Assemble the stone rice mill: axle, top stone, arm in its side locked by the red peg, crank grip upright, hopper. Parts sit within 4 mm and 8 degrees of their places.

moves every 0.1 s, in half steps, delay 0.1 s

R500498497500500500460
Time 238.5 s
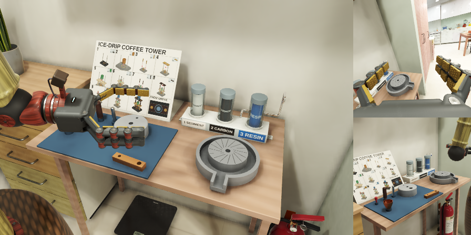C535 R483579358600507502501514401132e412476322

R492500507500500503460
R482504521500498506460
R464512547498496513500
R449520569496494517500
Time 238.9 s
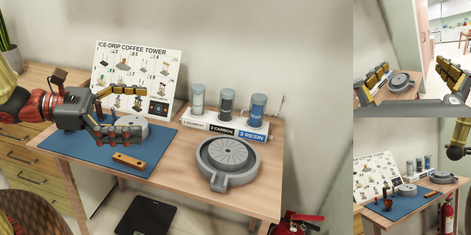C535 R481580361600509503501514401132e411476322

R438524587496492522500
R435524592496492522460
R435524592497492524460
R433526591494492524460
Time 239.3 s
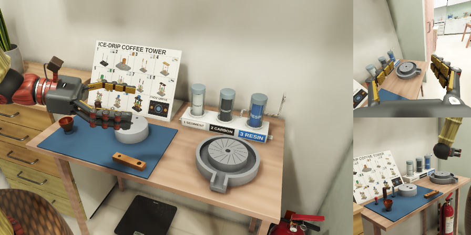C535 R469586379597523506504511401105e407476328

R433526591494492524460
R433526591494492524460
R433524593496492525462
R433524593496492525500
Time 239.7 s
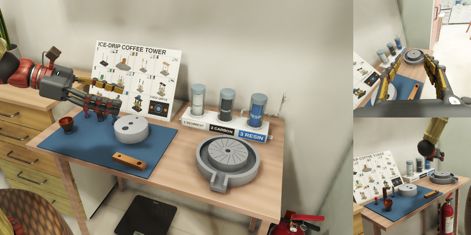C535 R456591397592538509506507400068e403476335

R435524592494492524500
R435524592494492524500
R435524592494494524500
R433524591494494524500
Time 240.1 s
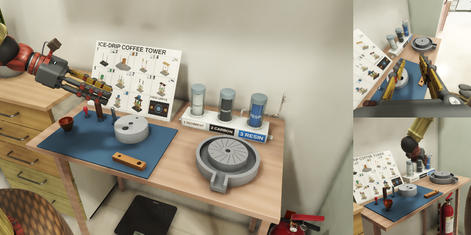C535 R442597417584553510509505401044e399478344

R433526591494494524500
R433524593497492524500
R435524592496494522500
R435524592494494524500
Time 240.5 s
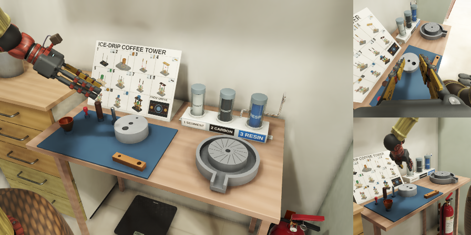C535 R429603435575565511512502401044e396482354

R436524588494494524500
R439522585496494522500
R454520569496494517500
R474520549498496513500
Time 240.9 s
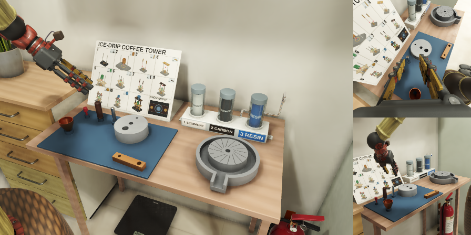C535 R416608453564576509515500401044e393488365

R497526527499498508500
R516528512
R520522504
R511510501
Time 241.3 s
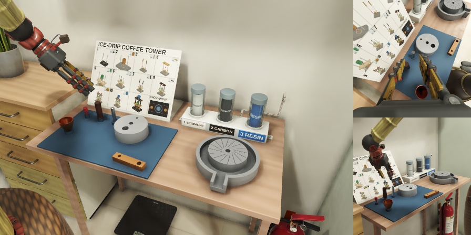C535 R416614459560579509516499401044e393493371

hold
hold
hold
hold
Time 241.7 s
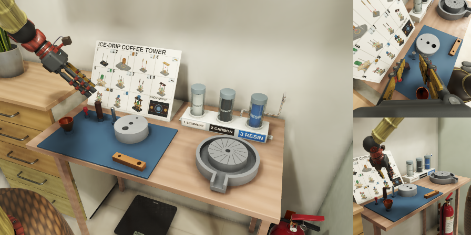C535 R417615459560579510516500401044e393494372

hold
R500494494
R500492494
R500492494
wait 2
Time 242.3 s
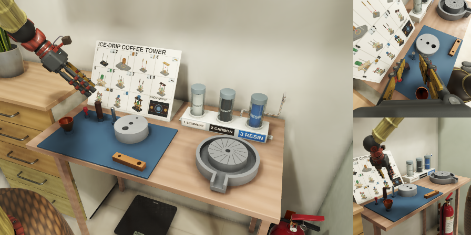C535 R417615459560579510516500401044e393494372

R509514495498500501500
R519532494
R530552495
R534556497
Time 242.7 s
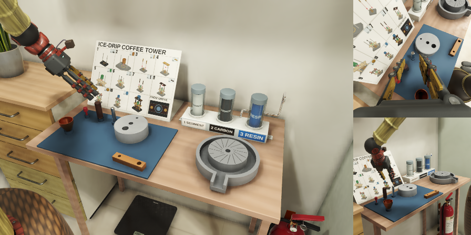C535 R419618459560580509516499401044e394495373

R531552496
R526538499501500502500
R516516500
R506504498
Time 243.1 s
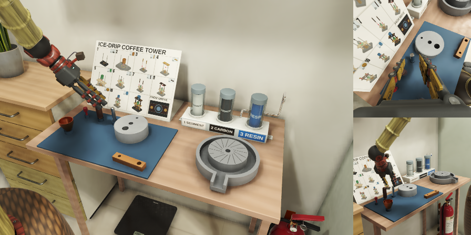C535 R425629459559580509516499401044e396500377

R500496497500500500500
hold
hold
R507508499
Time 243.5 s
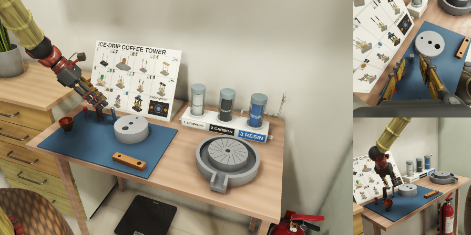C535 R426629459559580509516499401044e397501378

R516518500
R525532502
R530536503502500499500
R528534502
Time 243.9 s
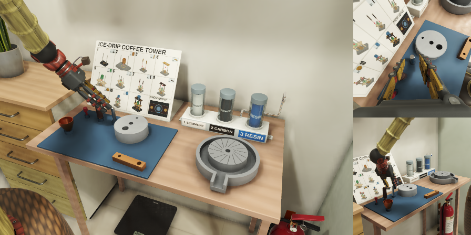C535 R429634460559580508516499401044e398503379

R521528500502500499463
R517516501
R511512498
R507504499
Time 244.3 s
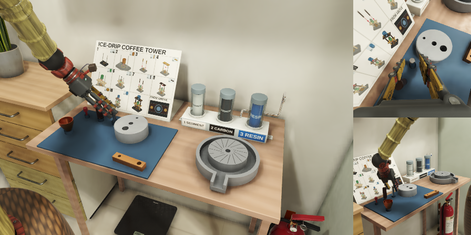C535 R433640460560580509516499401044e400508382

R503500497
hold
hold
hold
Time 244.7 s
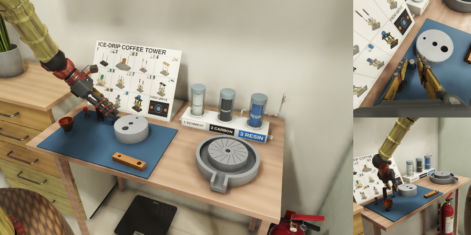C535 R434641460560580509516499401026e401508383

hold
hold
hold
hold
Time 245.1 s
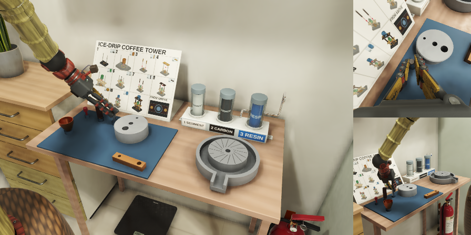C535 R434641460560580509516499401015e401508383

R500476497
R500454497
R500430497
R502422493
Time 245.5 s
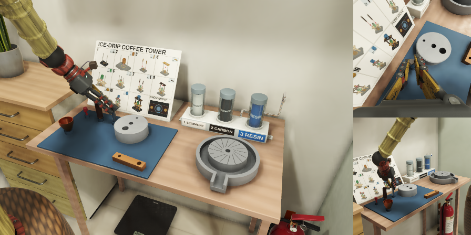C535 R434638461560580509516499401015e401506381

R509430492500502500500
R521448487500504500500
R546468473500510500500
R569474461500514500500
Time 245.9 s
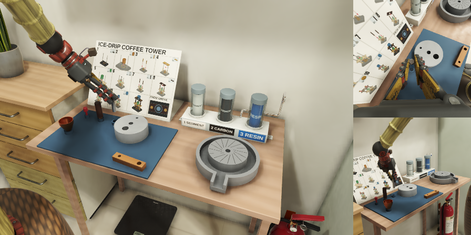C535 R437624459560580508514500401015e402498376

R591478449500518500500
R598476445499520498500
R603476441499522498500
R603478441499522498500
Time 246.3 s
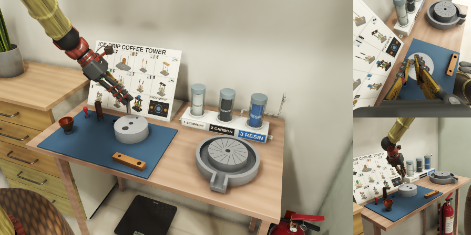C535 R455621449560580500502499400015e410493372

R603480441502522499500
R603484441502520499500
R604486440500520497500
R603486441499522498500
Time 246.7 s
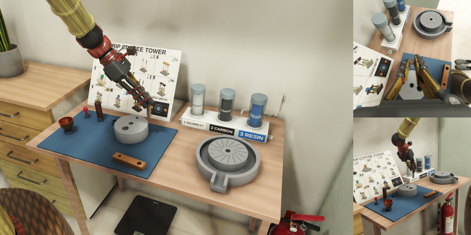C535 R475618438559580492487500401015e420490368

R603488441500522500500
R603490441500522500500
R604492440500520497500
R603494441500520497500
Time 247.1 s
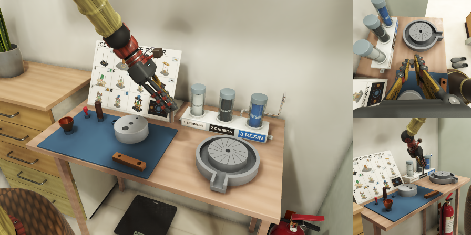C535 R496616426557580483472499404015e431489365

R603496441500520497500
R603496441500522500500
R603498441500522500500
R603500441500520497500
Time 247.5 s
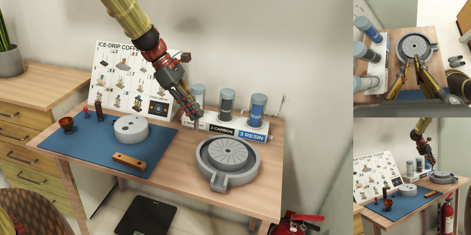C535 R517616415554580475459499409015e442490362

R599502443500520497500
R590504448500518497500
R569510461502514499500
R544518475500508500500
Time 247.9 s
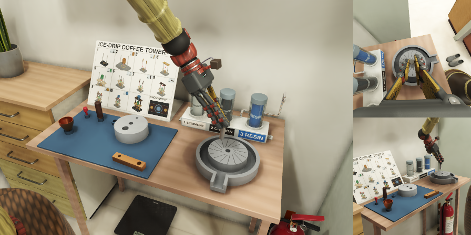C535 R536618404551580468447500415015e453494361

R521528487
R506534495
R500524497500500497500
Re503520503
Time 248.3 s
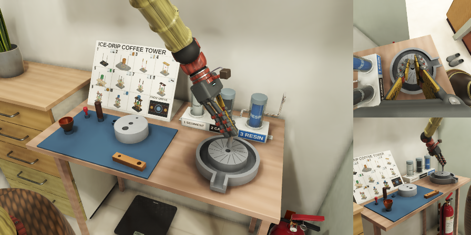C535 R540624402550580466445499417015e458498362

R499496496
hold
hold
hold
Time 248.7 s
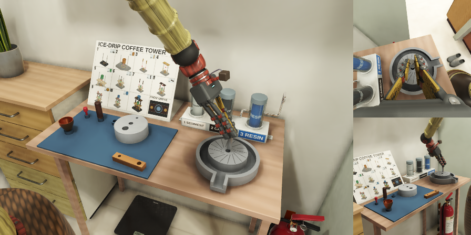C535 R540625402551579466445500417015e458499362

hold
R499496498
hold
R499496498
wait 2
R497498497
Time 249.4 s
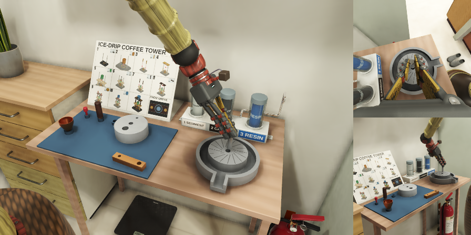C535 R540625402551579466445500417015e458499362

R496502498501500502500
R496506498
R499508498
R499508498
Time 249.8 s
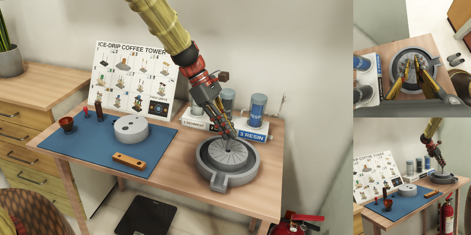C535 R540626403550580467445500417015e458500362

R499508498
R499508498
R499508496
R500506497
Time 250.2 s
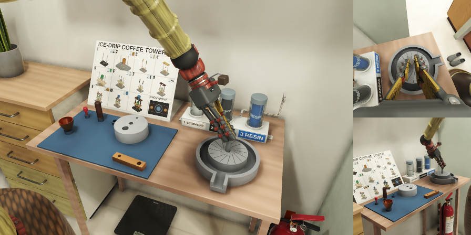C535 R540629403550580467445500417015e459501363

R499508496
R500510497
R500514497
R500514497
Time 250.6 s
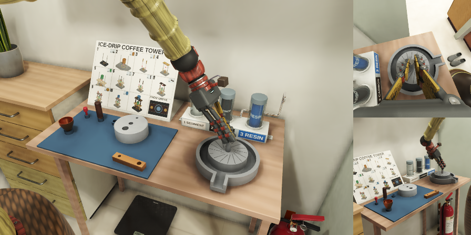C535 R540630403550580466445500417015e459502364

R499516496
R499516496
R499516496
R499516496
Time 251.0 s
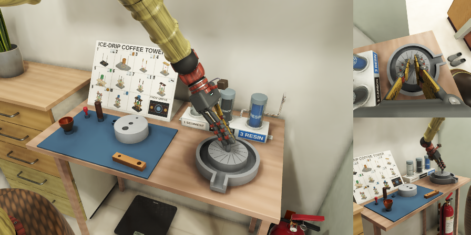C535 R540632403550580466445500417015e460504365

R499516496
R499516496
R500516497
R500516497
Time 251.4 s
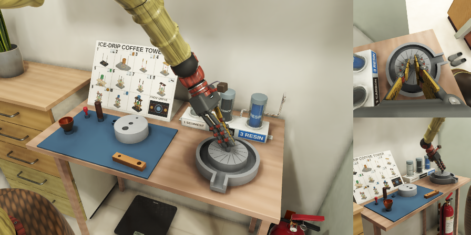C535 R540635403550580466445500417015e460505365

R499516496
R499514496
R499514496
R500514497
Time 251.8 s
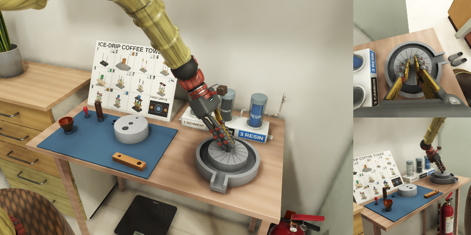C535 R540637403550580466445500417015e461507366

R500518497
R500498497500500500500
R500496497
R500492497
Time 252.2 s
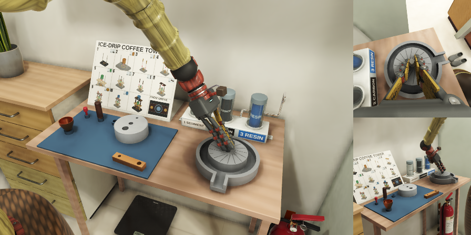C535 R539637403550579466445499417015e461508367

hold
hold
hold
R497494497501500502516
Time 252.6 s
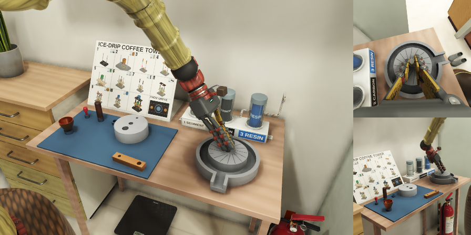C535 R540637403550580466445500417015e461507366

R497498497
hold
R496496498
R490482504
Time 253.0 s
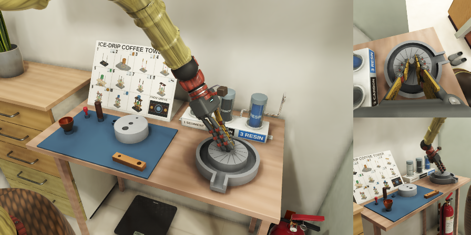C535 R539637403550580467445500417022e461507366

R480466510
R468448518500502500500
R462444520501506502500
R462456520507514508500
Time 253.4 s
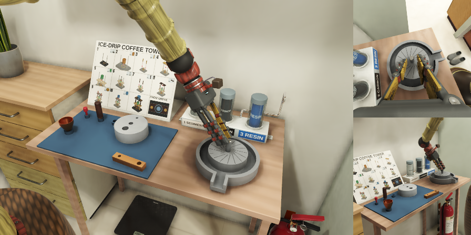C535 R535631406550580466444500417031e458503366

R464476516512526516500
R461488519520540523500
R453494522525552526540
R448494522531558526540
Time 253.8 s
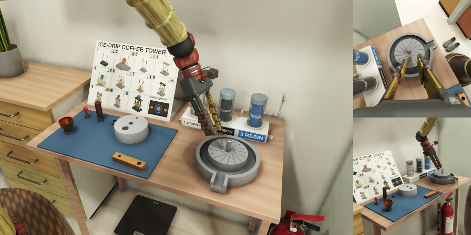C535 R527626410534588466429500430031e456500365

R446494523532558525540
R446490523535558522540
R447492525536558516540
R446494526533562511540
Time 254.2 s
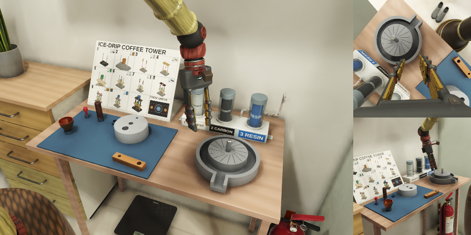C535 R516625416509597478407500463049e458497362

R443496529528566507540
R440496529520568504534
R440496529515568502500
R439500530510570502500
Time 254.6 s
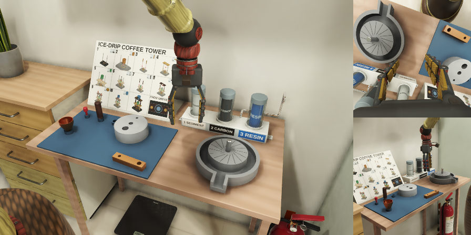C535 R505625422500600493400500508084e456493358

R440500529506570500500
R440500529503570500500
R439500527503568500500
R439502527503570500500
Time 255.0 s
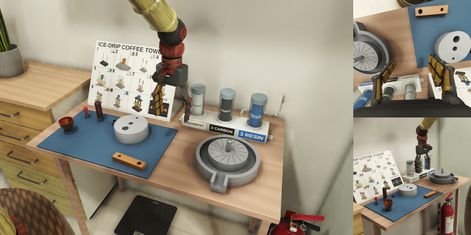C535 R493625428499600497415500553096e450491359

R440502529501570502500
R440504529501570502500
R439504530503568500500
R439506527503568500500
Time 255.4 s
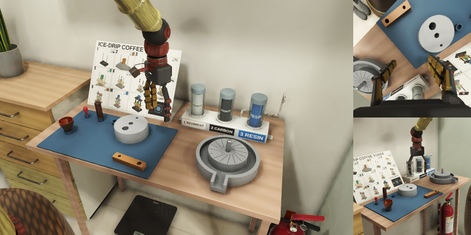C535 R481627435498600499450500587096e445491362

R439504527503570500500
R440506529503570500500
R440506529502568499500
R440508529500568500500
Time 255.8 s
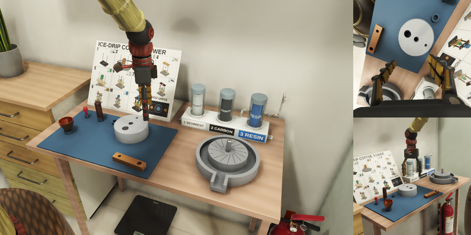C535 R471628440499600500490500600096e439491365

R442510527500568500500
R450512522502556499500
R464516516502542499500
R478524509503524500500
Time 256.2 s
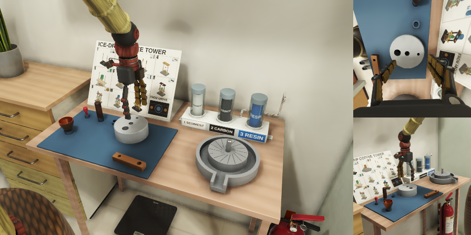C535 R458631447501600500537500593096e434493369

R491532502501512502500
R497524497
hold
hold
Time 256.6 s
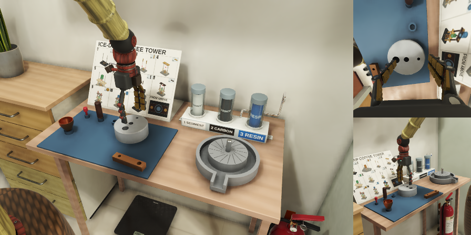C535 R457637448501600500545500589096e433497372

hold
R500496497
R502498499
R502510499
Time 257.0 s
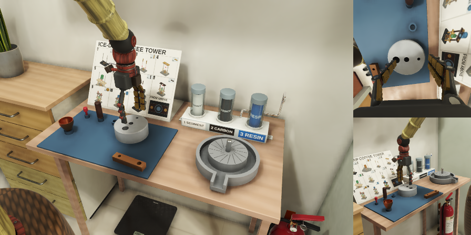C535 R457637448501600500545499589096e433497372

R502520496498500501500
R500528494
R502524496
R500522497
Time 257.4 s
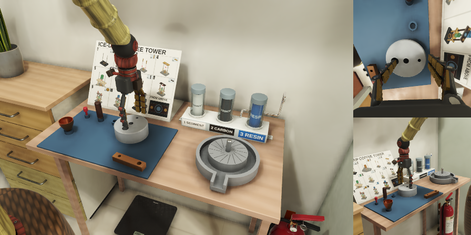C535 R457642447500600499545501589096e434499374

R499520496
R497518497
R499514498
R500508497
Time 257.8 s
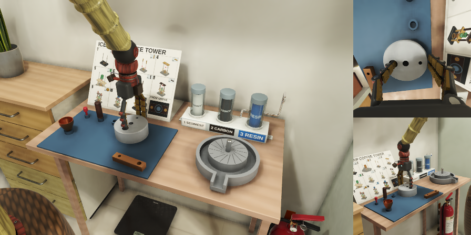C535 R457646447500600499545501589096e435502376

hold
hold
R500496497500500500480
hold
R499496498
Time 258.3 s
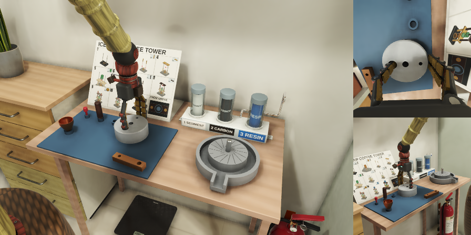C535 R457647447500600499545501589096e435503376

hold
hold
hold
hold
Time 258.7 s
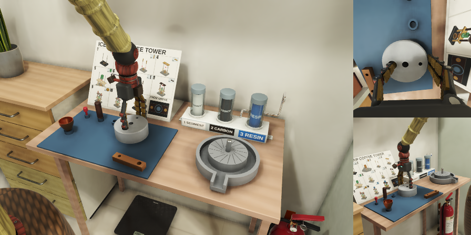C535 R457647447500600499545501589092e435503377

hold
hold
hold
R499478496
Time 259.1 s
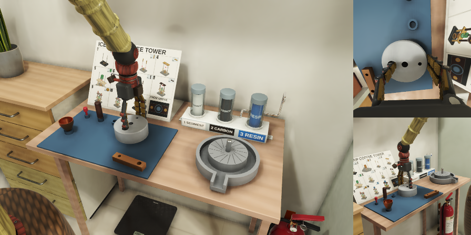C535 R457647448500600499545501589088e435503376

R500456494
R503428497
R506410500500502500500
R515424492498508501500
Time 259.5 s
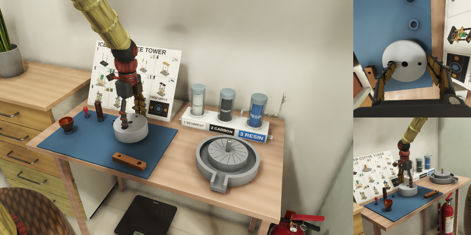C535 R457643447500600500545500589088e434499374

R531438484498514501500
R556450472500524500500
R575450464500532500500
R581454453498538501500
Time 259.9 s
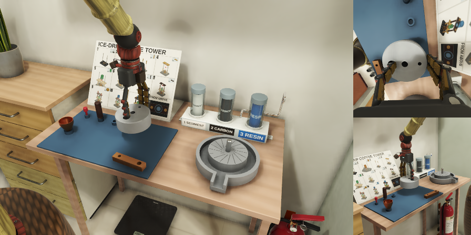C535 R463631444500600500553500585087e435493368

R583454451498540501500
R582456454500540500500
R581458456500538500500
R582464454498538501500
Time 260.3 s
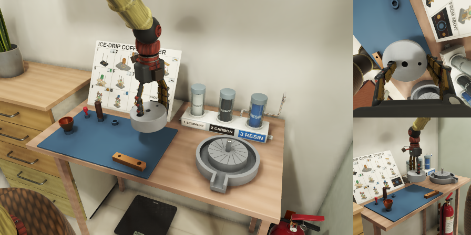C535 R479625435500600500574500567087e442489361

R582464454498540501500
R582466454498540501500
R582466454500538500500
R581468453500538500500
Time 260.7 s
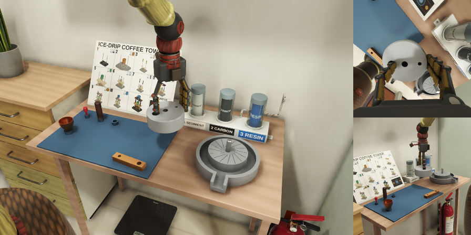C535 R495620427500600500590500544087e449487356

R582470454500538500500
R582472454498540501500
R584474453498538501500
R581476453500538500500
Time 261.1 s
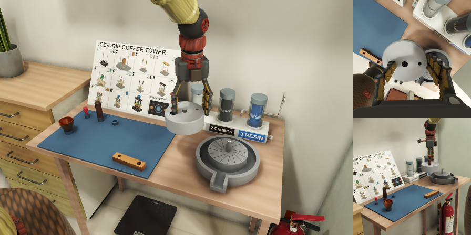C535 R512617418500600500598500519087e456487351

R581476453500538500500
R581478453500540500500
R581480453501538502500
R580482454501538502500
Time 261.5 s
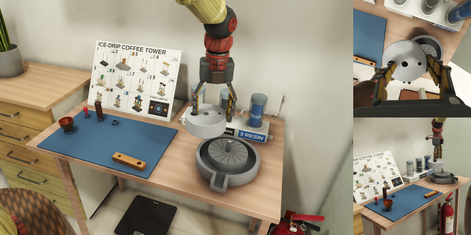C535 R528614409500600500600500491087e463488347

R575482458501536502500
R557492468500528500500
R536506477500516500500
R514520488500508500500
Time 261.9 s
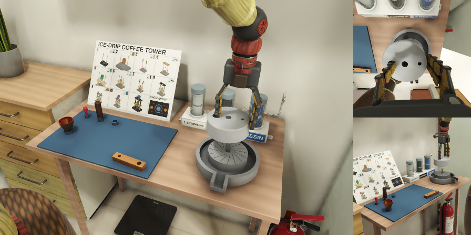C535 R543614401500600500595500467087e471491344

R503524495
R499512498
hold
R499488498
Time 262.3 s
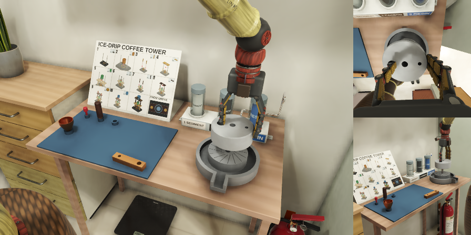C535 R545620400500600499593499464087e473494345

hold
hold
R499490498501500504500
R496492501
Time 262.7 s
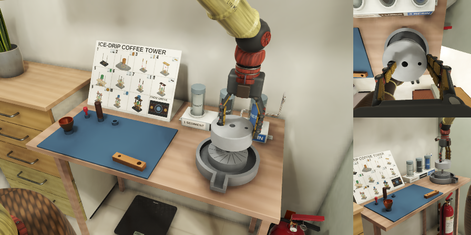C535 R545620400500600500593499464087e473494345

R496496501502498506500
R497498503
R497498500
R499498498
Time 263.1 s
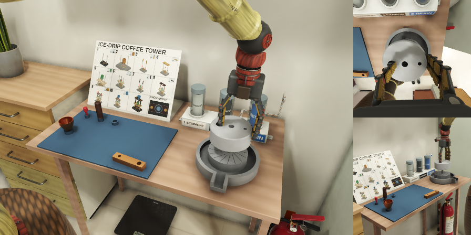C535 R545622400498600500594502465087e474496346

R497500497500500503500
R497500497
R499500496
R500498497
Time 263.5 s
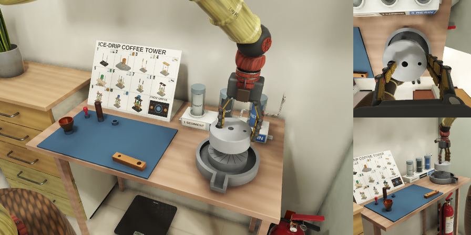C535 R545624401498600500594502465087e475497347

R499498496
R499498498
R497498497
R499498498
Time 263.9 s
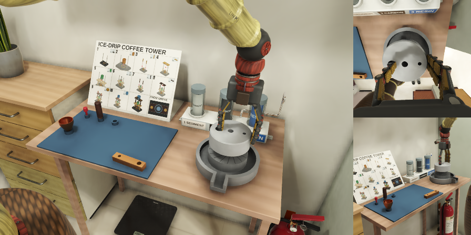C535 R545626400498600500594502465087e476498347

R500498497
R500500497
R500500497
R497500497
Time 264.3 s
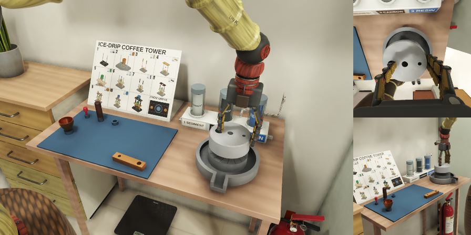C535 R545628400498600500594502465087e476499347

R499498498
R497498497
R499498498
R500498497
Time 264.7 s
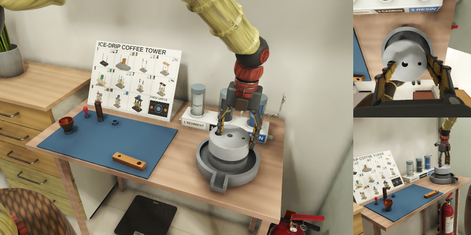C535 R545631401498600500594502465087e477500348

R500498497
R500498497
R499498498
R499498498
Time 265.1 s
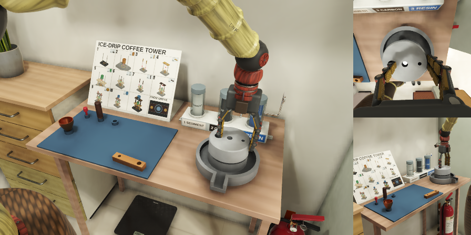C535 R545633400498600500594502465087e478502348

hold
R499494496
hold
hold
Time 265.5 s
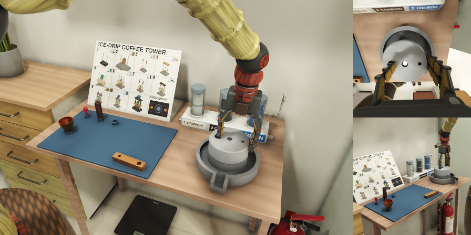C535 R545634400497600500594503465088e478502349

R499500498500500497510
R499496498500500497509
hold
R497492497
R497476497
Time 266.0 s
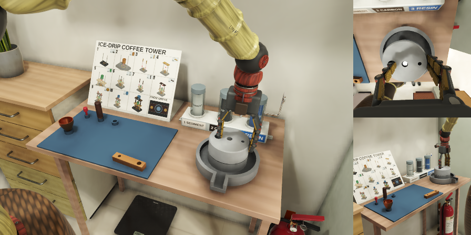C535 R545634401498600500594502465088e478502349

R497456497
R497440497500502500500
R493436498504502499500
R483454502514508495500
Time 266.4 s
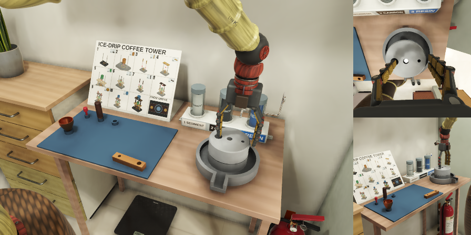C535 R545627401498600500593502465097e476498347

R470474508526516490460
R452490513539524484460
R444490518548528476460
R444490515546528473500
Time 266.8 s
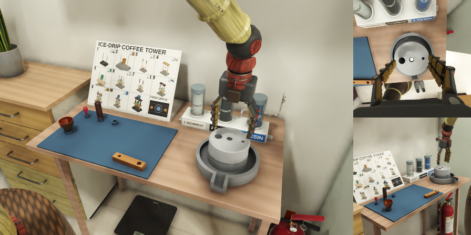C535 R539621403506599516590502456097e468489341

R452490513538526477460
R457494511533526479460
R438500514525536480500
R408504514520548483500
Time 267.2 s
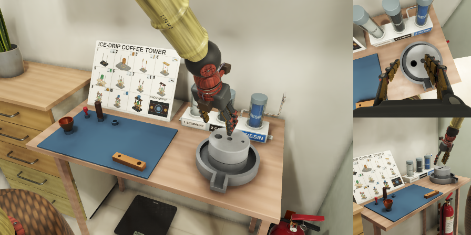C535 R530620406525589537582502442076e453484333

R387508514514556488500
R382514511506560495500
R383518507500562500500e455478582
R382520499497564505500e443500571
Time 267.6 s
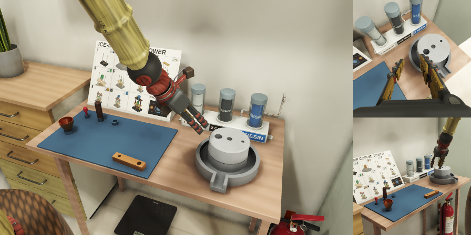C535 R510621409549581533554502416048e441478340

R384516490495562512500
R386514486494560521500
R389522483497560524500
R388528481500564521500
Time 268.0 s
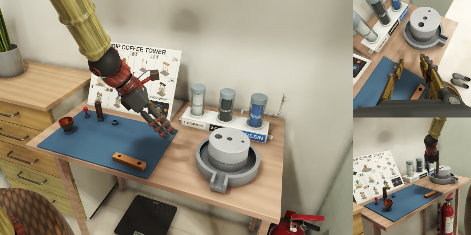C535 R487625407553584507513500401048e431477351

R391530479500564506500
R397532476498562491500
R419532478494548484500
R447530485495534486500
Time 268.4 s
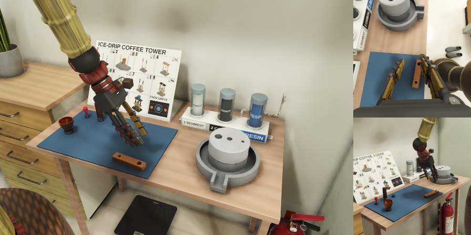C535 R465631403548586484470499405048e422480361

R478532490498518491500
R499536490500508497500
R508526493500502500500
hold
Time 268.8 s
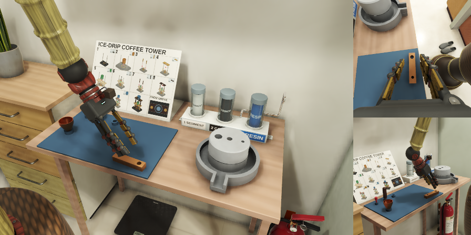C535 R459638400551582474455500411048e418488370

R500500500
hold
hold
R507512496
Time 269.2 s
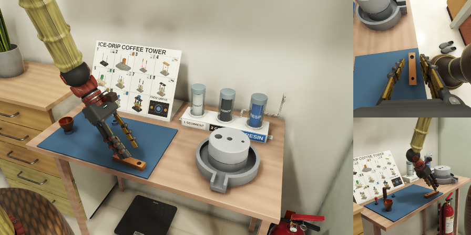C535 R459640400551582474455499411048e419489371

R515528492
R518542490
R516544491500500500465
R512536489
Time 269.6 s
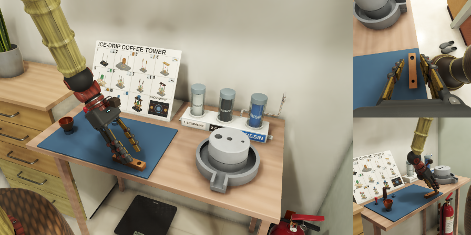C535 R461644400551582474455499411048e420493374

R508526491
hold
hold
R500496500
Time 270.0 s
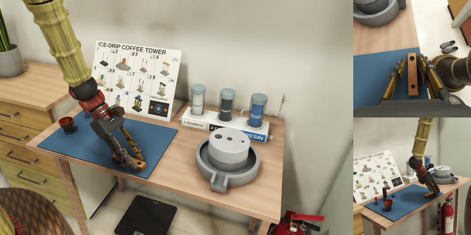C535 R463651398551582473455499411037e422497377

hold
hold
R500476497
R500454497
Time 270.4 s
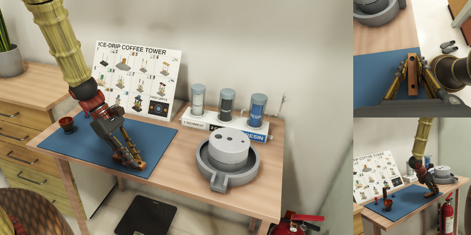C535 R463651399551582473455499411025e422497377

R503432497
R506428495
R523438496500498500500
R543454494501498502500
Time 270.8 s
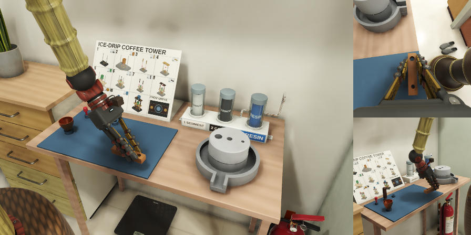C535 R464640398551582474455500411025e421489370

R573462492500496503500
R596454491501494502500
R610448489501494502500
R611448487501494502500
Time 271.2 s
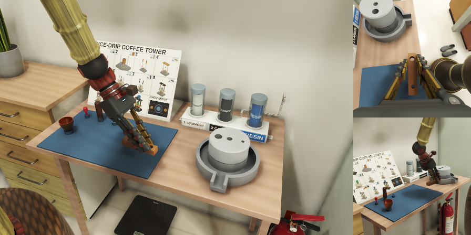C535 R477632398550583476457499410025e428483363

R613452489501494502500
R613458489501494502500
R616466489501492502500
R618470489501492502500
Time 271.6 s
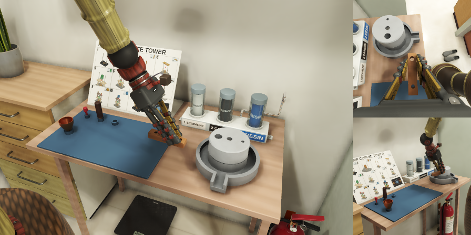C535 R499623396549585478461499408025e439479355

R620476488501492502500
R621478489501494502500
R620484488501494502500
R620488488501492502500
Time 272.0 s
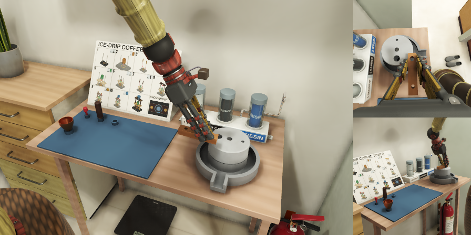C535 R520619394548586481465499406025e449479351

R620494488503492503500
R620498488503492503500
R621506489501492502500
R620510491501492502500
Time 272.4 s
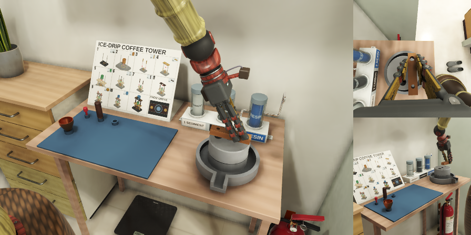C535 R547618392545588485470499405025e462483349

R618516489501494502500
R614518490503494503500
R598520491503494500500
R577522494503494500500
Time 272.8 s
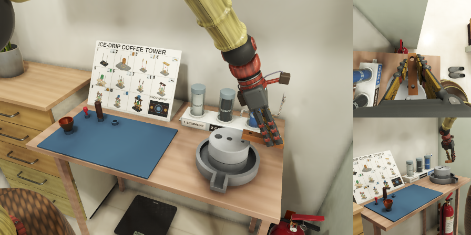C535 R571621390544589487474498403025e476492349

R538542498
R510562505
R488566508
R484552509
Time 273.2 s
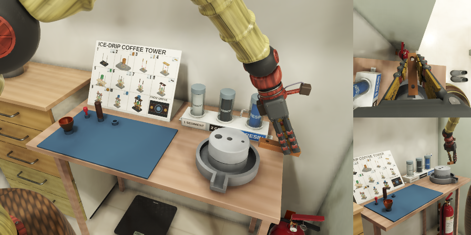C535 R582628389543589489477499403025e484501349

R488526505500498500500
hold
hold
hold
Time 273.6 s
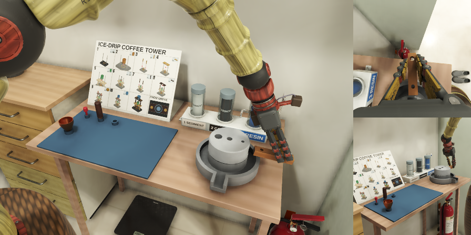C535 R580637390544589489477499403025e485505352

hold
R490498501
R483498505502502499500
R480498507
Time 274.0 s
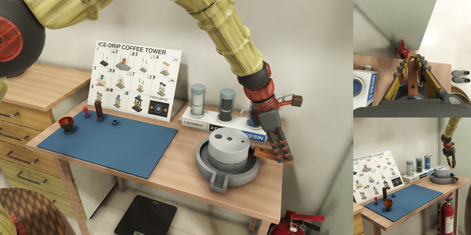C535 R579637390544589489477499403025e485505352

R486498505
R490500504
R493500501
R492496499499502498500
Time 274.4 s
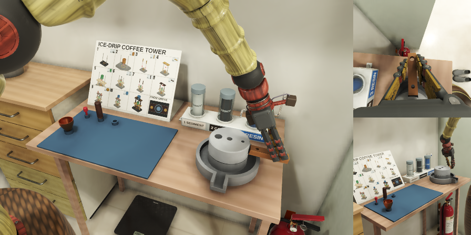C535 R576637392544589489476500403025e484504353

R492492497499506493500
R488486492497512487500
R484482490495516483500
R481482490494514484500
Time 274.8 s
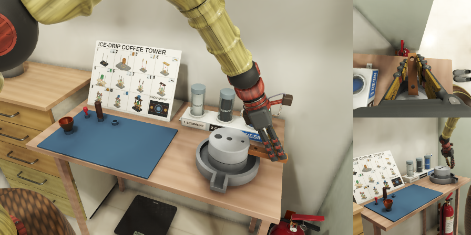C535 R575637392547587487473500404025e482503353

R483486496497510487500
R489492496498508494500
hold
hold
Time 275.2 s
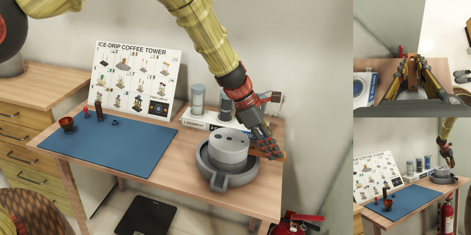C535 R572635391554582481466500406025e478503356

R499496498
hold
R492496499
R481496503
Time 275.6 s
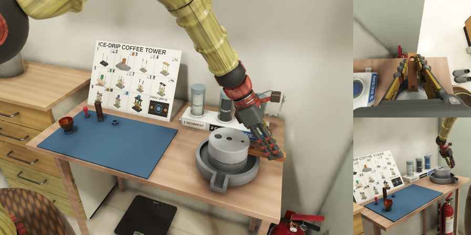C535 R572635391553582479465499406025e478503356

R474494507
R470494508
R468496509
R467496508
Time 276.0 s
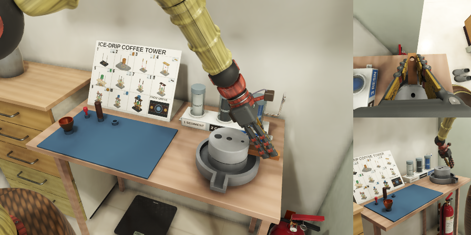C535 R567634392554582479465500406025e476502357

R476496506
hold
R496496498
hold
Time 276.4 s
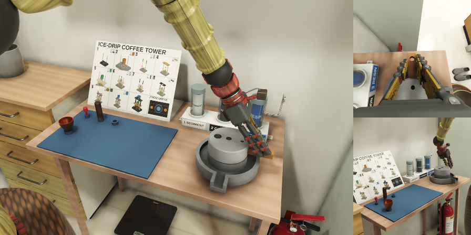C535 R564634394553582479465499406025e474501358

hold
R500496497500500500516
hold
hold
R500494497
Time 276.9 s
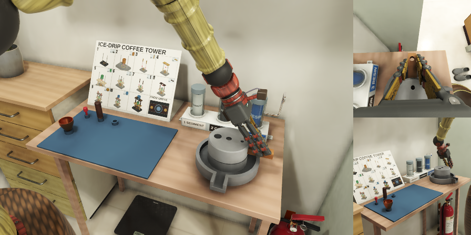C535 R564634394554582479465499406025e474501358

R496478498
R490460501
R481440503
R473436502500498500500
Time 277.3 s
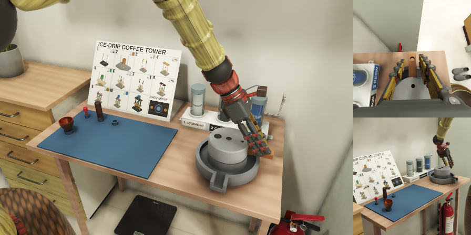C535 R563631394554582479465500406041e472499357

R464446502502492499500
R452468500500484500500
R428482497500474500500
R405482495500464500495
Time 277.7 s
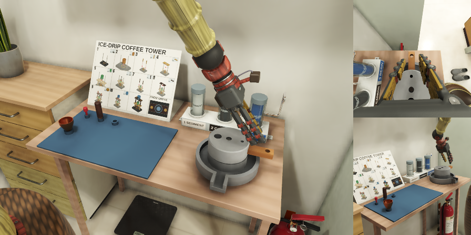C535 R556621395555582483470500405041e465490353

R388480494500458500500
R384480495500456500500
R385484508500456500500
R387488522498454501500
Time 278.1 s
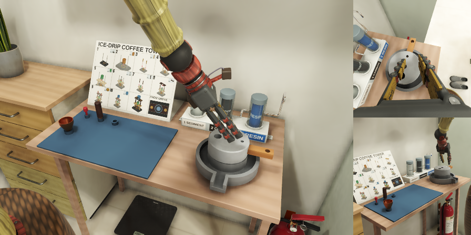C535 R536618395558581498497500400037e452480346

R392492541498454501500e453478488
R399498554498452501500e459488496
R402500565501452502500e466494501
R402504567501454502500e469500504
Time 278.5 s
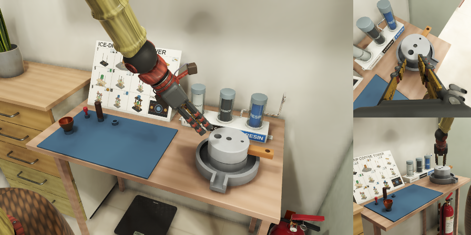C535 R514616402557581516528499404036e440475341

R403498569501454502500
R402500567498452501500
R399498564501452502500
R398500560501452502500
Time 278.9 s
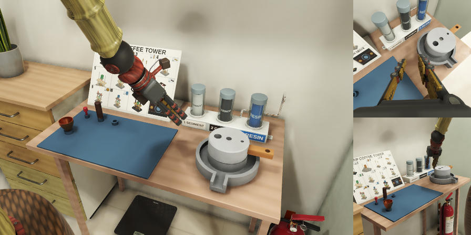C535 R495617416548581532557499418036e433474341

R394500556501454502500
R395500553501454502500
R392498550501452502500
R389498547501452502500
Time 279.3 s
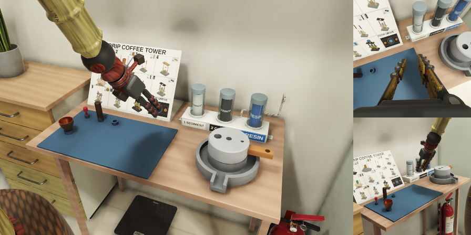C535 R474618428536581546580499440036e426477338

R388498542501452502500
R387498541501452502500
R386498537498452501500
R386498537497452503500
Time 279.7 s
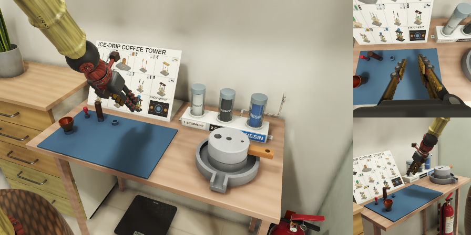C535 R452619436519582555595499468036e420482333

R389502544491452502500
R396504554483450502500e492510563
R408506562474454501500
R422508560472460498500e491510596
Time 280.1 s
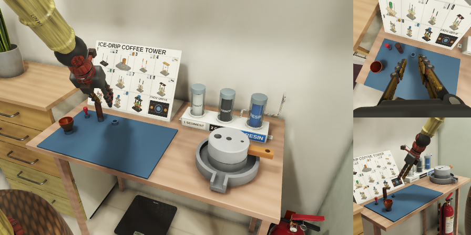C535 R432620443503584554600499496036e417484339

R428510561468462496500
R429508565465460493500
R430508572461458489500
R434514574460460485500
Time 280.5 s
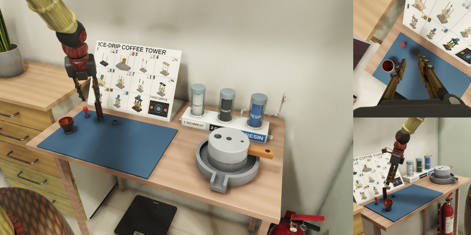C535 R415623458491595530596500528036e415487358

R440518568463464482500
R456524550473472484500
R473532529482482489500
R488536511493492495500
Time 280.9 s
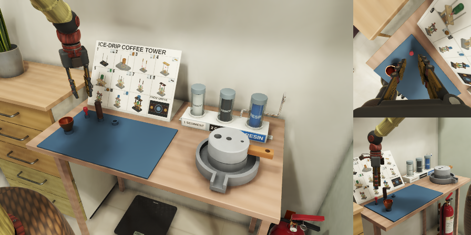C535 R403627472498600503586500551036e408501380

R496534501
R500520497
hold
R499496498
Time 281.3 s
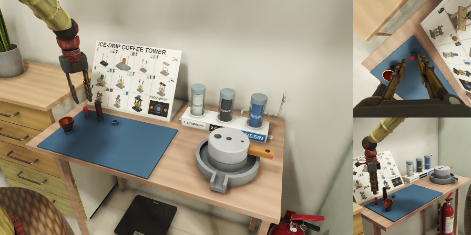C535 R402634473500600499584500554036e406508385

R497496497500500500500
hold
R500496497
R502506496500498500500
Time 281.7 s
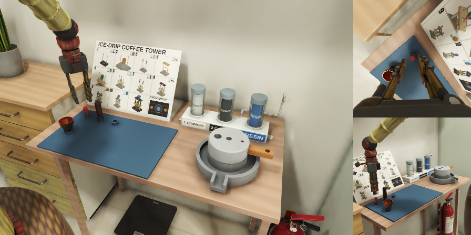C535 R402634474500600499584500554036e406508385

R502522493
R502536493
R502542496500500500471
R502536496
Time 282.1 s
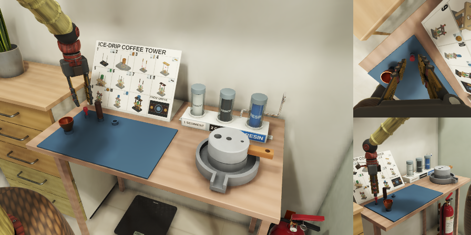C535 R402638473500600499584500555036e406510386

R500526494
R499512496
hold
hold
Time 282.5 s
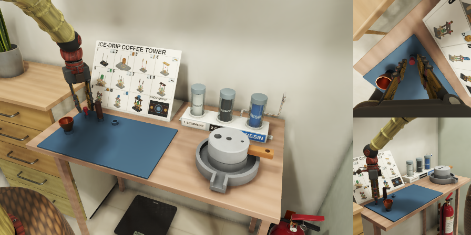C535 R402645473500600499584500555029e406513388

hold
R500496497
hold
hold
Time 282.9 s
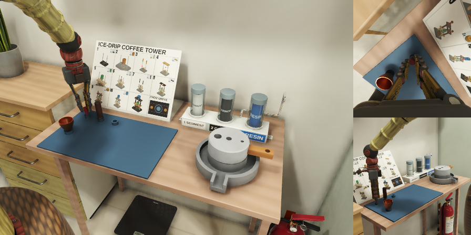C535 R402645473500600499584500555016e406513388

hold
hold
Re500522497
R500494497
hold
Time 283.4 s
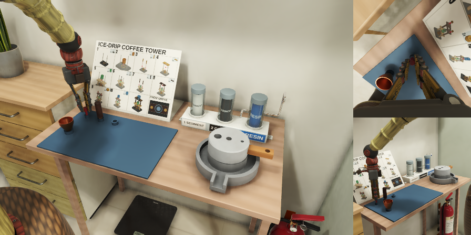C535 R402645473500600499584500555016e406514388

hold
hold
R499476496
R499452496
R500426497e504476486
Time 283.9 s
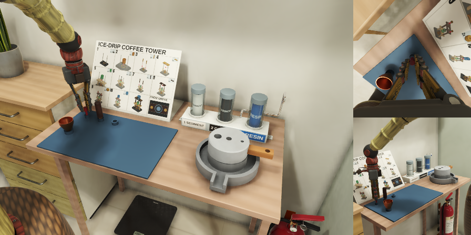C535 R402644473500600499584500555016e406514387

R503416495e502474485
R506412495e504472483
R508412493e505472485
R516426488
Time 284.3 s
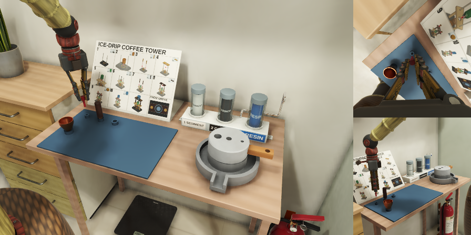C535 R403629473500600500584500555016e407505382

R530440482500504500500
R554460471500506500500
R578474461500508500500
R597484450498508501500
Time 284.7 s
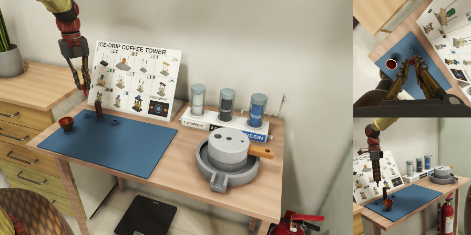C535 R409617470500600500585500553016e409498376

R604482446500510500500
R609482442499510498500
R607480443499510498500
R608482445499510498500
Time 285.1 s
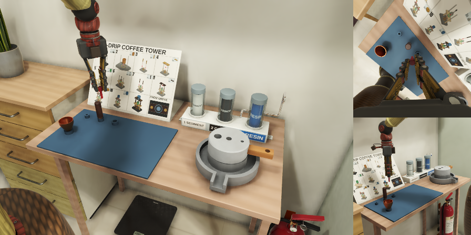C535 R426615461499600500588501548016e418492368

R608486445499510498500
R610490443499510498500
R610488443499510498500
R609490442499510498500
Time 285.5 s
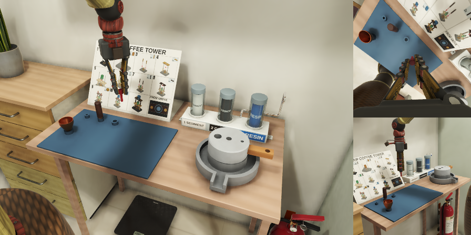C535 R450612449499600499591501541016e427488362

R610490443500510497500
R610492443500510497500
R610492443499508498500
R610492443499510498500
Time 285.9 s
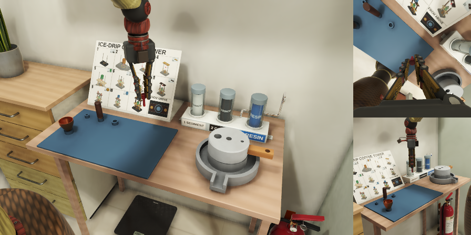C535 R469611439499600499593501536016e436486356

R610492443499510498500
R609494442500510497500
R607494443500510497500
R607494443499510498500
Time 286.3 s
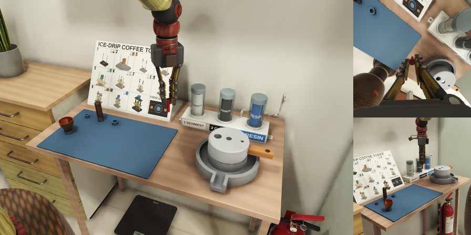C535 R494610427499600499596501529016e445486351

R610494443499510498500
R610494443499510498500
R610496443500510497500
R607496443500510497500
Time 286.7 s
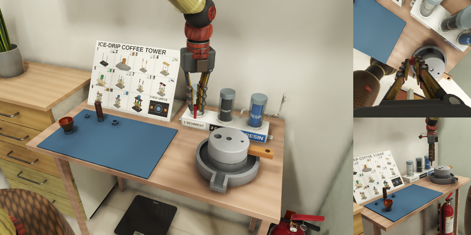C535 R516610416499600499598501522016e455488348

R607496443499510498500
R606494444499510498500
R601496446500508500500
R581504456502508499500
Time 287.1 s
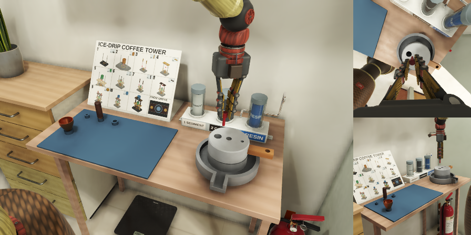C535 R535609406499600499599501516016e466492345

R556514470
R527528485
R510534494
R500526497499500498500
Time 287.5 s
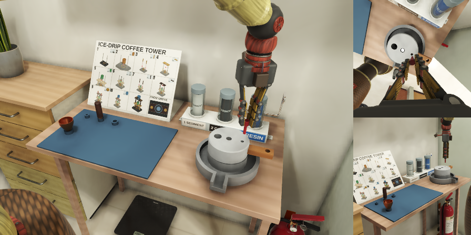C535 R550612399499600499599501511016e474496343

hold
hold
R497496497
hold
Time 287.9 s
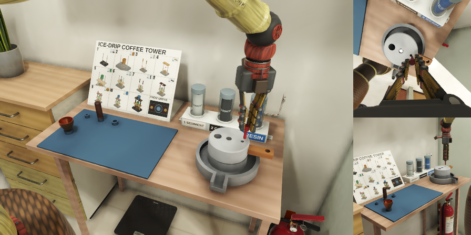C535 R551616398500600499599500511016e475498344

hold
hold
R499498498
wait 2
R499498498
R494502500
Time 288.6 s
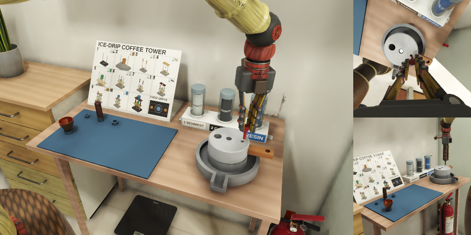C535 R550616399500600499599500511016e475498344

R493506501
R493508501
R496508498501500502500
R497508497
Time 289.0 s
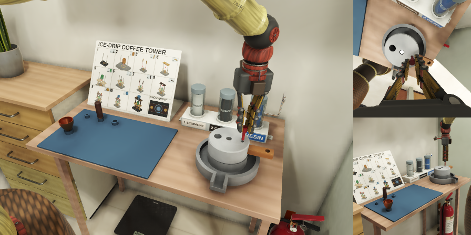C535 R549618399500600499599500511016e475498345

R500508497
R499508498
R499510498
R499510498
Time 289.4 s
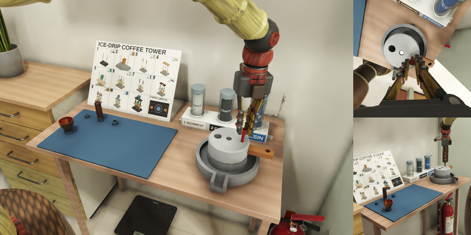C535 R549620399499600499599501511016e475499345

R499512498
R499512498
R499512498
R499512498
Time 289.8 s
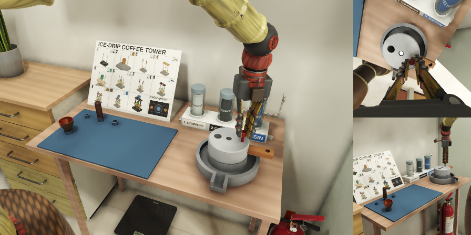C535 R549623399499600499599501511016e476501346

R499512498
R499512498
R499512498
R499512498
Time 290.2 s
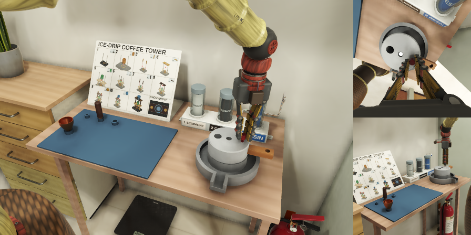C535 R549625399499600499599501511016e477502346

R499512498
R499512498
R499512498
R499512498
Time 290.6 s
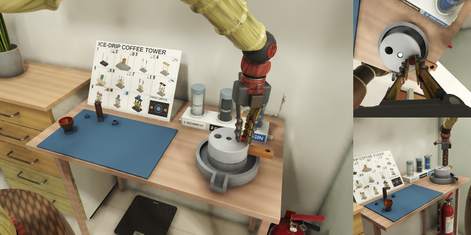C535 R549628399499600499599501511016e477503346

R499512498
R497516497
R497518497
hold
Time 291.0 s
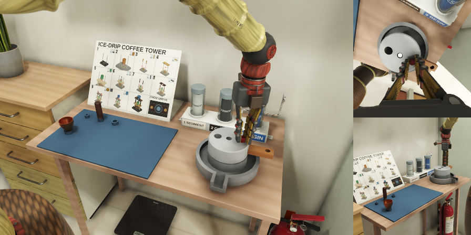C535 R549628399499600499599501511016e478504347

R499496498
hold
hold
hold
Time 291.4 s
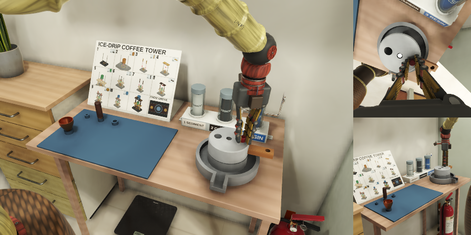C535 R550628399499600499599501511016e478504347

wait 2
R497496497500500500518
R499498496
hold
R500494497
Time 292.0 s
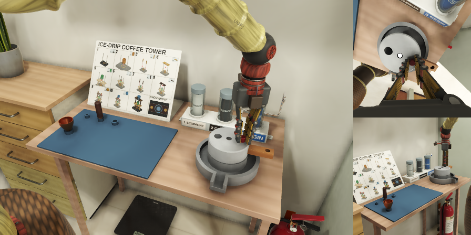C535 R549628399499600499599501511016e477503346

R500478497
R499458498
R494442500
R484444503503500500500
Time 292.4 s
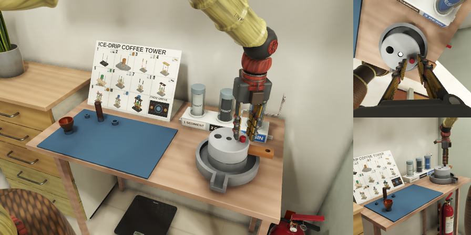C535 R549623399499600499599501511034e476502346

R461458513506498500500
R436478524510496502513
R411486535513494502500
R398484542515494502500
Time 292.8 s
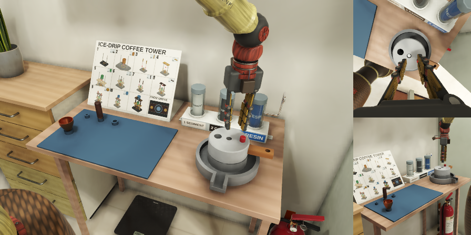C535 R541617403499600504599501513034e471495344

R388482545515494502500
R388482545517494504500
R388488545518492505500
R389492544518492505500
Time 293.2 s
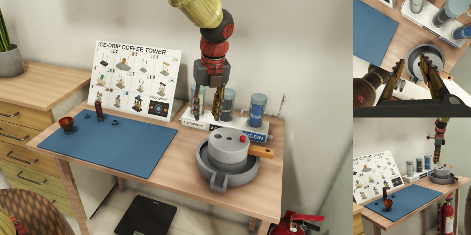C535 R519614412497599514599500517047e459487342

R388494545518494505500
R388496545518494505500
R388498545518492505500
R388500545517492507500
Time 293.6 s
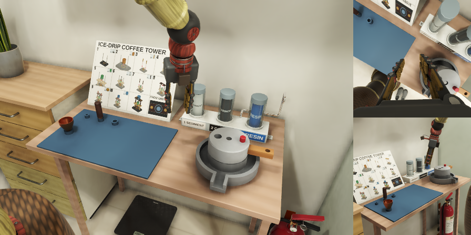C535 R497614422494596526598500522047e448483341

R388500545517494507500
R388504545517494507500
R388506545518492505500
R387508544518492505500
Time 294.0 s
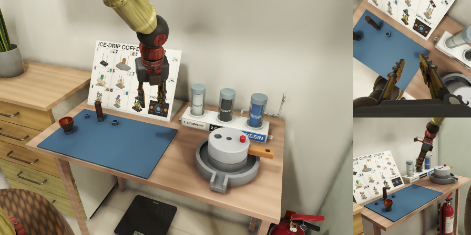C535 R474615431490593535596501526047e439481340

R387508544518492505500
R387510544517494507500
R388510545518494508500
R389512547518492508500
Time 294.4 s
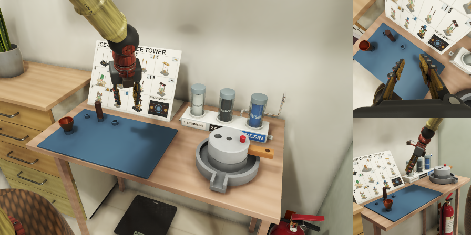C535 R455617440486589544595500530047e431483341

R388514545517492507500
R392516544517492507500
R407516539515494505500
R427518535512496505500
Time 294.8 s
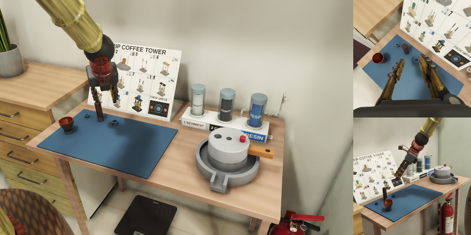C535 R431621450480582553593500535047e424488342

R454522530
R474526525505498503500
R489518515
hold
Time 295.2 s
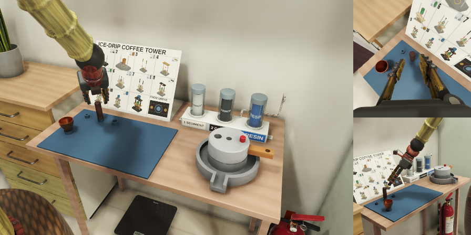C535 R422627456478580556593500537047e421495346

hold
R500494497
hold
R500504503
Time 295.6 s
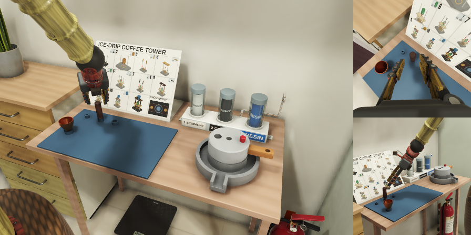C535 R422627456477579557593500537047e421496346

R496514511
R493528519
R490538525
R490540528500500500500
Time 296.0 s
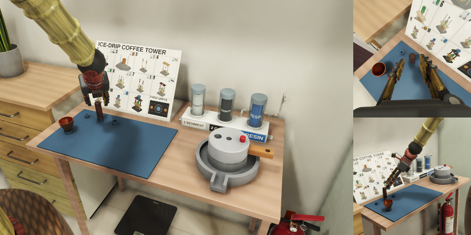C535 R421631460477579556593500537047e421499349

R490534525
R492526518500500500466
R494518511
R495508507
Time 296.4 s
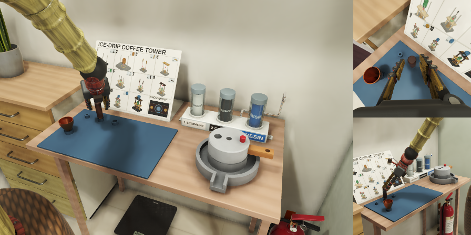C535 R419638464477580556593501537047e422506355

hold
hold
R500496497
hold
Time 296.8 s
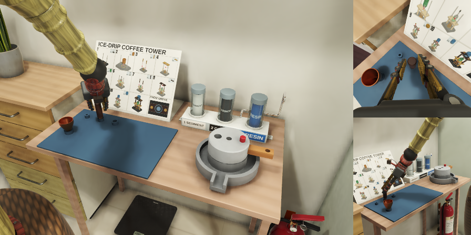C535 R419640466477580556593501537032e421507356

hold
hold
hold
hold
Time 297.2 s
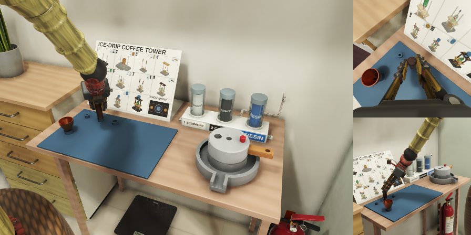C535 R419640466477580556593501537024e421507357

R500478497
R500456497
R502432496e498464483
R506430492500502500500
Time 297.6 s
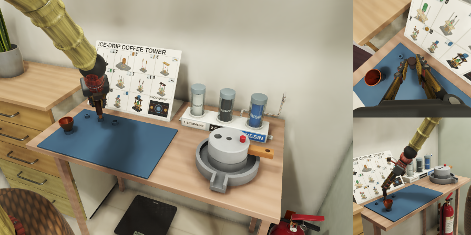C535 R419636466477579556593501537024e421504356

R521442487500504500500
R537460481500508500500
R563474469500512500500
R584474456500516500500
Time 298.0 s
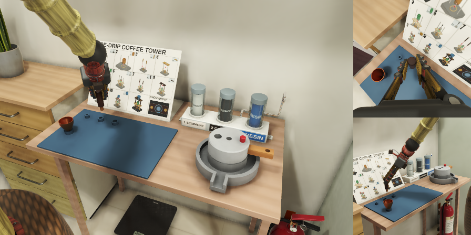C535 R424625463479580557594501534024e422497350

R598470448500518500500
R601470446500520500500
R603470447500520500500
R603472447499520498500
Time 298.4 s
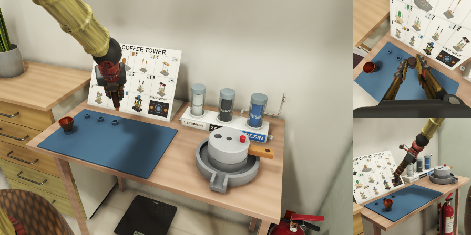C535 R443620454486579560598501522024e426493342

R603474447499520498500
R603474447499520498500
R604474446499520498500
R604476446499520498500
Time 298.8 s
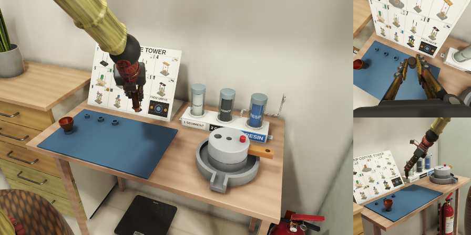C535 R464615443494579561600501509024e430488335

R604476446500520500500
R604478446500520500500
R604478446500522500500
R604480446499522498500
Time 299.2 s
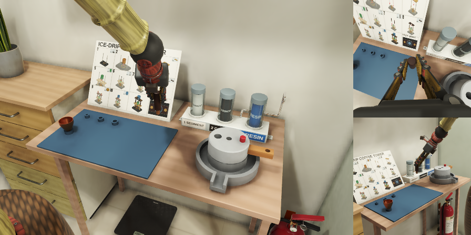C535 R484611433502579561600501495024e435485330

R604480446499520498500
R604480446499520498500
R604482446500520497500
R604484446500522497500
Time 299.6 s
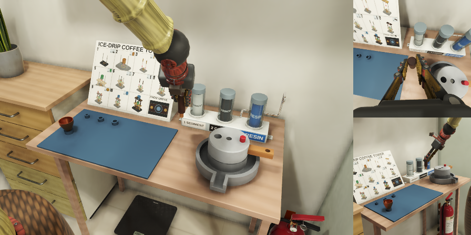C535 R505607423510580560598501481024e440483327

R606484444500522500500
R606486444500522500500
R606488444499520498500
R604490446500520497500
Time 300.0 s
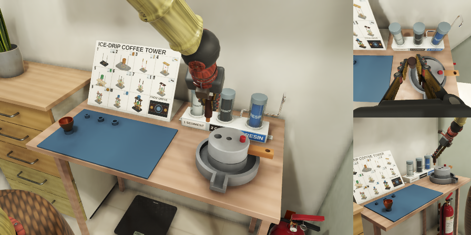C535 R526605412519579558595501468024e447483325

R604490446500520497500
R604492446500522500500
R606492444500522500500
R604492446500520497500
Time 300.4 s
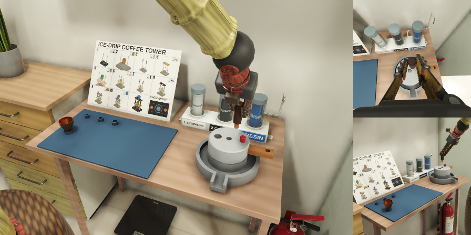C535 R547604402527579555589501455024e455484323

R591496449500518497500
R579500457499518498500
R556522470499514498500
R537546481
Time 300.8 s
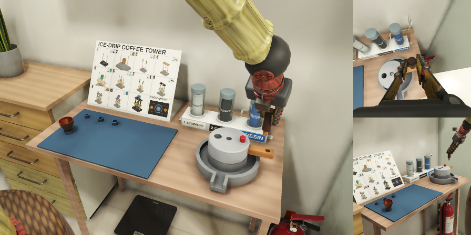C535 R565604392533579551583501444024e464486322

R513558491502504499500
R505546496
R497522497
hold
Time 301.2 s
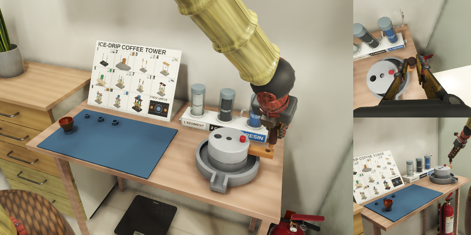C535 R569615390535579550581501442024e469492323

R496496498
hold
hold
hold
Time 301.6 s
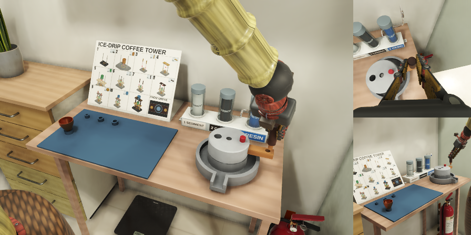C535 R568615390535579550582500442024e469493323

hold
R497496500
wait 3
R497498500
R497502503498500501500
R495506504500500503500
R497508505
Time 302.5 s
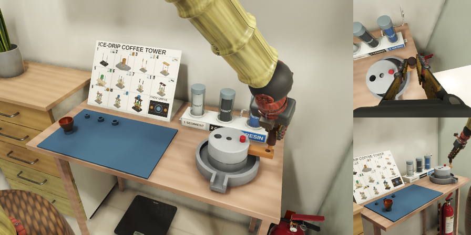C535 R568615391535579550581501442024e470493323

R497510503
R497508500500498500500
R497506497
R500506497501500502500
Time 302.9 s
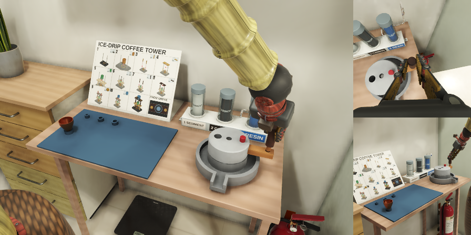C535 R568618392534580550582502442024e471494324

R500508497
R500510497501500504500
R499512498
R499514498
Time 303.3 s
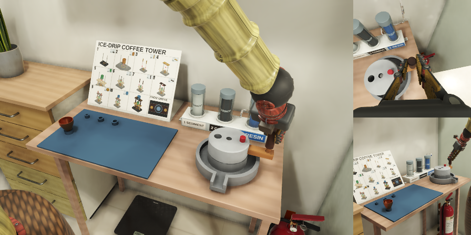C535 R568620391533580551582503443024e472496324

R497514500
R497516500
R497518500
R497520500
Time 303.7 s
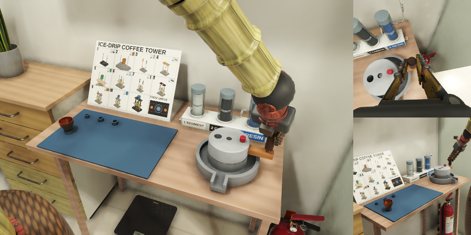C535 R568621391532580551582504443024e473497325

R496518498
R496518498
hold
R499496498500500500500
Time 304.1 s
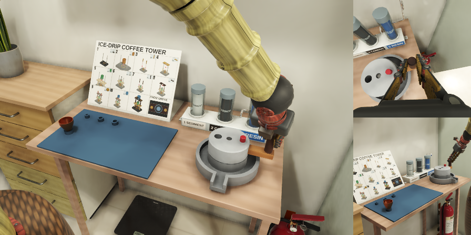C535 R568623392532580551582504443024e474498325

R497496497
hold
hold
hold
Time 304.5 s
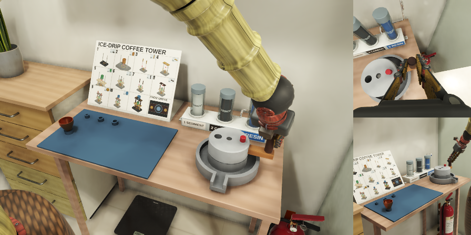C535 R568623392532580551582504443024e474498325

hold
R493496495497500497500
R492494494495500494517
hold
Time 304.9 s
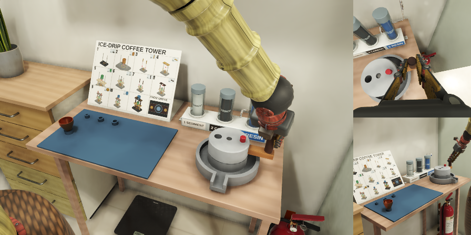C535 R568623391532580551582503443024e473498325

hold
R499496498
R499496498
hold
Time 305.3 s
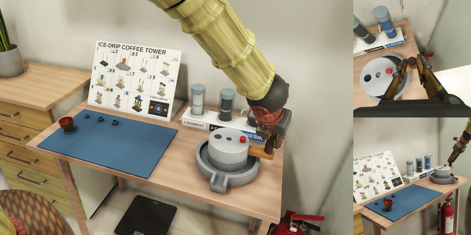C535 R567623391534580549582500442029e472497325

hold
hold
R497494497
R491480489
R483462478
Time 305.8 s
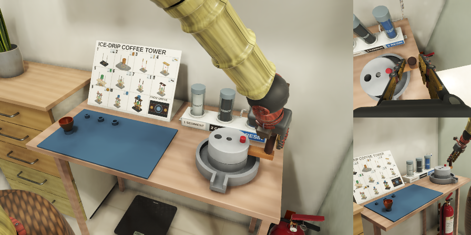C535 R567623391534580549582500443041e472497325

R472446468
R465444467500498500500
R454458484500494500500
R443478505500490500500
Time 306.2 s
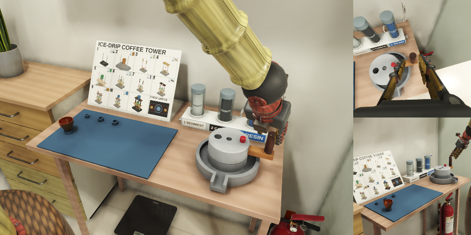C535 R562613385534580550582500443041e466490320

R418494524498484501500
R397496532498480501535
R383494536500476500500
R379494535500476500500
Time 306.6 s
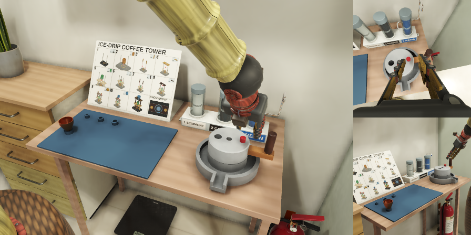C535 R545612390529580553588500452041e457486319

R380494536500474500500
R380496536500474503500
R381500538500474503500
R382502535500476503500
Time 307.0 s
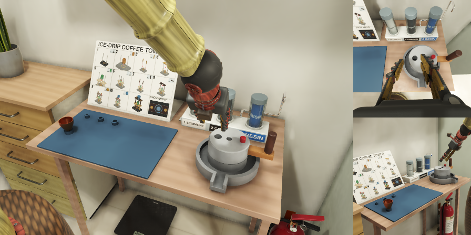C535 R522611397519580557595500468057e445483318

R382504535498476501500
R380504536498476501500
R380508536501474502500
R382508535501474502500e467506502
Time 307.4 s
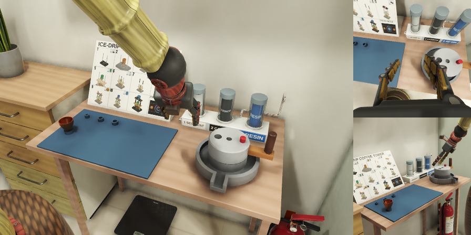C535 R498612405510581558599499483076e436481318

R383508534501476502500
R382508535500476503500
R382510535500476503500
R383512536500474503500
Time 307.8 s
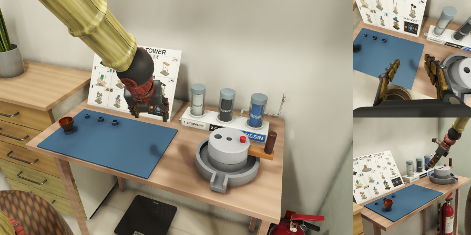C535 R475615412500581559600500500076e429482318

R382512535501474502500
R382512535501476502500
R382514535501476502500
R383516534501476502500
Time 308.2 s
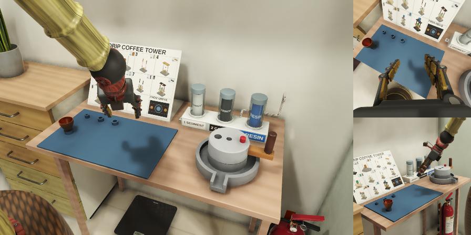C535 R451618420491581558599500516076e424483320

R384516535501476502500
R383518534498476501500
R382518535498474501500
R382520535501474502500
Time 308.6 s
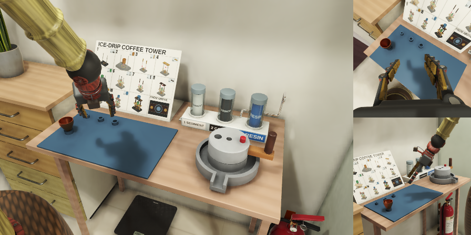C535 R429622427482582555595500532076e420485324

R383520534501476502500
R386520531501478502500
R397520532501480502500
R414524530501482502500
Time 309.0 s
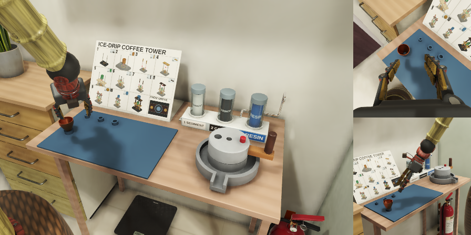C535 R406627434474582551589500546076e416488332

R443528526
R466530522500496503500
R486518512501498502500
R497504505
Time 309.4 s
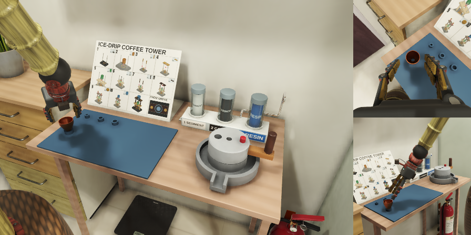C535 R395633439470582549585500552076e413494339

hold
hold
hold
hold
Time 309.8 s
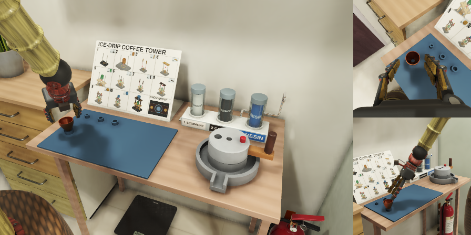C535 R395634440470582549585500552076e413495340

hold
hold
R502496496
hold
hold
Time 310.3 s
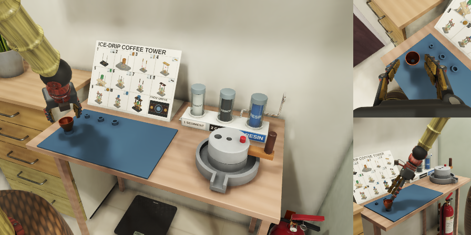C535 R395634440470582549585500552076e413495340

hold
R497512505
R492528512501500502500
R489540518
R487538519501500502466
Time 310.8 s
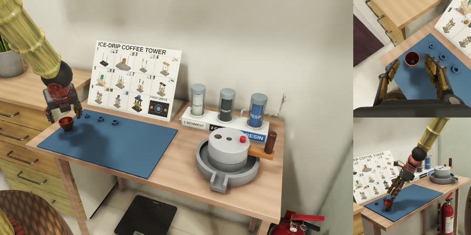C535 R395636441469581549585500552076e413498342

R488528516
R489520509
R494508502
hold
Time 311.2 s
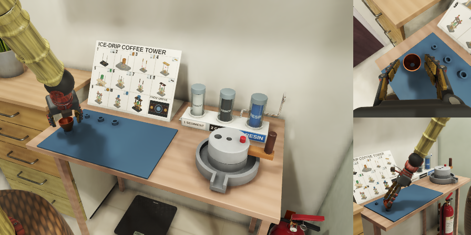C535 R393643445469581549585501553076e412504346

hold
hold
hold
hold
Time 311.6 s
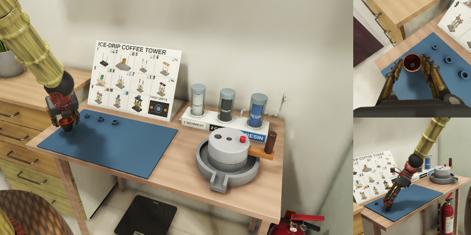C535 R392644445469581550585501552053e412505346

hold
hold
R500478497e500492494
R500456497
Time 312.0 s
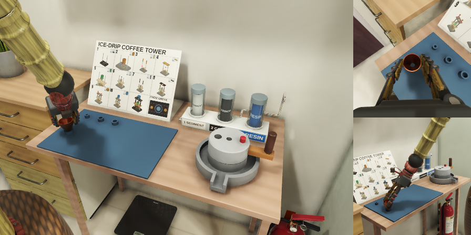C535 R392644445469581550585501552052e412504346

R502432499
R506428495500502500500
R520442493500504500500
R538460488498506501500
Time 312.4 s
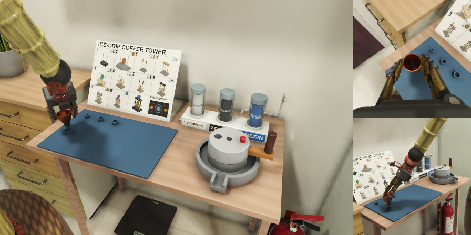C535 R393633445469581550586500552052e412497342

R564470481498512501500
R587466474500518500500
R601464467500520500500
R606462466500522500500
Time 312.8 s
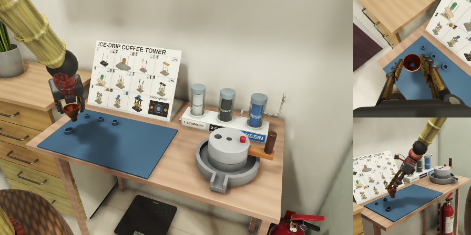C535 R404627442473581552589501545052e415491337

R608464466499522498500
R610468467499522498500
R610470467500522497500e522482473
R610472467500524500500e521486476
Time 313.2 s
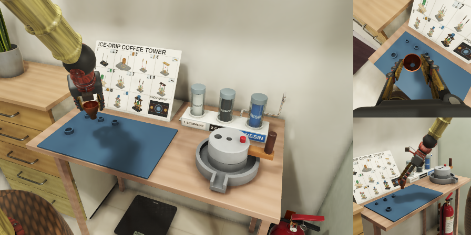C535 R426620435480581555595502532052e420485330

R610474465500524500500e521488479
R613474465499522498500
R613478465500522497500
R613480468500524497500
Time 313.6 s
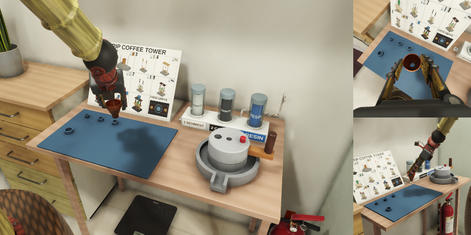C535 R447615429488581558599502517052e424482325

R611480466500524500500
R613482465499524498500
R614482463499524498500
R613486465499524498500
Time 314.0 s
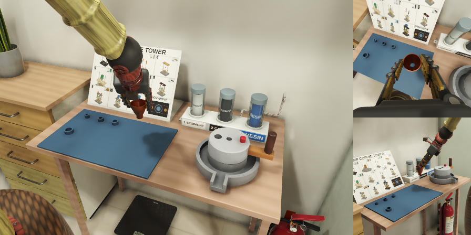C535 R470612422498581559600502501052e429480323

R613486465500524500500
R613488465502522499500
R613488465502522499500
R613490465500524497500
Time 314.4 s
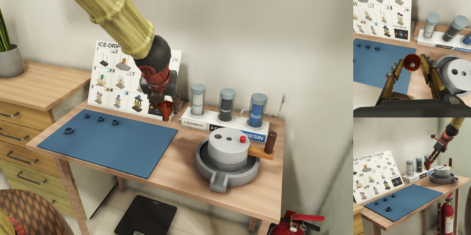C535 R492610416507581559599502486052e435479322

R613492465499524498500
R614492466499524498500
R608494466500522500500
R600496468502522499500
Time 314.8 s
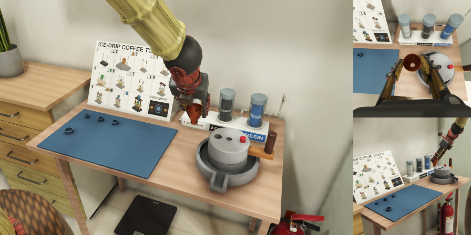C535 R515608409516581557596502471052e444480323

R577504475502516499500
R549514483500512497500
R523528490
R507534496
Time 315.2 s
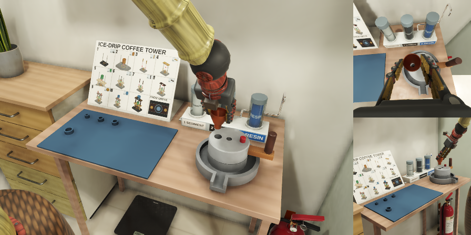C535 R531610404522581555592502460052e451482324

R500524497
R499508498
Re504508502
hold
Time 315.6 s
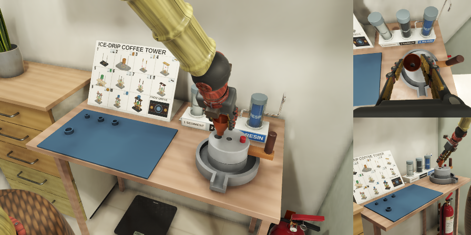C535 R532615404523581554591501459052e453486325

hold
hold
R497498497
R496502498
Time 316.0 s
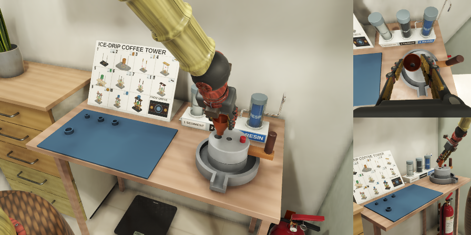C535 R532615404523581554591501459052e453486325

R493504498502500499500
R492506499
R493508498
R497506500
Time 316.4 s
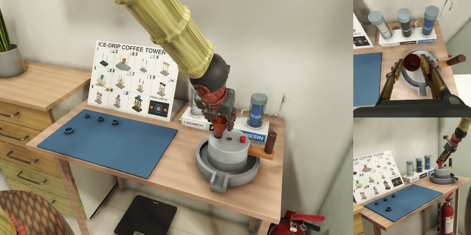C535 R531617404523580555591501459052e452487325

R500508497
R500508497
R499508496
R500506497
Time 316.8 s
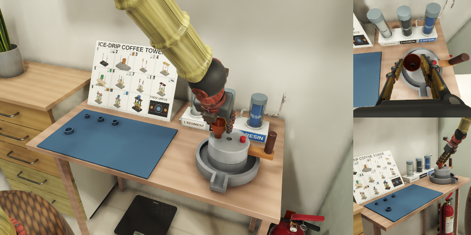C535 R531619404523580555591501459052e453489325

R497508497
R499510498
R499508498
R500506497
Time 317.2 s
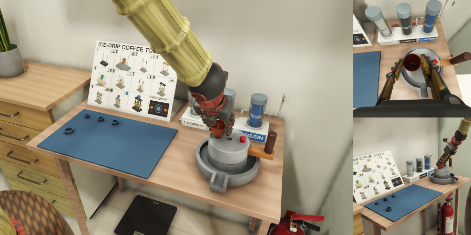C535 R531621404523580555591501459052e453490326

R500506497
R499508496
hold
R497500497
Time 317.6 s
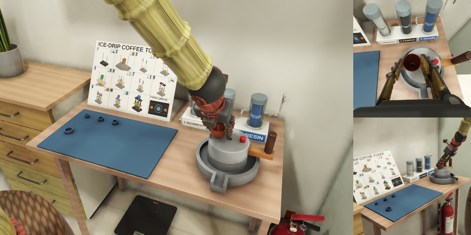C535 R531623404524580555591501459052e454492326

R499496498
hold
hold
hold
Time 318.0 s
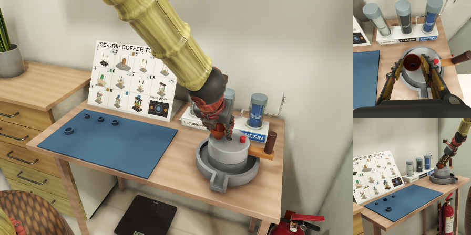C535 R531623404524580555591501459052e454492326

hold
hold
R499496496500500500518
hold
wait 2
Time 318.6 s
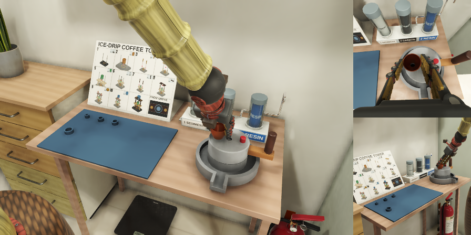C535 R531623404524580555591501459052e454492326

hold
hold
hold
hold
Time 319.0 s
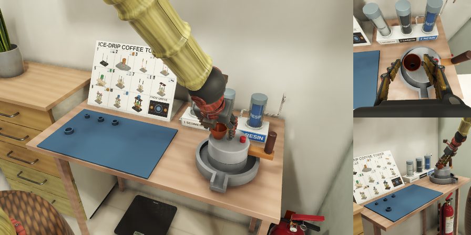C535 R531623404524580555591501459070e454492326

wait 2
R498488491
R491472481
R486452469
R483436462
R485420462
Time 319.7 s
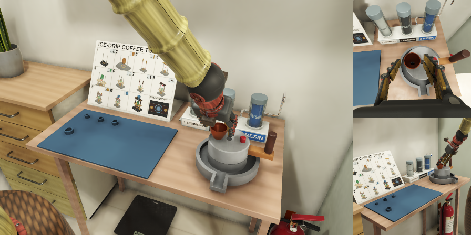C535 R529619401524580555591501459070e451488323

R487408467500500500500
R490410477
R494426484
R496454490
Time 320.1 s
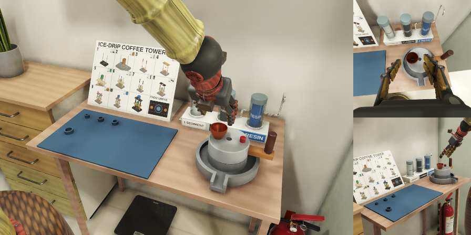C535 R527602395524580555591501459070e442477317

R499478496
hold
hold
hold
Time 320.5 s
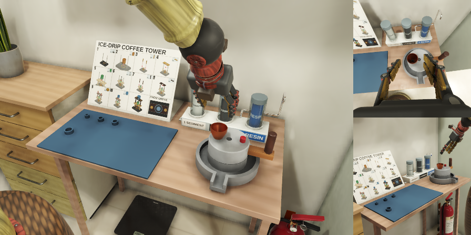C535 R526597394524580555591501459070e440474315

hold
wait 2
R499496496
hold
hold
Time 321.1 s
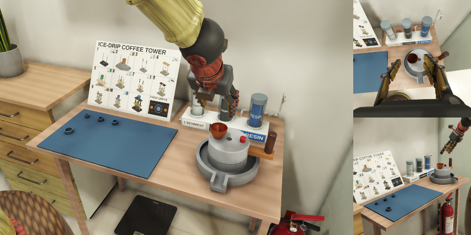C535 R526597394524580555591501459070e440474315

hold
hold
hold
hold
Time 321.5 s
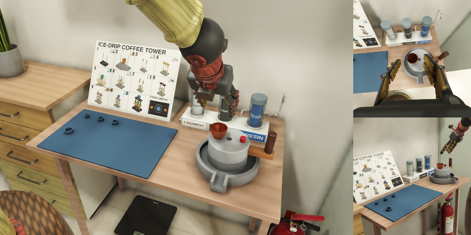C535 R526597394524580555591501459070e440474315

hold
hold
hold
hold
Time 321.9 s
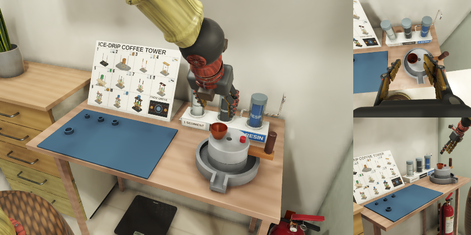C535 R526597394524580555591501459070e440474315

done
